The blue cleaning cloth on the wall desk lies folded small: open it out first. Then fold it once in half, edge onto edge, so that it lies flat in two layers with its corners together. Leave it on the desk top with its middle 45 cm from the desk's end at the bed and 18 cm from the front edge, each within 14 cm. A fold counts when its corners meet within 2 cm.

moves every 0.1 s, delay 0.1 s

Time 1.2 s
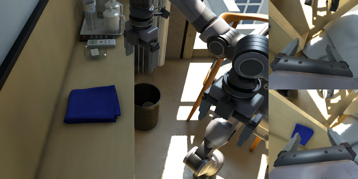C545 R504626410500600499571500430094e528589475 L551621338500600500571500430094e618580315

hold
R496505500500509501500
R489513500499523502500
R484518500498532502500
R483519500498534502500
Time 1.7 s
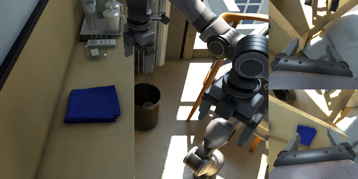C545 R501629409498600498553500415094e528589475 L551621338500600500571500430094e618580315

R484519499499534503500
R484519500499534503500
R484519500498534503500
R484519500498533503500
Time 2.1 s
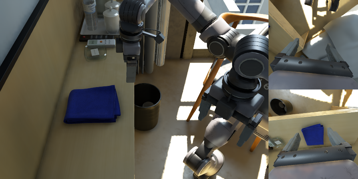C545 R494638409494600498503499400094e528589475 L551621338500600500571501430094e618580315

R484519500498533503500
R485519501498534503500
R487519501497534502500
R489520500496534502500
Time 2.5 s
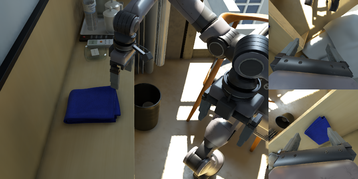C545 R487646409490599499453495412094e527588473 L551621338500600500571500430094e618580315

R490520500496534503500
R491520500496533503500
R491520500495533503500
R491520501495534503500
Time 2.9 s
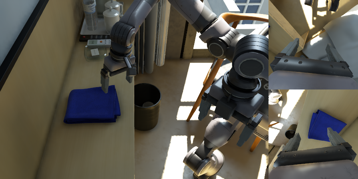C545 R483655409486599499416488447094e526588470 L551621338500600500571501430094e618580315

R491520501495534502500
R491520500495534502500
R494515500496525502500
R498506500
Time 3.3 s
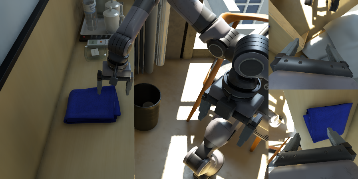C545 R479664409483599500401483495094e524587467 L551621338500600500571500430094e618580315

R500501501500502501500
hold
hold
R500500500500500500460
R499505499500500500460
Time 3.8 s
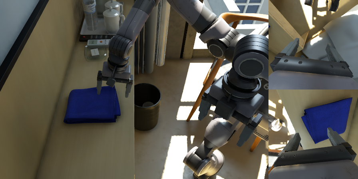C545 R479665409482598500402482500094e524586466 L551621338500600500571500430094e618580315

R498511499500500500460
R497514500500500500460
R497514500500500499482
R498513499
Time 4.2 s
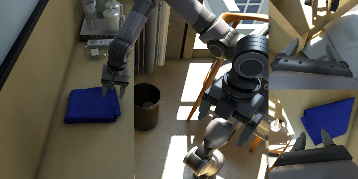C545 R478669409482598500402482500054e522588465 L551621338500600500571500430094e618580315

R498513499500500500500
R498512499
R499512500
R500512500
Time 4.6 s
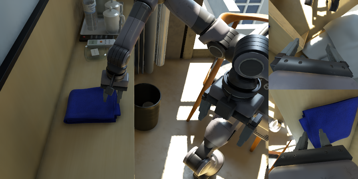C545 R477675408483599500401483500040e520590463 L551621338500600500571500430094e618580315

R500510500
R500506500
hold
hold
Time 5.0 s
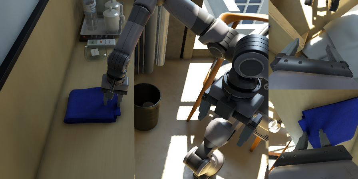C545 R477679408483599500401483500040e519591462 L551621338500600500571500430094e618580315

R500500500500500500460
hold
hold
hold
hold
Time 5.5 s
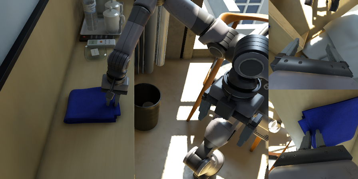C545 R477679408483599500401483500005e519591462 L551621338500600500571500430094e618580315

hold
R500498500
R499489500
R498479500
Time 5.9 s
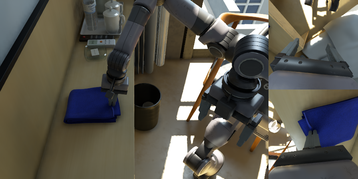C545 R477678408483599500401483500003e519591462 L551621338500600500571500430094e618580315

R498474500
R498476499
R498486499
hold
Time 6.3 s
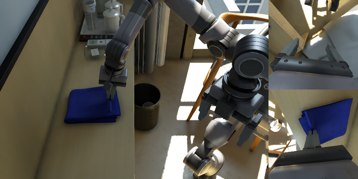C545 R476668408483599500401483500003e522588464 L551621338500600500571500430094e618580315

hold
hold
R500498501 L500498500
R500493501e501491499 L500493500e500493500
R500487500e500484499 L500486500e500485500
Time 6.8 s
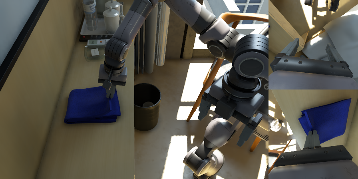C545 R476667408483599500401483500003e522588464 L551621338500600500571500430094e618580315

R500480499e500480500 L500480500e500480500
R500475500e501478501 L500476500e500479501
R500474500e502477501 L500474500e500479502
R500478500e501479500 L500477500e500480501
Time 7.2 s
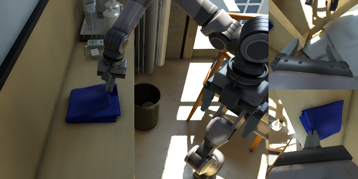C545 R476657408483599500401483500003e522579464 L551611338500600500571501430094e618572315

R500480500e500480500 L500480500e500480500
R500481500e500480500 L500482500e500480499
R500480500e500480500 L500481500e500480500
R500481500e500480500 L500481500e500480500
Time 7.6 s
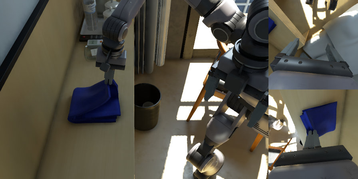C545 R476648408483599500401483500003e522570464 L551602338500600500571501430094e618563315

R500481500e500480500 L500481500e500480500
R500481500e500480500 L500480500e500480499
R500481500e500480500 L500481500e500480499
R500485500e499481499 L500486500e500481498
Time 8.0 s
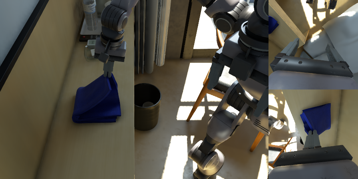C545 R476640408483599500401483500003e522561464 L551593338500600500571501430094e618554315

R500492500e499488499 L500493500e500488498
hold
hold
hold
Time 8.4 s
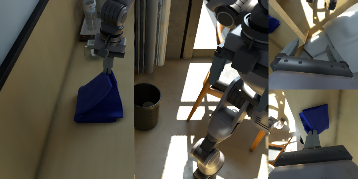C545 R476637408483599500401483500003e522556464 L551590338500600500571500430094e618549315

hold
hold
R500500500
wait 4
R498489495505491498500 L496508502499506507500
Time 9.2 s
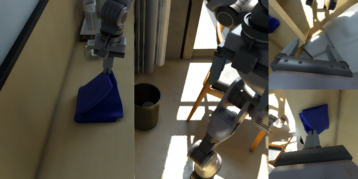C545 R476637408483599500401483500003e522556464 L551590338500600500571500430094e618549315

R497478491510481496500 L491515503497511513500
R497474489513478496500 L490517502497513515500
R497475489513478496500 L489517504497513515500
R497475487512477496500 L489517505497513515500
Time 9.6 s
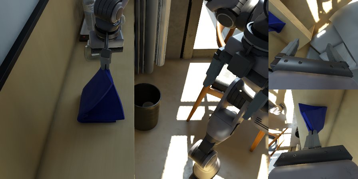C545 R475628405486598511405490472003e521553457 L547596339481598498558509419094e621549310

R498475486510477497500e498495480 L490517504497513515500
R499475483509477500500e496500487 L490517504497513516500
R500476480508476503500e497500490 L490517505497513516500
R500476478506475504500e499499491 L490516505497513515500
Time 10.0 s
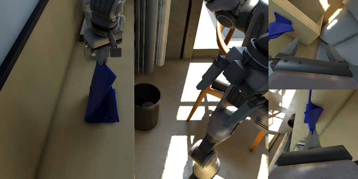C545 R474617398482596521420498440003e520551448 L542604341458591499538516409094e625550303

R501476475505475505500e500498492 L490516505496513515500
R501476475505475505500e499500493 L490516505496513516500
R501477476504475505500e500499494 L490516505497512515500
R501478476503475506500e502496496 L490516506497513515500
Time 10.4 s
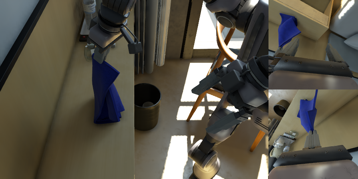C545 R474606388467592519449499414003e519550444 L538611343438578504515517403094e627553299

R503480477503475506500e501497499 L491515506497513515497
R504482478502475506500e501499503 L492515506497513515500
R503485479500475506500 L491515507497513515500
R504484479500475506500 L491515507497513516500
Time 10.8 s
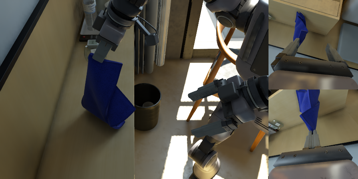C545 R476597378453588506485499401003e520549443 L534618346424563514492513401091e627559294

R505484480500475506500 L492514506497513516500
R505484479500475506500 L493514507496513516500
R505486481500477506500 L492513507496512515500
R503491489500486504500 L495508503498508509500e502534491
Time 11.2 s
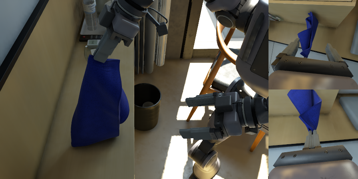C545 R478590369446583487523499403003e521548446 L530625349415545528471503404091e626577287

R501497496 Le503515495
L500499500500500501500
hold
hold
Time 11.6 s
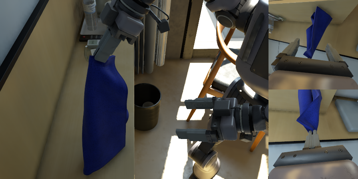C545 R479589367445582482531500405003e521549447 L529626350414541531466500406091e626585284

hold
hold
hold
hold
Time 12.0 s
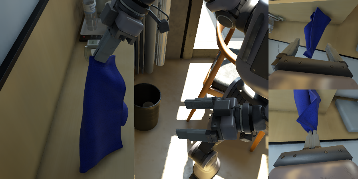C545 R479589367445582482530500405003e521549447 L529626350414541531466500406091e626586284

hold
R500500500500499500500
hold
hold
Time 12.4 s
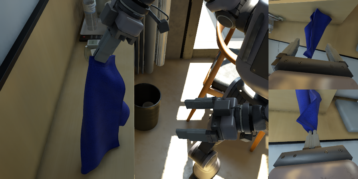C545 R479589367445582482531500405003e521549447 L529626350414541531466500406091e626585284

hold
hold
hold
hold
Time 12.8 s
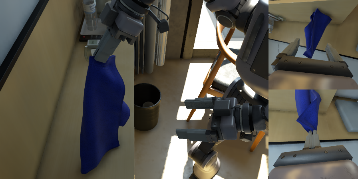C545 R479589367445582482531500405003e521549447 L529626350414541531466500406091e626585284

hold
hold
hold
hold
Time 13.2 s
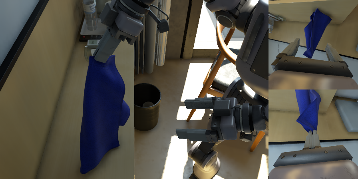C545 R479589367445582482531500405003e521549447 L529626350414541531466500406091e626585284

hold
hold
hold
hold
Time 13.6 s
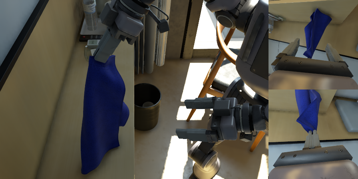C545 R479589367445582482531500405003e521549447 L529626350414541531466500406091e626585284

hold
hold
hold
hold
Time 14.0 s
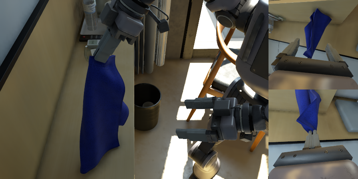C545 R479589367445582482531500405003e521549447 L529626350414541531466500406091e626585284

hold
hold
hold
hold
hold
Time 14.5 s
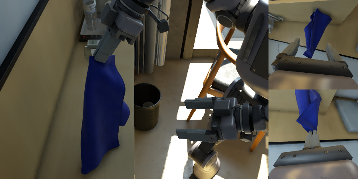C545 R479589367445582482531500405003e521549447 L529626350414541531466500406091e626585284

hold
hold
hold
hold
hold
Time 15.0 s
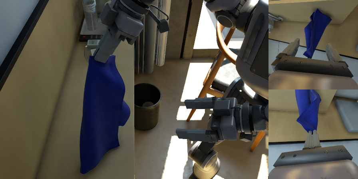C545 R479589367445582482531500405003e521549447 L529626350414541531466500406091e626585284

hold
R500498500496513497500
R500497501492525495500
R500497501491529495500e501495485
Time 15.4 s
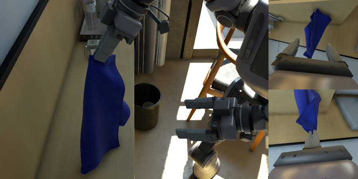C545 R479588367446583486518495402003e521548446 L529626350414541531466500406091e626585284

R500497502490530494500e495503486
R501498502490530494500e495504486
R501498501491530494500e495505486
R501497500491530494500
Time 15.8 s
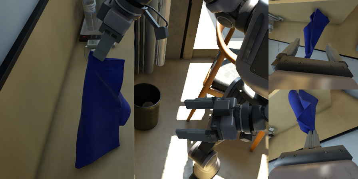C545 R479588368450587498472482406003e521548440 L529626350414541531466500406091e626586284

R501498501490530495500
R501498501490530495500e500499490
R501498501490530495500 L500500500
R500499501489529495500
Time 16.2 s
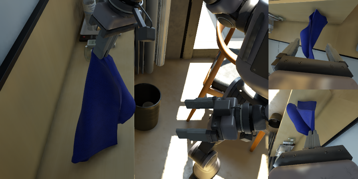C545 R479586368460591505432474431003e520548434 L529626350414541531466500406091e626585284

R500499501489530495500
R500499500490530495500
R500499500490530495500
R500499500489529495500e498503498
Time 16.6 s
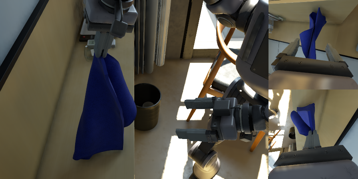C545 R479586368470595507408473473003e521547431 L529626350414541531466500406091e626586284

R500499500489529496500
R500500500490530495500
R500499500491530495500
R500500500492530494500
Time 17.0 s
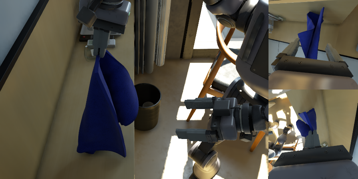C545 R479586368480598503404480520003e520548430 L529626350414541531466500406091e626586284

R500501500493530492500
R501501499494530490500
R501501499495530490500e495508494
R501502499495530490500
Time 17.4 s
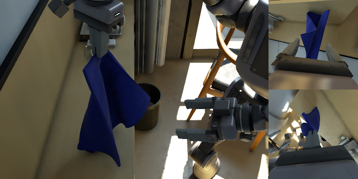C545 R480586368494600499422496562003e520549428 L529626350414541531466500406091e626586284

R500502499495530489500
R500501499496529489500
R501501498496529490500
R500501498495529490500
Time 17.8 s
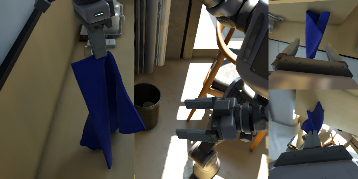C545 R480587368509599492457512589003e518552426 L529626350414541531466500406091e626586284

R499501499495528490500
R500501499497518493500
hold
hold
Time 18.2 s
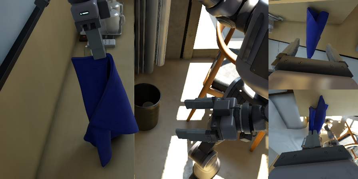C545 R480587367517597482490520597003e517553428 L529626350414541531466500406091e626586284

hold
hold
hold
hold
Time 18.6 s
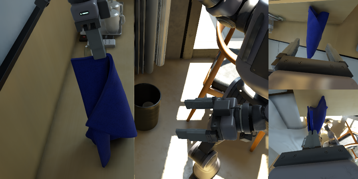C545 R480587367517597482489520597003e517553428 L529626350414541531466500406091e626586284

hold
hold
hold
hold
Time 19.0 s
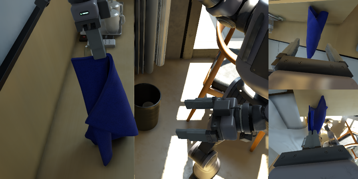C545 R480587367517597482489520597003e517553428 L529626350414541531466500406091e626586284

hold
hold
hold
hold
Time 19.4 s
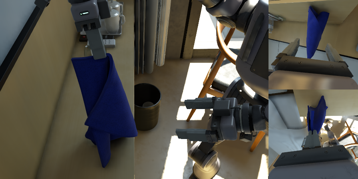C545 R480587367517597482489520597003e517553428 L529626350414541531466500406091e626586284

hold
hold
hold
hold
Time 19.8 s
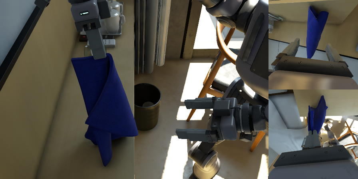C545 R480587367517597482489520597003e517553428 L529626350414541531466500406091e626586284

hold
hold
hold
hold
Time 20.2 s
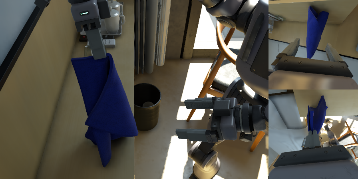C545 R480587367517597482489520597003e517553428 L529626350414541531466500406091e626586284

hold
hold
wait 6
R500500500500499501500
R500500501501490504500
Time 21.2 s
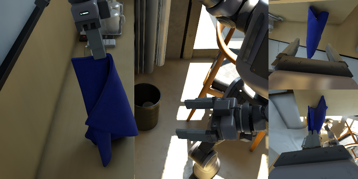C545 R480587367517597482489520597003e517553428 L529626350414541531466500406091e626586284

R501500501503481507500e500500498
R502500501503477509500
R501500502503477509500
R501499502503477508500
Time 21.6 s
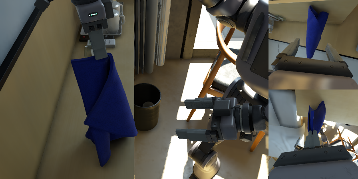C545 R480587367511599489465515592003e517553428 L529626350414541531466500406091e626585284

R502500501503476509500
R501500501503476509500
R501499501503477509500
R501499500503477508500
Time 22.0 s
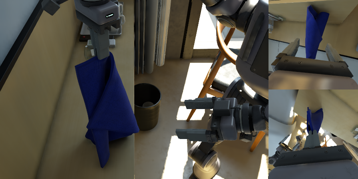C545 R481587368500600495433504574003e518551429 L529626350414541531466500406091e626586284

R501500500504477508500
R501500501505477507500e500500503
R501500502507477506500
R501501502509478505500
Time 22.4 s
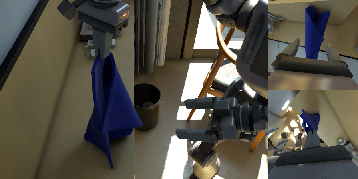C545 R481587368488599498412490546003e519549431 L529626350414541531466500406091e626586284

R502501501511478505500
R502500501512478505500
R502500501512478505500
R501500501511478505500e500500497
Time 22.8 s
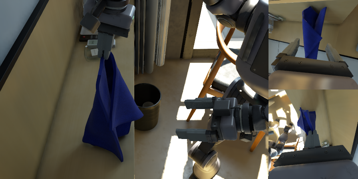C545 R482587369479597508403478512003e520548429 L529626350414541531466500406091e626586284

R501500501511478505500
R501501501511478504500e499501500
R501500500511479504500
R500500500507488503500
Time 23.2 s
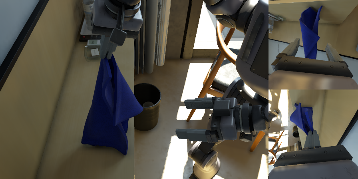C545 R482588369467593516407472475003e520548428 L529626350414541531466500406091e626585284

R500500500502496501500
hold
hold
hold
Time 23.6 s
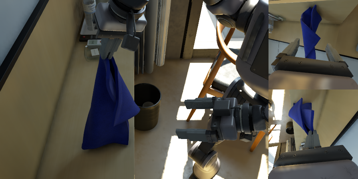C545 R482588369463591517412471463003e521548428 L529626350414541531466500406091e626586284

hold
hold
hold
hold
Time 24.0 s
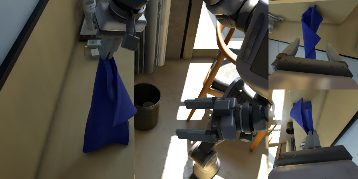C545 R482588369463591517412471463003e521548428 L529626350414541531466500406091e626586284

hold
hold
hold
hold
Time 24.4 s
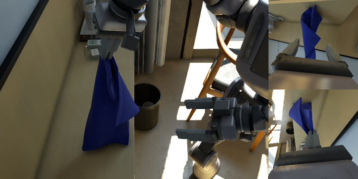C545 R482588369463591517412471463003e521548428 L529626350414541531466500406091e626586284

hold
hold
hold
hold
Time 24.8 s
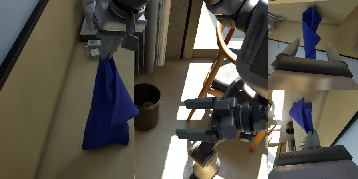C545 R482588369463591517412471463003e521548428 L529626350414541531466500406091e626586284

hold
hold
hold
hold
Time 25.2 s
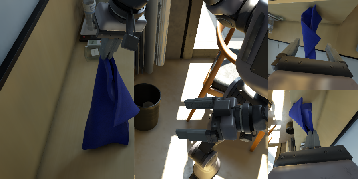C545 R482588369463591517412471463003e521548428 L529626350414541531466500406091e626586284

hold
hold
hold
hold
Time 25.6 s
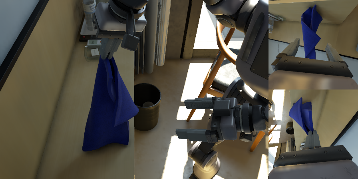C545 R482588369463591517412471463003e521548428 L529626350414541531466500406091e626586284

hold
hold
R500499500501498500500 L500500500500500500495
R500499500504491499500 L498501499500502501500
R500499499508483497500e497504498 L496501497501504501492
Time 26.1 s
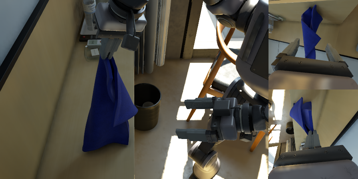C545 R482588369463591517412471462003e521548428 L529626350414541531466500406091e626586284

R499500499510480496500 L496501496501504501500e502507498
R498500499510480496500 L496501497501504502496e503510497
R499499499510480496500e498504497 L496502497501504502500e502508498
R500499499510480496500 L496501497501504502496e501505499
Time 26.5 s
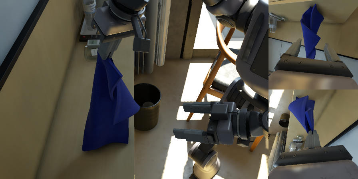C545 R482587369462591519425482436003e520549427 L528627349415538537461500408079e627588283

R499500500509479496500 L495502497501504501500e501503499
R499500499508479497500 L496502497501504501496e501503499
R499499499506479498500 L496501498500505502500e501502499
R499500499504478499500 L496501498500505502496e500500500
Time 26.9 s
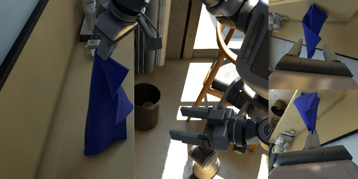C545 R481587369461590519448496415003e519550427 L526628347417536542455501411071e628590283

R498500500502478500500 L495502498501504501500e497499502
R498500500501477501500 L495502497501504501497
R499500499501477501500 L496501497501504501500
R499500499500477501500e495509518 L496501497501504502496
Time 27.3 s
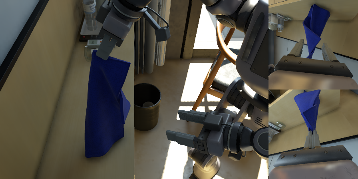C545 R481587369456589508480499402003e518551433 L524628346419534548449500414064e627589283

R499500499500477501500 L496501497501504502500
R499500500500479501500 L497502498500504501500
R500499500500487500500 L498501498
R501500500500496500500 L499500499
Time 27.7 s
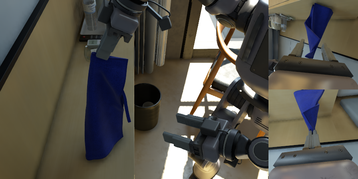C545 R480587368453588493514500401003e516554441 L522629345422531554443500418060e625588284

hold
R500500500
hold
hold
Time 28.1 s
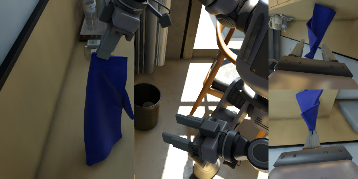C545 R480587368454588491517500402003e516555442 L522629345422531554443500418060e625587285

hold
hold
hold
hold
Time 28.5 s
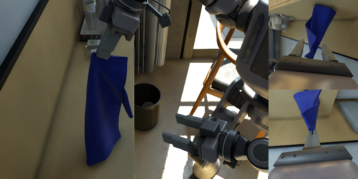C545 R480587368454588492517500401003e516555442 L522629345422531554443500418060e625587285

hold
hold
hold
hold
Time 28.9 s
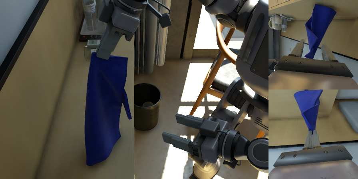C545 R480587368454588492517500401003e516555442 L522629345422531554443500418060e625587285

hold
hold
hold
hold
hold
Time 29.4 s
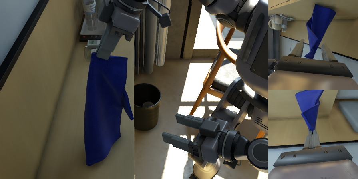C545 R480587368454588492517500401003e516555442 L522629345422531554443500418060e625587285

hold
hold
hold
L484500503501507501484e484499512
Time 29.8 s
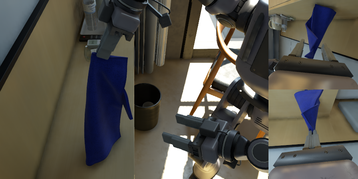C545 R480587368454588492517500401003e516555442 L522629344422531554443500418060e625587285

L467500505502514502500
L463501507501515501500
L467499507501513501500
L475499508501509501500
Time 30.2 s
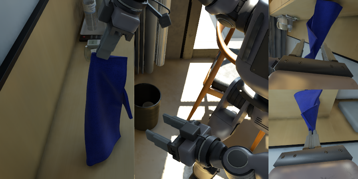C545 R480587368454588492517500401003e516555442 L511629346431529566431500428046e614587294

L481501509501505501500
L485502510500502501500
L488503511
L490503511
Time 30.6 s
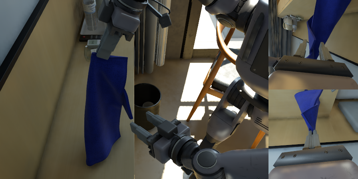C545 R480587368454588492517500401003e516555442 L501629350438528573424500436044e604592307

L490503511
L490503512
L491503511
L495502507
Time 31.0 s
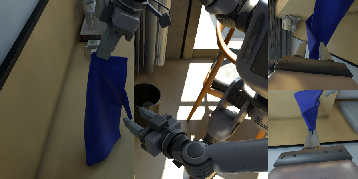C545 R480587368454588492517500401003e516555442 L497631356438528573424500435044e600595313

hold
hold
L500500499500500500460
L499500499500500500460
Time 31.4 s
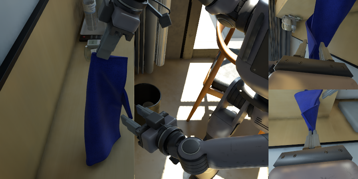C545 R480587368454588492517500401003e516555442 L496631357438528573424500435044e599596316

L500500500500500500460
hold
L500500500500500500473
L500500500
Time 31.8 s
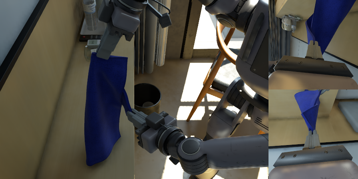C545 R480587368454588492517500401003e516555442 L496631357438528573424500435003e599596316

hold
hold
hold
hold
L500499499500499500500
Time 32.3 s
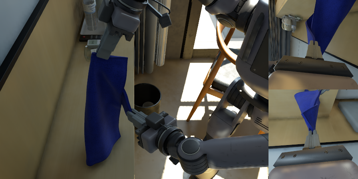C545 R480587368454588492517500401003e516555442 L496631357438528573424500435003e599596316

L504496495501494500500
L509492490501489500500e515477471
L513489487500487500500e518475469
L513491488499488500500e518481474
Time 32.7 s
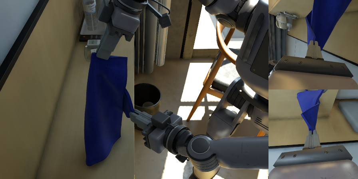C545 R480587368454588492517500401003e516555442 L498629354430527566432500427003e602591309

L508495494500493500500e512491485
Le504500495
L499500500
hold
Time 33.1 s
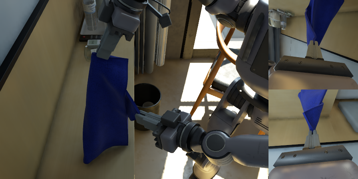C545 R480587368454588492517500401003e516555442 L501627352424527559439500421003e608587302

hold
hold
hold
hold
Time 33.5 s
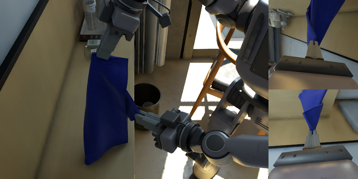C545 R480587368454588492517500401003e516555442 L501627352424527559438500421003e607587302

L500500500500499500500
hold
hold
L500500500
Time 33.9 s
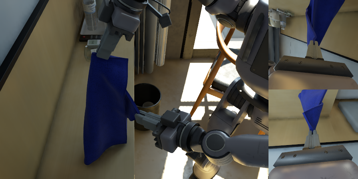C545 R480587368454588492517500401003e516555442 L501627352424527559439500421003e608587302

hold
hold
hold
hold
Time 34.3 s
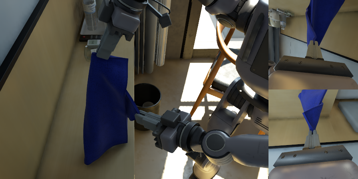C545 R480587368454588492517500401003e516555442 L501627352424527559439500421003e608587302

hold
hold
R496499497495511499500 L500495498500495501500
R492498493490523498500 L501490497501491502500
R490497492488526497500e499499487 L501489496501489502500
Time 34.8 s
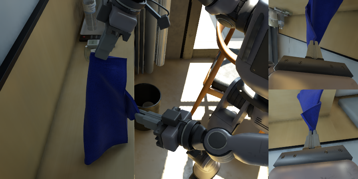C545 R479587367454588492505494400003e516554441 L501625352421526555443500418003e608587301

R490496492487527497500e499500488 L501489496501489502500
R490497493487528498500e500499487 L501489497501489502500
R491497492487527498500 L501489496501489502500e508531492
R491497492487526497500 L500489495501489502500e506530496
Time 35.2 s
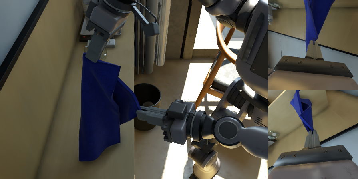C545 R475586364456589494464477410003e516554435 L501621350412523542457499410003e612595295

R490498492486526497500 L500488495501489501500e503525500
R489498491484525497500 L499486494501490501500
R488498490482524497500 L498486493501491501500
R488499490482523497500 L497485494500491500500
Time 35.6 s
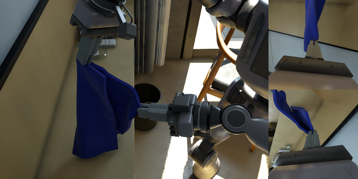C545 R470584360458590490432462437003e516554430 L501615347406521528472500404003e614605294

R488499489481523497500 L497485494500491499500
R487498489480522498500 L497484495500492499500
R486498489480522498500 L496484494499492499500
R486499489480522497500 L496484494499492499500
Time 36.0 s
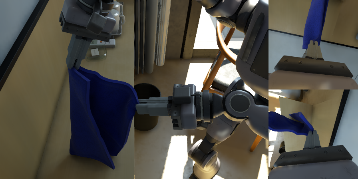C545 R465584355458588479415453477003e515555430 L500608345404522516484500401003e613604296

R486499489480522496500e496507501 L497485493500493498500e495483504
R486499489479521495500e494509500 L496485493500494497500e496479503
R485499489479520494500 L496486493500496496500
R485500488479520492500 L495487493499498496500
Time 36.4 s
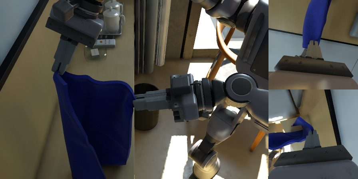C545 R458583350455583467411460520003e514558430 L498602342404526506494500400003e610597298

R485500487479519491500 L495487492499499495500
R484500486479518491500 L495488493500499494500
R483500487478518490500 L494487493500500494500
R484500487478518490500 L495487492499500494500
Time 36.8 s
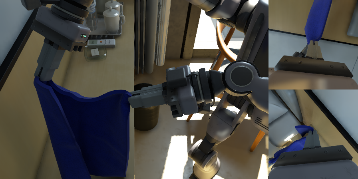C545 R451583344456577454417485554003e512561428 L496596338406534504495500400003e609588299

R485500487478518490500 L495488492499500494500
R486500487479517488500 L496490493500502494500
R486501487480516486500 L496492494500503494500
R488502487481515485500e496512490 L496493494499503494500
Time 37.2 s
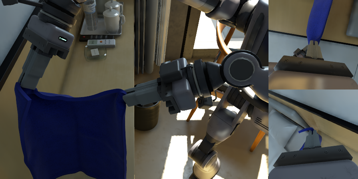C545 R445583338456568442435520573003e511564426 L494591335410542506493500400003e608582302

R489502488482514485500 L497494494499504494500
R491502488484511488500 L498496493499503495500
R494502487487508492500 L499499492500502496500
R496502489492504496500 L499500491500500497500
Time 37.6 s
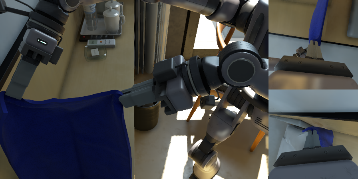C545 R440585333457561434456550575003e510568422 L493589332414550510488500401003e607579305

R498503490495501499500 L499503490
R499505492 L500504492500499499500
R500507495499499501500 L500507495
R501510502500500500500 L500510502500500500500
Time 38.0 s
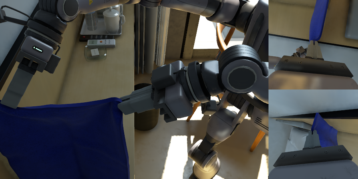C545 R439586329457558430459556572003e509570419 L493590329415552510489500401003e607580305

R500512510502501498500 L500512509500501501500
R500513516503502497500 L500513515500503502500
R500514520504503496500 L501514519500504502500
R500513523505504495500 L501514524500504503500
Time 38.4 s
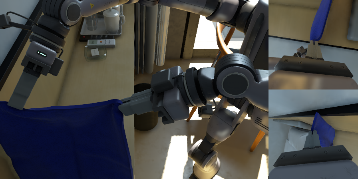C545 R439592333458561433462555574003e508571423 L493596333415551512486500401003e607582304

R500512527506504494500 L500512527501505503500
R500512529507504494500 L500512529501506503500
R500511527507504494500 L500511527501506503500
R500507516 L501507517
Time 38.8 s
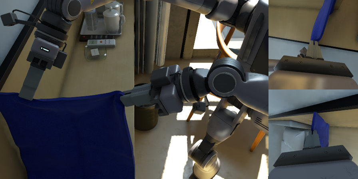C545 R439597345459570442471551581003e508570430 L493601345414547519478500402003e605586305

hold
R500500500
hold
hold
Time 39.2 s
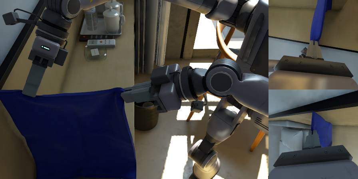C545 R439598348460572444473549583003e508570432 L493603348414546521477500403003e605587306

hold
hold
hold
hold
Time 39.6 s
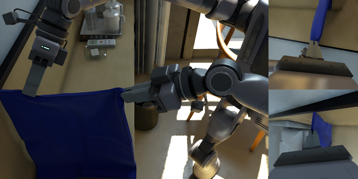C545 R439598348460572444473549583003e508570432 L493603348414546521477500403003e605587306

hold
hold
hold
hold
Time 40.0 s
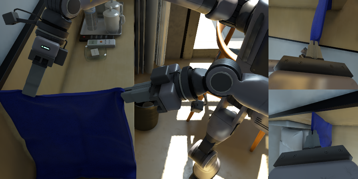C545 R439598348460572444473549583003e508570432 L493603348414546521477500403003e605587306

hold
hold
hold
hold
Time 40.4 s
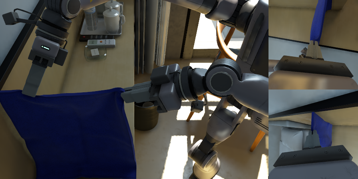C545 R439598348460572444473549583003e508570432 L493603348414546521477500403003e605587306

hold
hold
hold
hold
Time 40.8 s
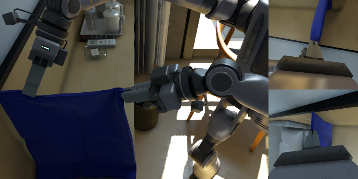C545 R439598348460572444473549583003e508570432 L493603348414546521477500403003e605587306

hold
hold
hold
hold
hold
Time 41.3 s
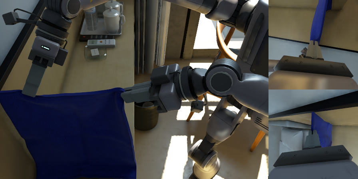C545 R439598348460572444473549583003e508570432 L493603348414546521477500403003e605587306

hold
R501512513504502500500 L500512512501504503500
R501524525508505499500e502495515 L500524524502508506500
R500529529509505499500e502493513 L500529529502510507500
R500529529510505499500 L501528528502509507500
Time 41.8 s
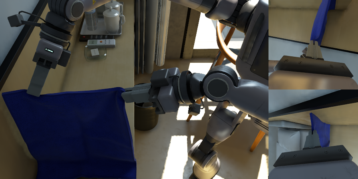C545 R440604353458576449476545586003e508569435 L493608353413542526471500404003e604592306

R501529529511505499500 L501527526503508506500
R501528529511506499500 L501525524503508505500e498516506
R501528529511506500500 L501524521502507505500e498510506
R501528529511506500500 L501524520502506504500e497508508
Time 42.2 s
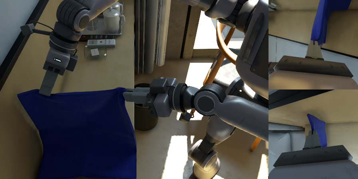C545 R440616365456583465484531594003e509568440 L493620364414532539459501409003e603601308

R501528529511506500500 L501523519502506504500e496508509
R502528529511506500500 L502522519502505504500e496511510
R502527529511506500500 L502522518502505503500e497516511
R502525528511505500500 L502520518502505503537e498514511
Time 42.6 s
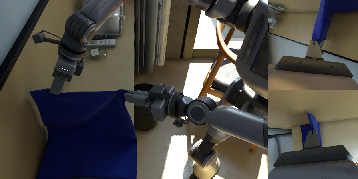C545 R440629378453587483492515599003e509569443 L493630373415526547452500413003e602606312

R501516517507503500500 L501513510501503502500
R500505505
R500500500
hold
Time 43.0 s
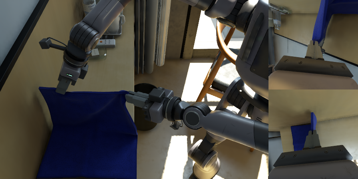C545 R440636386453588494497505600003e509570443 L493636378417523551447500415017e601610316

hold
R500502502 L502499499500500500504
R500512512500500499500 L510496492498499497500
R499523523499500499500 L519493484497497494504
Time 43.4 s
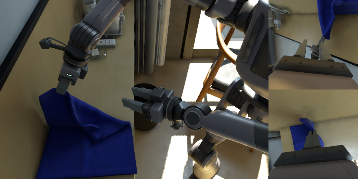C545 R440637386453588494497505600003e509570444 L494636378417523551447500415044e601610315

R499527529499500499500 L524490481496496494500
R499528530499499499500e502508519 L524490480496496493504
R499528529499499499500 L523490478498495492500
R498528529 L521491477499494491507
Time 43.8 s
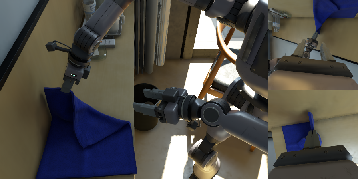C545 R440648397454589493497506600003e509574452 L503632370417533545452500412052e608610304

R499528529499500499500 L519493475501492489500
R499527529499499498500 L517493473503491488507
R499526526498499499500 L516493472503490487500
R499525524497499499500e503508511 L516494471503489486507
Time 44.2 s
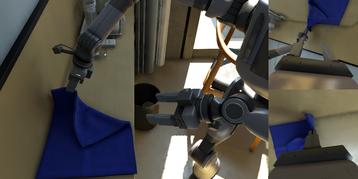C545 R439660410456589491496508600003e510580459 L512628359419545536463508407066e614605295

R500523524497498499500e502507509 L516493471504489486500
R500521522496498498500e502509509 L516493471504489487507
R500522521495498498500e503509509 L516493471503488487500
R500520520495498499500e502508507 L516494472503488486507
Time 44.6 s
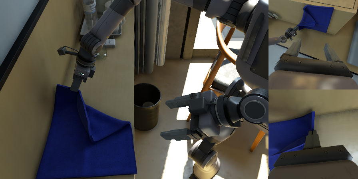C545 R439671420458590485494514599003e511584464 L520625346424560526482520404080e619598289

R500516519496498498500e503509508 L517493471504489486500
R501513517496498498500e503511509 L517493470504489487507
R501510516496498498500e503509508 L517493471504489487500
R500508515497498498527e503508507 L516493473503489487500
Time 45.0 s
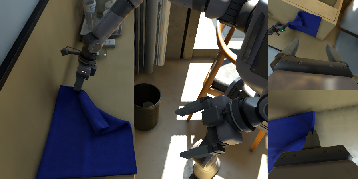C545 R439678428461589477491521597003e512588467 L527622333434573518504527404094e624592285

R500504509498499499500e502504504 L510496484502493492500
R500502503499500499500e501501501 L503499495
hold
R500500500
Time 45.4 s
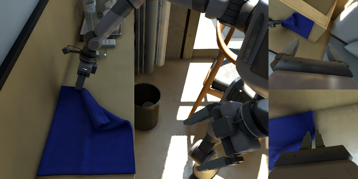C545 R439681432464589474490524596029e513590469 L532620326442580514518529406094e626588284

hold
R501497500501500500513
R503487500502501499500e502488501
R507476499503502497509e504479502 L500500500
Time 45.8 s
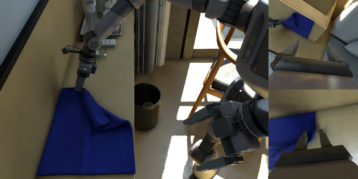C545 R439680432464590474490524597043e513590469 L532620326441580514518529406094e626588284

R513473494504505495500e504475500
R519476489504508493505
R525481481504510491500
R530485475503512490504
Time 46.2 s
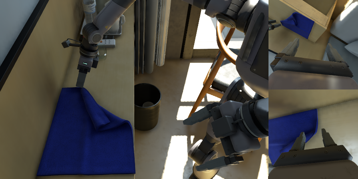C545 R444670430469593481499519598057e514579469 L532620326441580514518529406094e626588284

R534487471503513489500
R535488470504513489505
R535488469504514489500
R536488468503514488504
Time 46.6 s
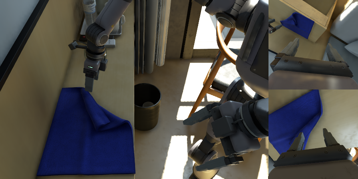C545 R459664418482598492519512597066e514566458 L532620326441580514518529406094e626588284

R536487468502514488500
R534488470503513489500
R520493482502508494500
R507498493
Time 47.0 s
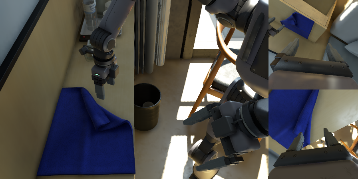C545 R475658405498600499540501591070e514559446 L532620326441580514518529406094e626588284

hold
R499500500
hold
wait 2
R499500501
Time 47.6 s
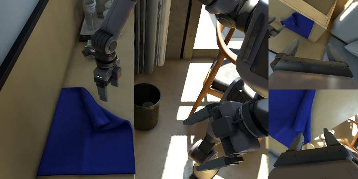C545 R477658403499600500542500591070e514558445 L532620326441580514518529406094e626588284

hold
hold
hold
R497508494499507500462
R494516488499513500500
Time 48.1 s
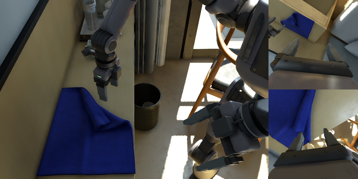C545 R476658403499600500542500591070e514558445 L532620326441580514518529406094e626588284

R493520486499516501500e491514484
R493519486499516501500e491516489
R493518487499516501500e492515487
R493518487499516501500
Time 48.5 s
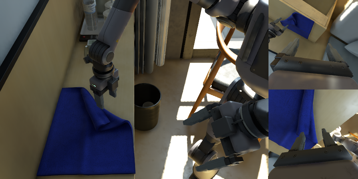C545 R474665398499600499562502579043e511564439 L532620326441580514518529406094e626588284

R493518487499514501500
R494517489499512501500e495514488
R496516492499509501500e495515495
R498514496499506501500
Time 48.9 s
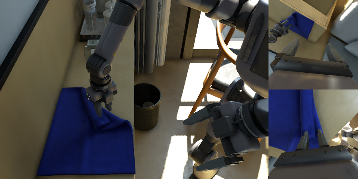C545 R471673392498600498577503563032e508570432 L532620326441580514518529406094e626588284

R499512498
R499511499
R500507500500500500500
hold
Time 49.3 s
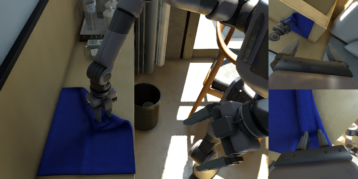C545 R470679391497600498581504559032e507574430 L532620326441580514518529406094e626588284

hold
R500500500500500500490
R500500500500500500490
R500500500500500500490
hold
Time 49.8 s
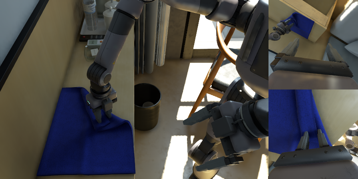C545 R470680391497600498581504559032e507575430 L532620326441580514518529406094e626588284

R500500500500500500490
R500500500500500500490
R500500500500500500490
R500500500500500500488
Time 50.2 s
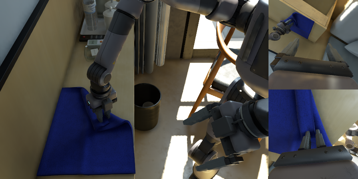C545 R470679391497600498581504559012e507575430 L532620326441580514518529406094e626588284

hold
hold
hold
hold
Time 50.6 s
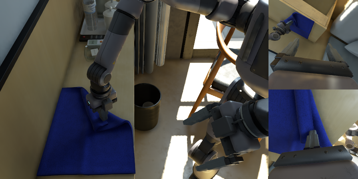C545 R470679391497600498581504559000e507575430 L532620326441580514518529406094e626588284

R500499501
R501495502
R503490504
R503487505
R503489504
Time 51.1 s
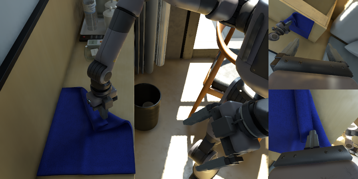C545 R471677392497600498581504559000e507573431 L532620326441580514518529406094e626588284

R502494503
R501498501
hold
hold
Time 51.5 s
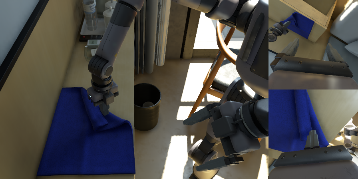C545 R472674393497600498581504559000e508570433 L532620326441580514518529406094e626588284

hold
hold
R500499499
hold
hold
hold
R500500500500500500533
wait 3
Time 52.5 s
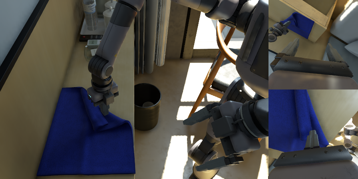C545 R472674393497600498581504559000e508570433 L532620326441580514518529406094e626588284

hold
hold
hold
hold
R498502498500502500500
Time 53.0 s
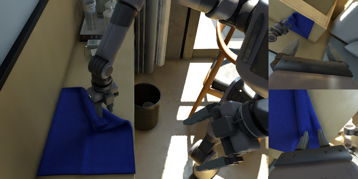C545 R472674393497600498581504559033e508570433 L532620326441580514518529406094e626588284

R494505494499505502500
R492507492498505502500
R494509494499504502500
R496511497
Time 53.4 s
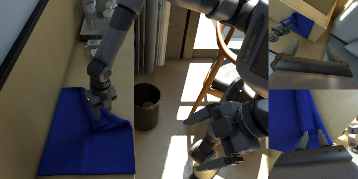C545 R469676390495600496584506554033e507572431 L532620326441580514518529406094e626588284

R499512499500501500500
R500509500
hold
hold
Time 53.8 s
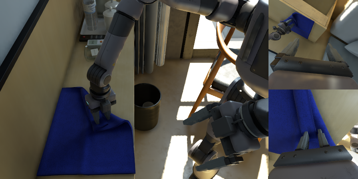C545 R469681390494600497585507552033e507575428 L532620326441580514518529406094e626588284

R500500500500500501490
R500500500500500501490
R500500500500500500490
R500500500500500500490
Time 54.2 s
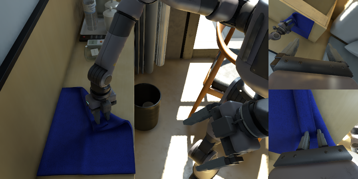C545 R469680390493600496585507552023e507575428 L532620326441580514518529406094e626588284

R500500500500500500490
R500500500500500500491
R500500500500500500493
hold
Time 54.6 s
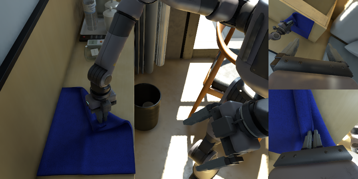C545 R469680390494600496585507552004e507575428 L532620326441580514518529406094e626588284

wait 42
R500499500
R501494502
R503489504
R503487505
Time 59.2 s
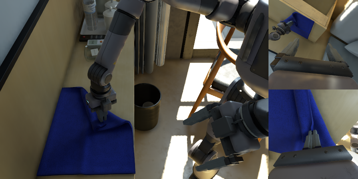C545 R469679390494600496585507552003e507574429 L532620326441580514518529406094e626588284

R503487504
R502492503
hold
hold
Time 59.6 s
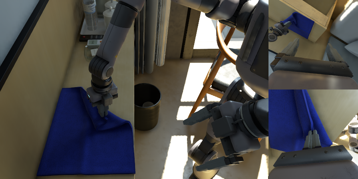C545 R470674392494600496585507552003e508569431 L532620326441580514518529406094e626588284

hold
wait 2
R508497509500493500500
R515495518500485500500e504491525
R518494522500483500500
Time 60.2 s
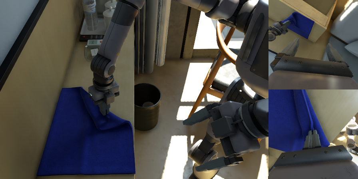C545 R472674395494600496581508559003e509568433 L532620326441580514518529406094e626588284

R518494522500482500500
R518495521500482500500
R517497522500483500500
R515500524499483499500
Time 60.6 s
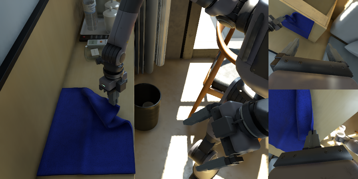C545 R480671404494600494562509578003e511564445 L532620326441580514518529406094e626588284

R514502525497483499500
R513504526496483499500
R513504525496483500500
R512505524497484500500
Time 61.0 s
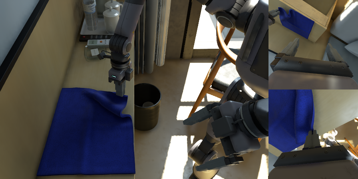C545 R486672415497599487539513591003e515565461 L532620326441580514518529406094e626588284

R511506523497485500500
R509507522497486500500
R507509521498488501500
R505510520499490501500
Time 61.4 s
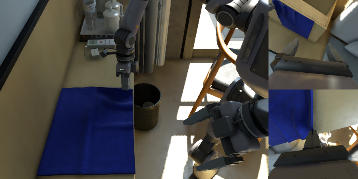C545 R490675425499598481518518597003e521569474 L532620326441580514518529406094e626588284

R505510518499491501500
R504511518499491502500
R504510517499491502521
R502506511
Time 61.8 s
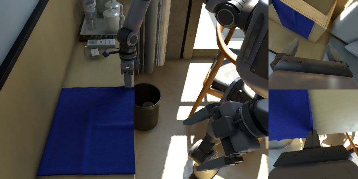C545 R492680433500598479503521598003e523570478 L532620326441580514518529406094e626588284

hold
R500500500500500500500
hold
hold
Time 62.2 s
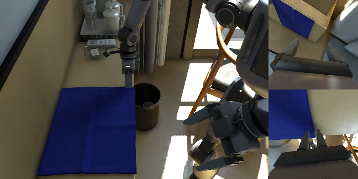C545 R493681434500598479500521598024e524571479 L532620326441580514518529406094e626588284

R500498500501500500512
R499488500505500500500
R498476500509500500504
R497467498510500500500
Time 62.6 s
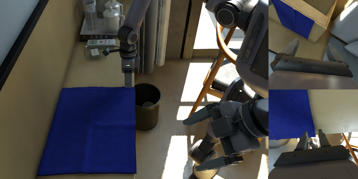C545 R492677434500599484500516599040e524569478 L532620326441580514518529406094e626588284

R496461495509500500500
R495456493508500499500
R496457492507500499500
R498473495504500500500
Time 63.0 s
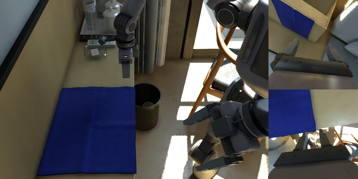C545 R491660433500600497500503600040e527557472 L532620326441580514518529406094e626588284

R499491498
hold
hold
hold
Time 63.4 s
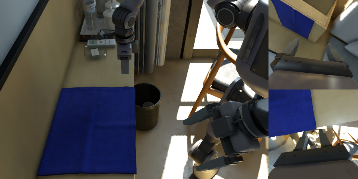C545 R490655432500600500500500600040e529553470 L532620326441580514518529406094e626588284

hold
hold
R500501501
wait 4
R500500501500501500500
R500501501499502499500e500507509
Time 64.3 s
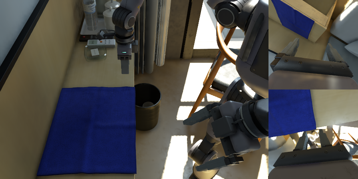C545 R490655432500600500500500600040e529553471 L532620326441580514518529406094e626588284

R500502502498503499500e501514516
R499504502498504498500e501518518
R499506501497504497500e500523519
R500508499497505497500e499529521
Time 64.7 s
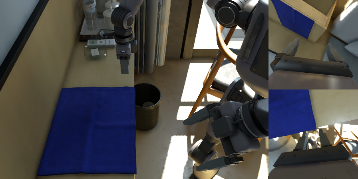C545 R490656433502600497505503600040e529558476 L532620326441580514518529406094e626588284

R501510496497505496500e498534520
R501512492497504496500e496539516
R501513486497503496500e494545512
R500513480497502496500e492548507
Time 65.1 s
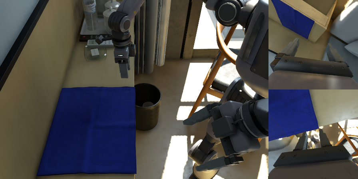C545 R490661430507599492512507599040e528573484 L532620326441580514518529406094e626588284

R500512474498501496500e488548498 Le500502500
R500509468499500496500
R500506462500498497500
R499502459501497499500e481538474
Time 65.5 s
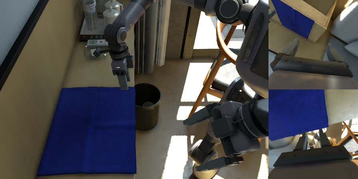C545 R490665417513598489513509599040e523594484 L532620326441580514518529406094e626589284

R498497457502496501500
R497490454502495503500
R498487456503496503500e482518462
R498484459503496504500
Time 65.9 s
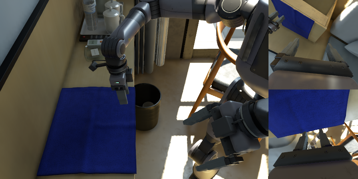C545 R489663399512599493507506600040e515609470 L532620326441580514518529406094e626589284

R498482463503496506500
R499482469503497506500
R499483474502498505500
R500486480502498504500
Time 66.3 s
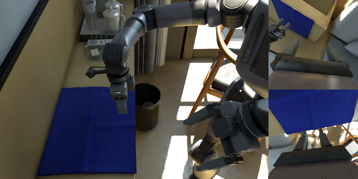C545 R489654383504600498501502600040e509613454 L532620326441580514518529406094e626589284

R500489486502499503500e496497485
R500494492501499502500e497494492
R500498497e499497499
Re500500501
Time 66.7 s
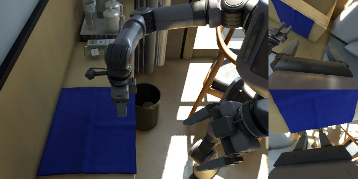C545 R489650378500600501499499600040e507612447 L532620326441580514518529406094e626589284

hold
hold
R500510482
R500520464501500500500
R500525457
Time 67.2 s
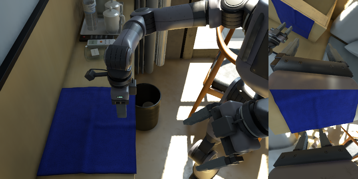C545 R489652375500600500499500600040e506613444 L532620326441580514518529406094e626589284

R500524458501500501500
R500523461501500501500
R501524464501500501500
R501524471
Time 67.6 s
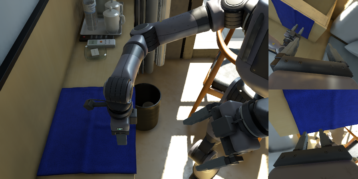C545 R490662357500600502500498600040e508617425 L532620326441580514518529406094e626589284

R500522479501500501500
R500522485
R501522487
R501522489
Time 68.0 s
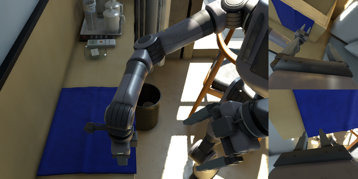C545 R490672346500600504500496600040e511620414 L532620326441580514518529406094e626589284

R500520490501500500500
R500512495
hold
R500500500
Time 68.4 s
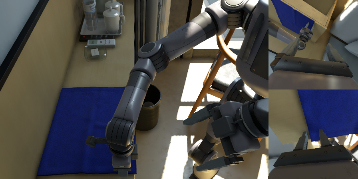C545 R490680342500600505500495600040e514622408 L532620326441580514518529406094e626589284

hold
hold
R500502499
R501504499
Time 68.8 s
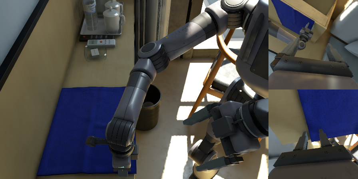C545 R490681342500600505500495600040e514622408 L532620326441580514518529406094e626589284

R501505499
R501505499
R501505499
R500505500
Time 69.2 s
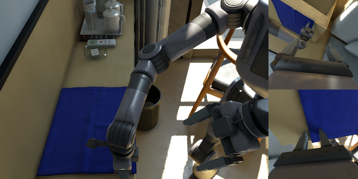C545 R491683342500600505500495600040e515623407 L532620326441580514518529406094e626589284

R500504500
R500504500
R500506500
R500500500
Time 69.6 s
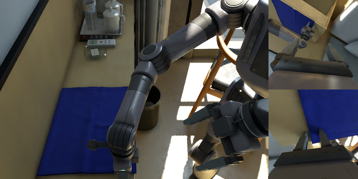C545 R491684342500600505500495600040e515624407 L532620326441580514518529406094e626589284

hold
hold
R500500500
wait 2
R500500500499500500460
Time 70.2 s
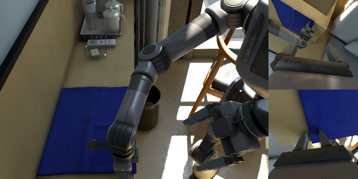C545 R491684342500600505500495600040e515624407 L532620326441580514518529406094e626589284

hold
hold
R500501500
hold
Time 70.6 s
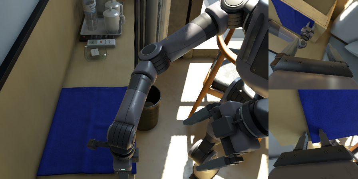C545 R491684342500600504500496600029e515624408 L532620326441580514518529406094e626589284

hold
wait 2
R500499501
R500494503
R500489504
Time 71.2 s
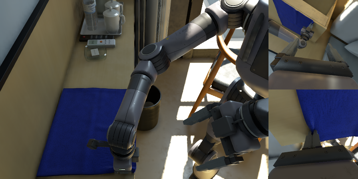C545 R491683342500600504500496600005e515624408 L532620326441580514518529406094e626589284

R500486504
R500488504
R500494502
hold
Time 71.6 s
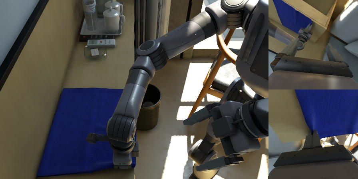C545 R491678344500600504500496600005e513622411 L532620326441580514518529406094e626589284

hold
hold
hold
R500494511498500500500
R501487524496500500500
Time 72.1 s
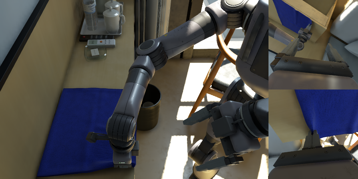C545 R491678344500600504500496600005e513622411 L532620326441580514518529406094e626589284

R501485534495500499500
R502486537495500499500
R502488540495500499500
R501490543495500500500
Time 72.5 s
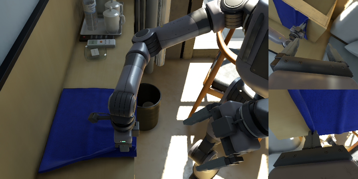C545 R491672357500600497500503600005e509621429 L532620326441580514518529406094e626589284

R501492544494500500500
R502495544493500499500
R502498544493500499500
R501499544493500499500
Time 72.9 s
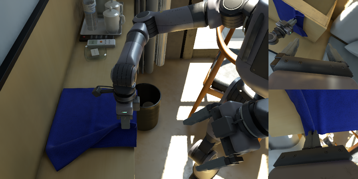C545 R491668377499599488500512599005e510617453 L532620326441580514518529406094e626589284

R501499545493500500500
R501499545493500500500
R501499544493500500500
R500499544493500500500
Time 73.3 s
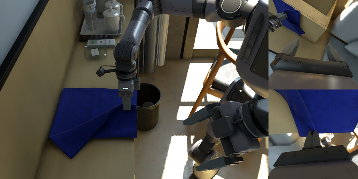C545 R492668396500597478500522597005e517605476 L532620326441580514518529406094e626589284

R500499542494500500500
R500500538495500500500
R501502533496500500500
R501503529
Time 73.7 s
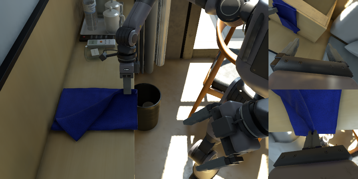C545 R492668414500595469499531595005e527587488 L532620326441580514518529406094e626589284

R500506524499500500500
R500510520
R501514514
R501517509
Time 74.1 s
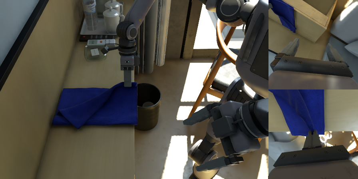C545 R492671425500594466499534594005e531581490 L532620326441580514518529406094e626589284

R500518505
R500516503499500500520
R500509502
hold
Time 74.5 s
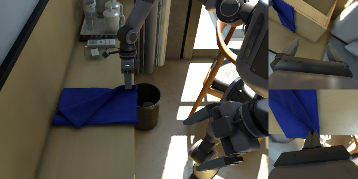C545 R492679428500594466499534594005e530583490 L532620326441580514518529406094e626589284

hold
hold
hold
R500498500501500500513
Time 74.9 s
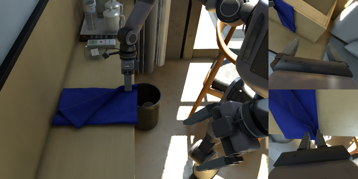C545 R492679428500594466500534594025e530583490 L532620326441580514518529406094e626589284

R499487499501499500500
R496476498502498501503
R491475492504495503500
R486479484506492503500
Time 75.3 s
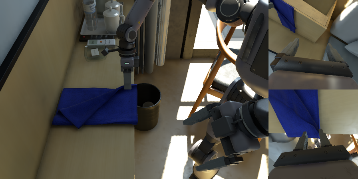C545 R491674428500595467498533595041e531581490 L532620326441580514518529406094e626589284

R481484477508489504500
R477486473509486505503
R476487472510486506500
R476488473510487506500
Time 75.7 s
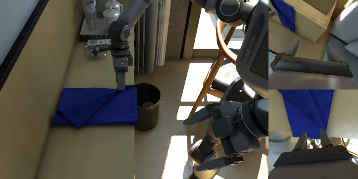C545 R483666419498598478480521596044e525590486 L532620326441580514518529406094e626589284

R476491472510486506500
R476495472509484506500e479532465
R477499473508484506500
R477502474507484506500
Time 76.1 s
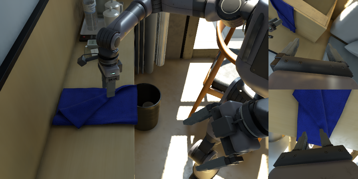C545 R473661407491599491458504591044e516607473 L532620326441580514518529406094e626589284

R477506474506483505500
R477506474506483505500
R477505474506483506500
R478505476505484506500
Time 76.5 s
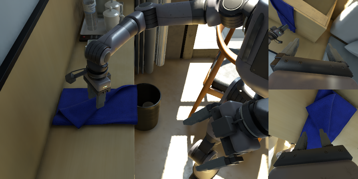C545 R463663395485599498437492577044e510614457 L532620326441580514518529406094e626589284

R486503485503491503500
R495501495501497501500
hold
R501500501
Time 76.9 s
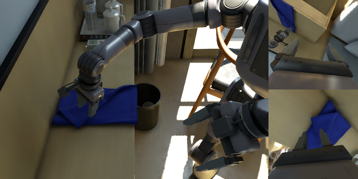C545 R457664388480598501427484566044e508616448 L532620326441580514518529406094e626589284

hold
R499501500500500500490
R495508500501500498500
R492515500502499495500
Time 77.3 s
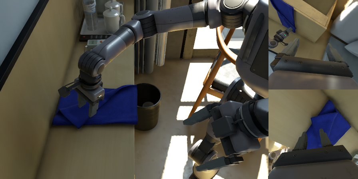C545 R457664388479598501427484566044e508616448 L532620326441580514518529406094e626589284

R490518499502498494500
R490518499502498494500
R491517500503498495500
R492515500502498496500
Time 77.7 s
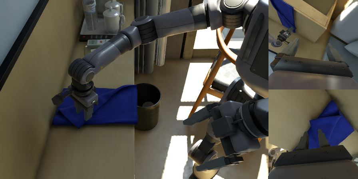C545 R453672388488599503424489564034e507618440 L532620326441580514518529406094e626589284

R495514500501499497500
R497513501
R498511500501500500500
R500510500
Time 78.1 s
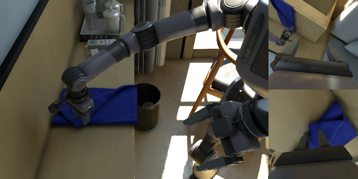C545 R450678387493600505422491562034e508619433 L532620326441580514518529406094e626589284

R500506500
hold
hold
R500500500500500500490
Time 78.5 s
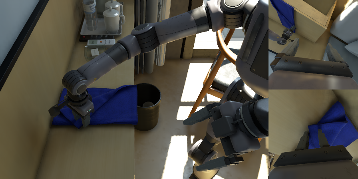C545 R450681387493600506422491562034e508620432 L532620326441580514518529406094e626589284

R500500500500500500490
R500500500500500500490
R500500500500500500490
R500500500500500500490
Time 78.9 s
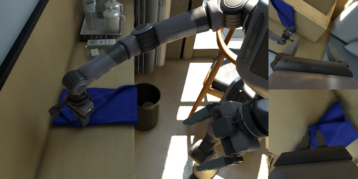C545 R450681387493600506422491562024e508620432 L532620326441580514518529406094e626589284

R500500500500500500490
R500500500500500500490
R500500500500500500493
R500500500500500500493
R500500500500500500493
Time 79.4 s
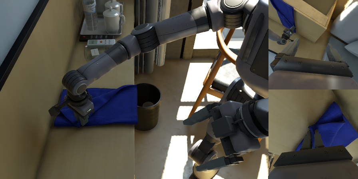C545 R450681387493600506422491562014e508620432 L532620326441580514518529406094e626589284

hold
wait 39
R500499500
R499490503
R499481507
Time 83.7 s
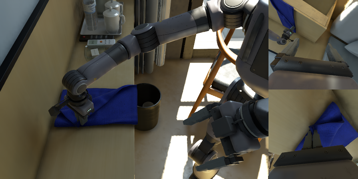C545 R450680388493600506422491562007e508619432 L532620326441580514518529406094e626589284

R499485506
hold
hold
hold
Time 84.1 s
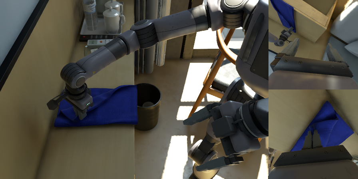C545 R449675390493600506422491562007e507617435 L532620326441580514518529406094e626589284

hold
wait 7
R497495509495506502500
R493490519490512504500
R490488525489515505500
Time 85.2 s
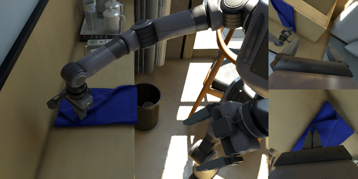C545 R449675391492600504425491565007e507617438 L532620326441580514518529406094e626589284

R491488524490515504500
R491489523490514504500
R491492524489514505500
R492496522489514505500
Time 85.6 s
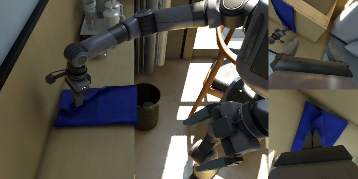C545 R445669401485598490442499581007e509616453 L532620326441580514518529406094e626589284

R492498521489514505500
R492499520490514505500
R492500520490514505500
R492501521490514505500
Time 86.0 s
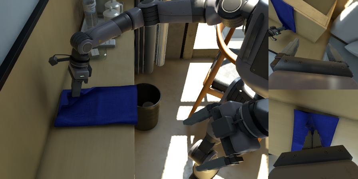C545 R441668411474594479460510591007e513613466 L532620326441580514518529406094e626589284

R492500521490514504500
R492501521491512504500
R492503521492510504500
R491506520495507503500
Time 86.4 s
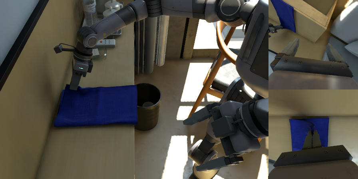C545 R437669420463588471479522595006e517608475 L532620326441580514518529406094e626589284

R490510517497504501500
R490515512499502501500
R490517508
R491517505
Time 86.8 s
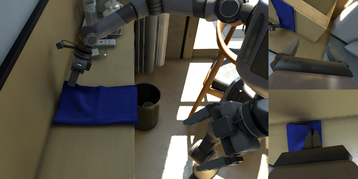C545 R433673427458586469486527595006e518609476 L532620326441580514518529406094e626589284

R493514503500501500519
R497509502
R499503501500500500500
hold
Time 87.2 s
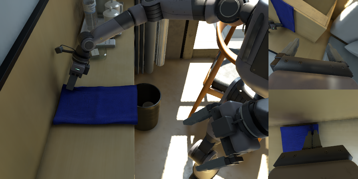C545 R430679429458585469486528595014e517613473 L532620326441580514518529406094e626589284

R500498500500500500511
R502487502
R505476504501500499507
R513471507502501497500
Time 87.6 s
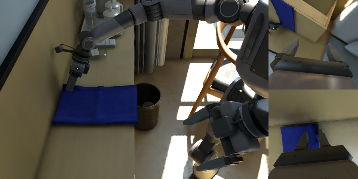C545 R430677429458585469486528595036e518612474 L532620326441580514518529406094e626589284

R520471509503501495506
R529472512504502493500
R535472512505502492505
R538472513505502491500
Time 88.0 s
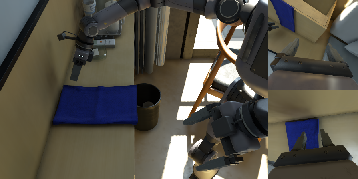C545 R439664433463589474490524597049e521599482 L532620326441580514518529406094e626589284

R538472514505502491506
R539471514506502491500
R537474512505502491500
R523484508503501494500
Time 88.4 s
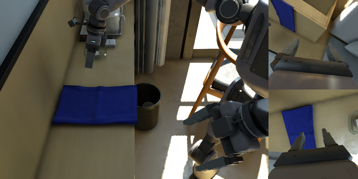C545 R456652440474595483495516599060e528582488 L532620326441580514518529406094e626589284

hold
R500500500500500499500
hold
R498501499500500500468
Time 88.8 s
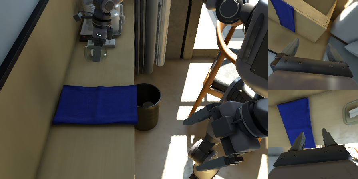C545 R462648442479597487496513599060e531577489 L532620326442580514518529406094e626589284

R487511497501500502500
R475522494502501504500
R470527493503501505500
R470526493503500505500
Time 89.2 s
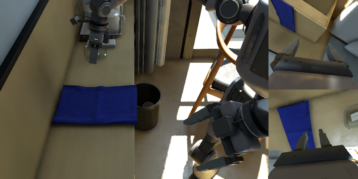C545 R456652440476596488497512599028e527583487 L532620326441580514518529406094e626589284

R470525492503500506500
R470526492503501506500
R472526493503501505500
R474525493503500505500
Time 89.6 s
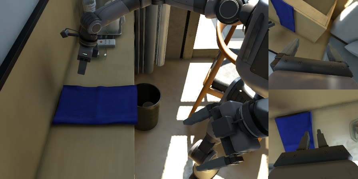C545 R443664437469595492497507600028e520602480 L532620326441580514518529406094e626589284

R479522495
R485520496501500502500
R490518497
R494516499
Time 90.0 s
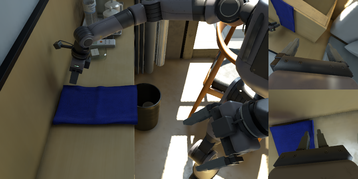C545 R434674434465594495498505600028e516614471 L532620326441580514518529406094e626589284

R497514500500500501500
R499511500
R500506500
hold
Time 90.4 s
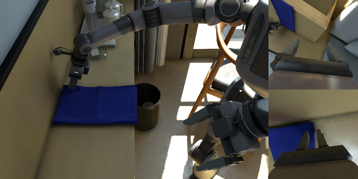C545 R432680434464593495498505600028e516618468 L532620326441580514518529406094e626589284

hold
R500500500500500500472
hold
hold
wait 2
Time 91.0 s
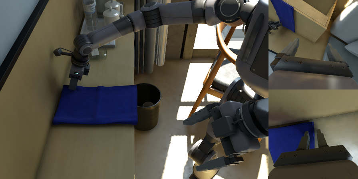C545 R432681434464593495498505600020e516618468 L532620326441580514518529406094e626589284

hold
R500499500
R500493497
R500487495
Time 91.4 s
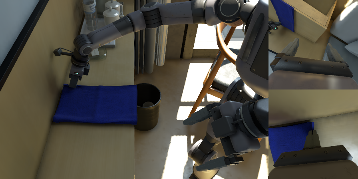C545 R432681434464593495498505600003e516618468 L532620326441580514518529406094e626589284

R500489496
hold
hold
hold
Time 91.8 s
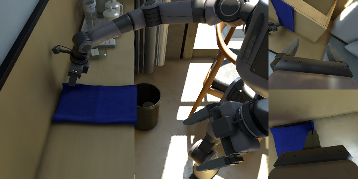C545 R432677432464593495498505600003e516617468 L532620326441580514518529406094e626589284

R505490491500495501500
R511480480501490503500
R515476474501487503500
R517476472501486503500
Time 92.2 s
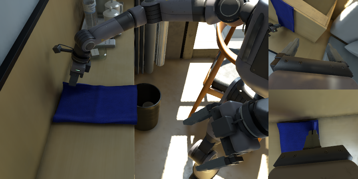C545 R435671427462592492488503599003e516614471 L532620326441580514518529406094e626589284

R517478470501486503500
R519480468501487503500
R519482468501487503500
R519485468501488504500
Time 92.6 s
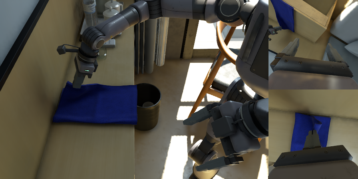C545 R444661414459590486468500595003e517611473 L532620326441580514518529406094e626589284

R518489470501489503500
R516492473501490502500
R512494477501492502500
R509495482500494502500
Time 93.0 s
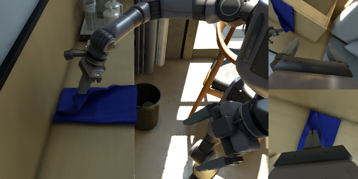C545 R451656402457588481453496588003e516611472 L532620326441580514518529406094e626589284

R506498490500496501500
R502500497
hold
hold
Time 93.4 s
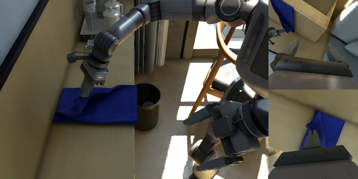C545 R453655398457588479449495586003e516612471 L532620326441580514518529406094e626589284

hold
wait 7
R506500491502499501500
R511500482504499502500
R513499479505499502500
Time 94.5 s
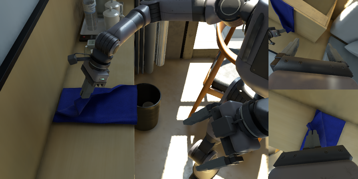C545 R455655395456588481449493586003e515613470 L532620326441580514518529406094e626589284

R512500480505499502500
R510500483505499502500
R510501484504499502500
R508501486504499502500
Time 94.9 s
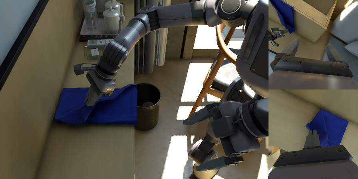C545 R460655387453587487449485584003e513618462 L532620326441580514518529406094e626589284

R507501489504499502500
R504501493
hold
hold
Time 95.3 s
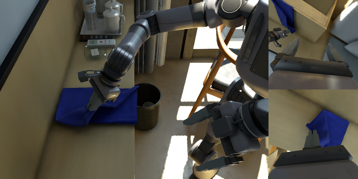C545 R462655383452587490448481583003e512620457 L532620326441580514518529406094e626589284

hold
hold
hold
hold
R488500486499503500500
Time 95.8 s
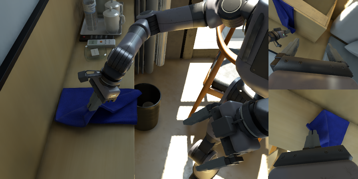C545 R462655383452587490448481583003e512620457 L532620326441580514518529406094e626589284

R476499472497506500500
R472500466496507500500
R472500467496507501500 L500500500
R474501470496506501500
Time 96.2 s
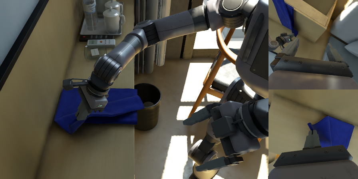C545 R453656372452587490455485588003e510623444 L532620326441580514518529406094e626589284

R475504472496506501500
R478507475497505501500
R480508477497505501500
R481509478497505501500
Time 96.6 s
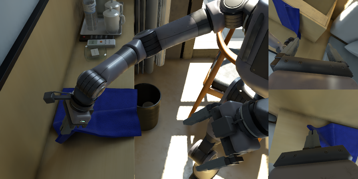C545 R443658360451587490463490592002e509622427 L532620326441580514518529406094e626589284

R481510479497505501500
R489506487
hold
hold
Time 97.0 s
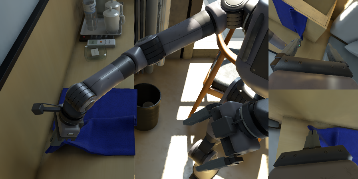C545 R437661353450586490468492594002e511620414 L532620326441580514518529406094e626589284

hold
hold
hold
hold
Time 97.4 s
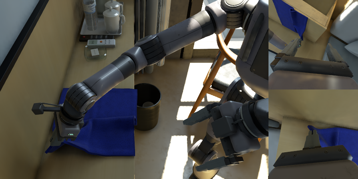C545 R437661353450586490468493594002e511620414 L532620326441580514518529406094e626589284

hold
R500493517498502499500
R500487535495504498500
R500486543494504497500
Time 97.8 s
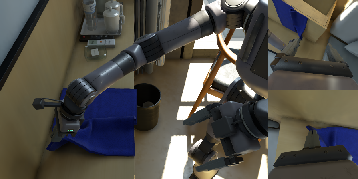C545 R437659358450586489469495595002e510620418 L532620326441580514518529406094e626589284

R500489543495504497500
R500494544495504497500
R500498547495504497500
R500501547495504497500
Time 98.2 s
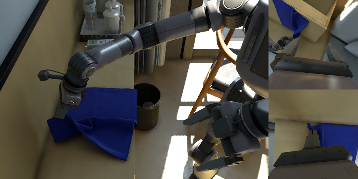C545 R437655378453587484475504597002e509621438 L532620326441580514518529406094e626589284

R500504545495504497500
R499508544494504497500
R498511542494503497500
R498514540494502498500
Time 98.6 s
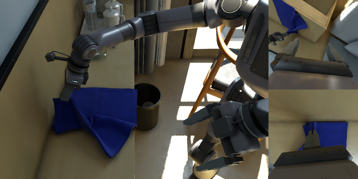C545 R436658398456587480481513597002e512620457 L532620326441580514518529406094e626589284

R498515539494502498500
R498515537494502498500
R497516534495502498500
R497518529496501498500
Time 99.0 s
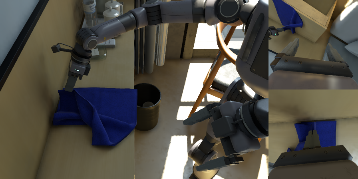C545 R435665414458587473484522596002e517617470 L532620326441580514518529406094e626589284

R497518525496501499500
R497518522496501499500
R497517520497500499500
R497515516
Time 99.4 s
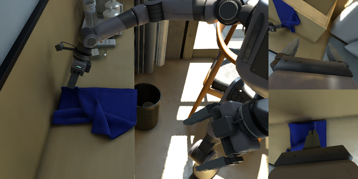C545 R433673425460586468486529595002e519615475 L532620326441580514518529406094e626589284

R498513512499500500500
R498512511499500500500
R498511510499500500522
R499507505
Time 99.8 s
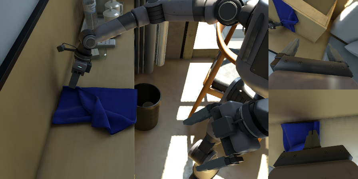C545 R432678430460585466485530594002e520617475 L532620326441580514518529406094e626589284

R500502501
hold
R500498500500500499508
R502488502
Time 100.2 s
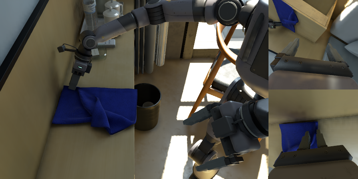C545 R432679431460585466485531594032e520618475 L532620326441580514518529406094e626589284

R504476503501499499504
R509471502503499499500
R515472499504499497500
R521473497506499496500
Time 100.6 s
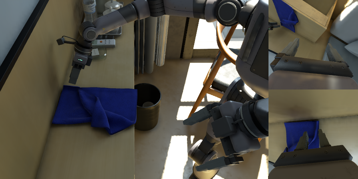C545 R435670432462587468485528595036e521611479 L532620326441580514518529406094e626589284

R525472497507498495503
R528473496508498494500
R527476496507498494500
R516485498504499496500
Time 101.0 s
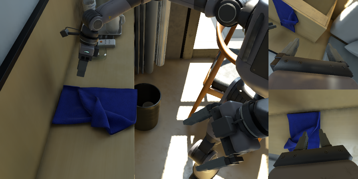C545 R446658431469592477484518597039e522596483 L532620326441580514518529406094e626589284

R505495500
hold
hold
hold
hold
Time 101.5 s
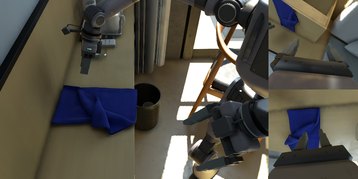C545 R449655430471594479484517597039e523591483 L532620326441580514518529406094e626589284

R503502490504493499500
R506503481508486498497
R506503479509484497500
R506502479509484498500
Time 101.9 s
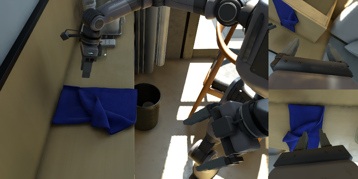C545 R451656426476595483471510595039e521602481 L532620326441580514518529406094e626589284

R506502478510484498500
R506502479510484498500
R506502479509485497500
R506502479509485497496
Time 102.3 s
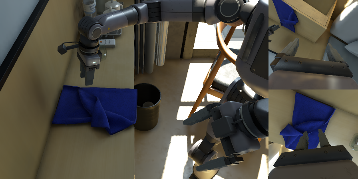C545 R453656416481598492449497586036e516614471 L532620326441580514518529406094e626589284

R506502479509484498500
R506503480509484498500
R505504479508485496500
R505505478508484495500
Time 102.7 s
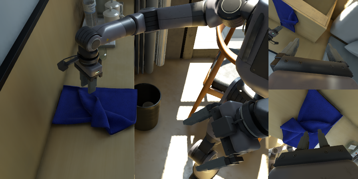C545 R456657407486599502430489570032e512618460 L532620326441580514518529406094e626589284

R505506477508484495500
R505507477507485494497
R504507477507485494500
R504508477507485494496
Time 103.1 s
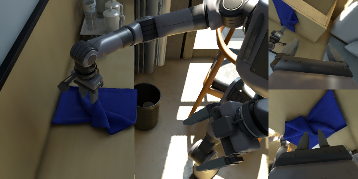C545 R458660397493599511414488550032e509620447 L532620326441580514518529406094e626589284

R504509478507485494500
R504511480507485494500
R504515484507485494500
R503517489507486494500
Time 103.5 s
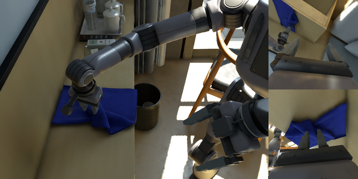C545 R460664387498598521404492527028e508620433 L532620326441580514518529406094e626589284

R501511495504491496500
R500503498501497499500
R500500500
hold
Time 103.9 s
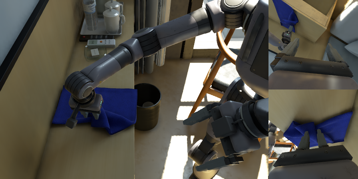C545 R461668385500597526401496516028e508620426 L532620326441580514518529406094e626589284

R500501501
R500507502
R500513504
R500517506
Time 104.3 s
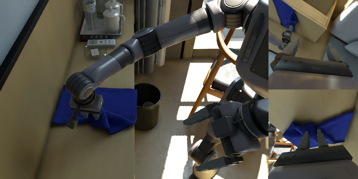C545 R461670386500597526401495516028e509620426 L532620326441580514518529406094e626589284

R500517506
R501517505
R500515504
R500509503
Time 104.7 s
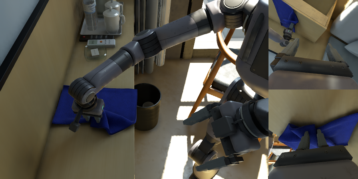C545 R461678388500597526401496516028e509623428 L532620326441580514518529406094e626589284

R500503501
hold
R500500500500500500471
hold
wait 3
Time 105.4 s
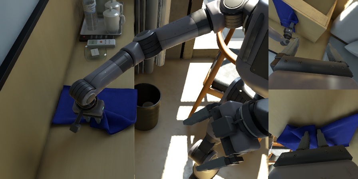C545 R461679389500597526401496516028e510624428 L532620326441580514518529406094e626589284

hold
R500498500
R502487501498498500500
R503477503497497499500
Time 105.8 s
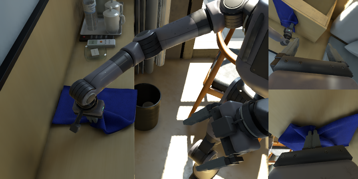C545 R461679389500597526401496516005e510624428 L532620326441580514518529406094e626589284

R502482503498498499500
hold
hold
R500500500
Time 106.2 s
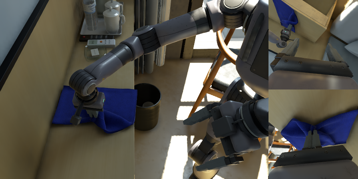C545 R462672389500597523401497513005e509622432 L532620326441580514518529406094e626589284

hold
R501499501499498500500
R505494505497492499500
R510489509495487497500
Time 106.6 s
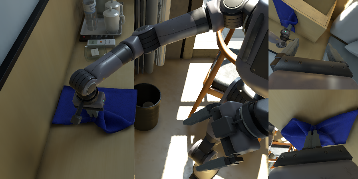C545 R462672390499598522401497511004e509622433 L532620326441580514518529406094e626589284

R513488512495484496500
R513489512495483496500
R513492512494483497500
R512496513494483498500
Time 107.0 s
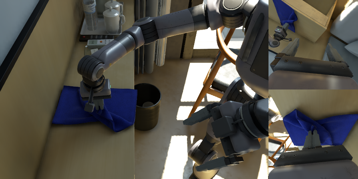C545 R468667395499599514401501486004e509621445 L532620326441580514518529406094e626589284

R512498513494483499500
R512499514494483499500
R512499514494483499500e509494529
R512500514494484499500
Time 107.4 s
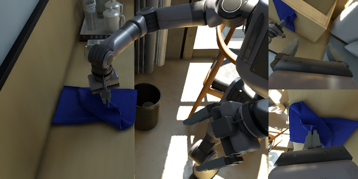C545 R473666401497600505408499461004e512618459 L532620326441580514518529406094e626589284

R512500514494484499500
R512500515494483499500
R512501514494483499500
R511502514493484500500
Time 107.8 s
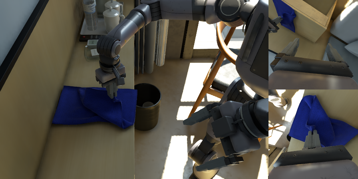C545 R478666408498600495421495439004e516612471 L532620326441580514518529406094e626589284

R511503516493483501500
R511505516493483501500
R511507516493484502500
R512508517493484503500
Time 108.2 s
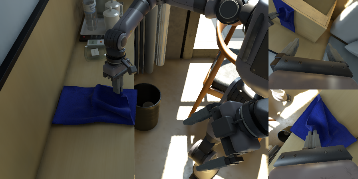C545 R483668414499599484440487421004e521600482 L532620326441580514518529406094e626589284

R512508517493485503500
R511509516493485503500
R510510515494487503500
R510511514495490502500
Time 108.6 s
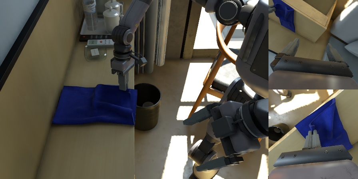C545 R488672421500596474460476412004e526584486 L532620326441580514518529406094e626589284

R509512512496492502500
R509512510497494502500
R508512508497496502500
R506510506498497501500
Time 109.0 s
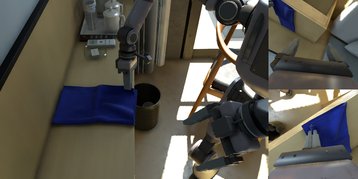C545 R492678426500595468470469410004e528580487 L532620326441580514518529406094e626589284

R503506503499498500500
hold
hold
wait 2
R501500500500500500516
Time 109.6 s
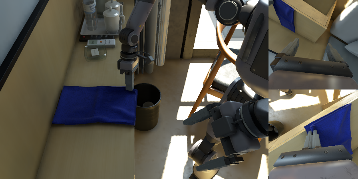C545 R494680427500594466473468409004e528580487 L532620326441580514518529406094e626589284

hold
hold
hold
hold
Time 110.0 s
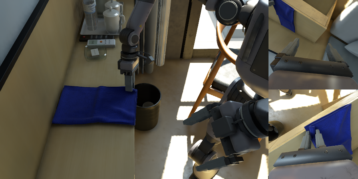C545 R494680427500594466473468409020e528580487 L532620326441580514518529406094e626589284

hold
R499498501500500500504
R499490505
R499482509500500500513
R498475511501501500500
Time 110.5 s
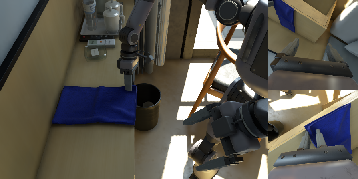C545 R493678428500594466473468409024e529578488 L532620326441580514518529406094e626589284

R496470513503502500516
R495466513504503499500
R495464513504503498517
R495462514505503499500
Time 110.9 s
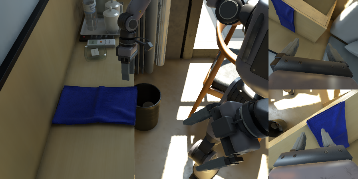C545 R492665434500595470470471409053e535569489 L532620326441580514518529406094e626589284

R495464514505503499500
R497479508503502499500
hold
R500500500
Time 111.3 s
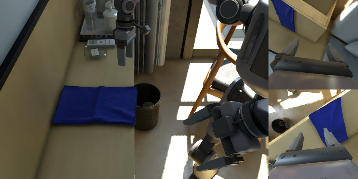C545 R490651439500597476466477409070e541562489 L532620326441580514518529406094e626589284

R500500500
hold
hold
hold
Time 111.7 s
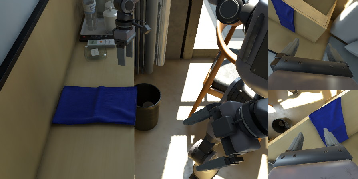C545 R490651439500597476466478409070e541562489 L532620326441580514518529406094e626589284

hold
hold
hold
hold
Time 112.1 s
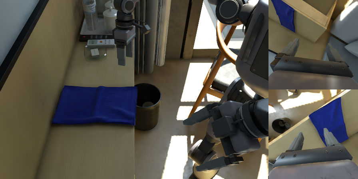C545 R490651439500597476466478409070e541562489 L532620326441580514518529406094e626589284

done
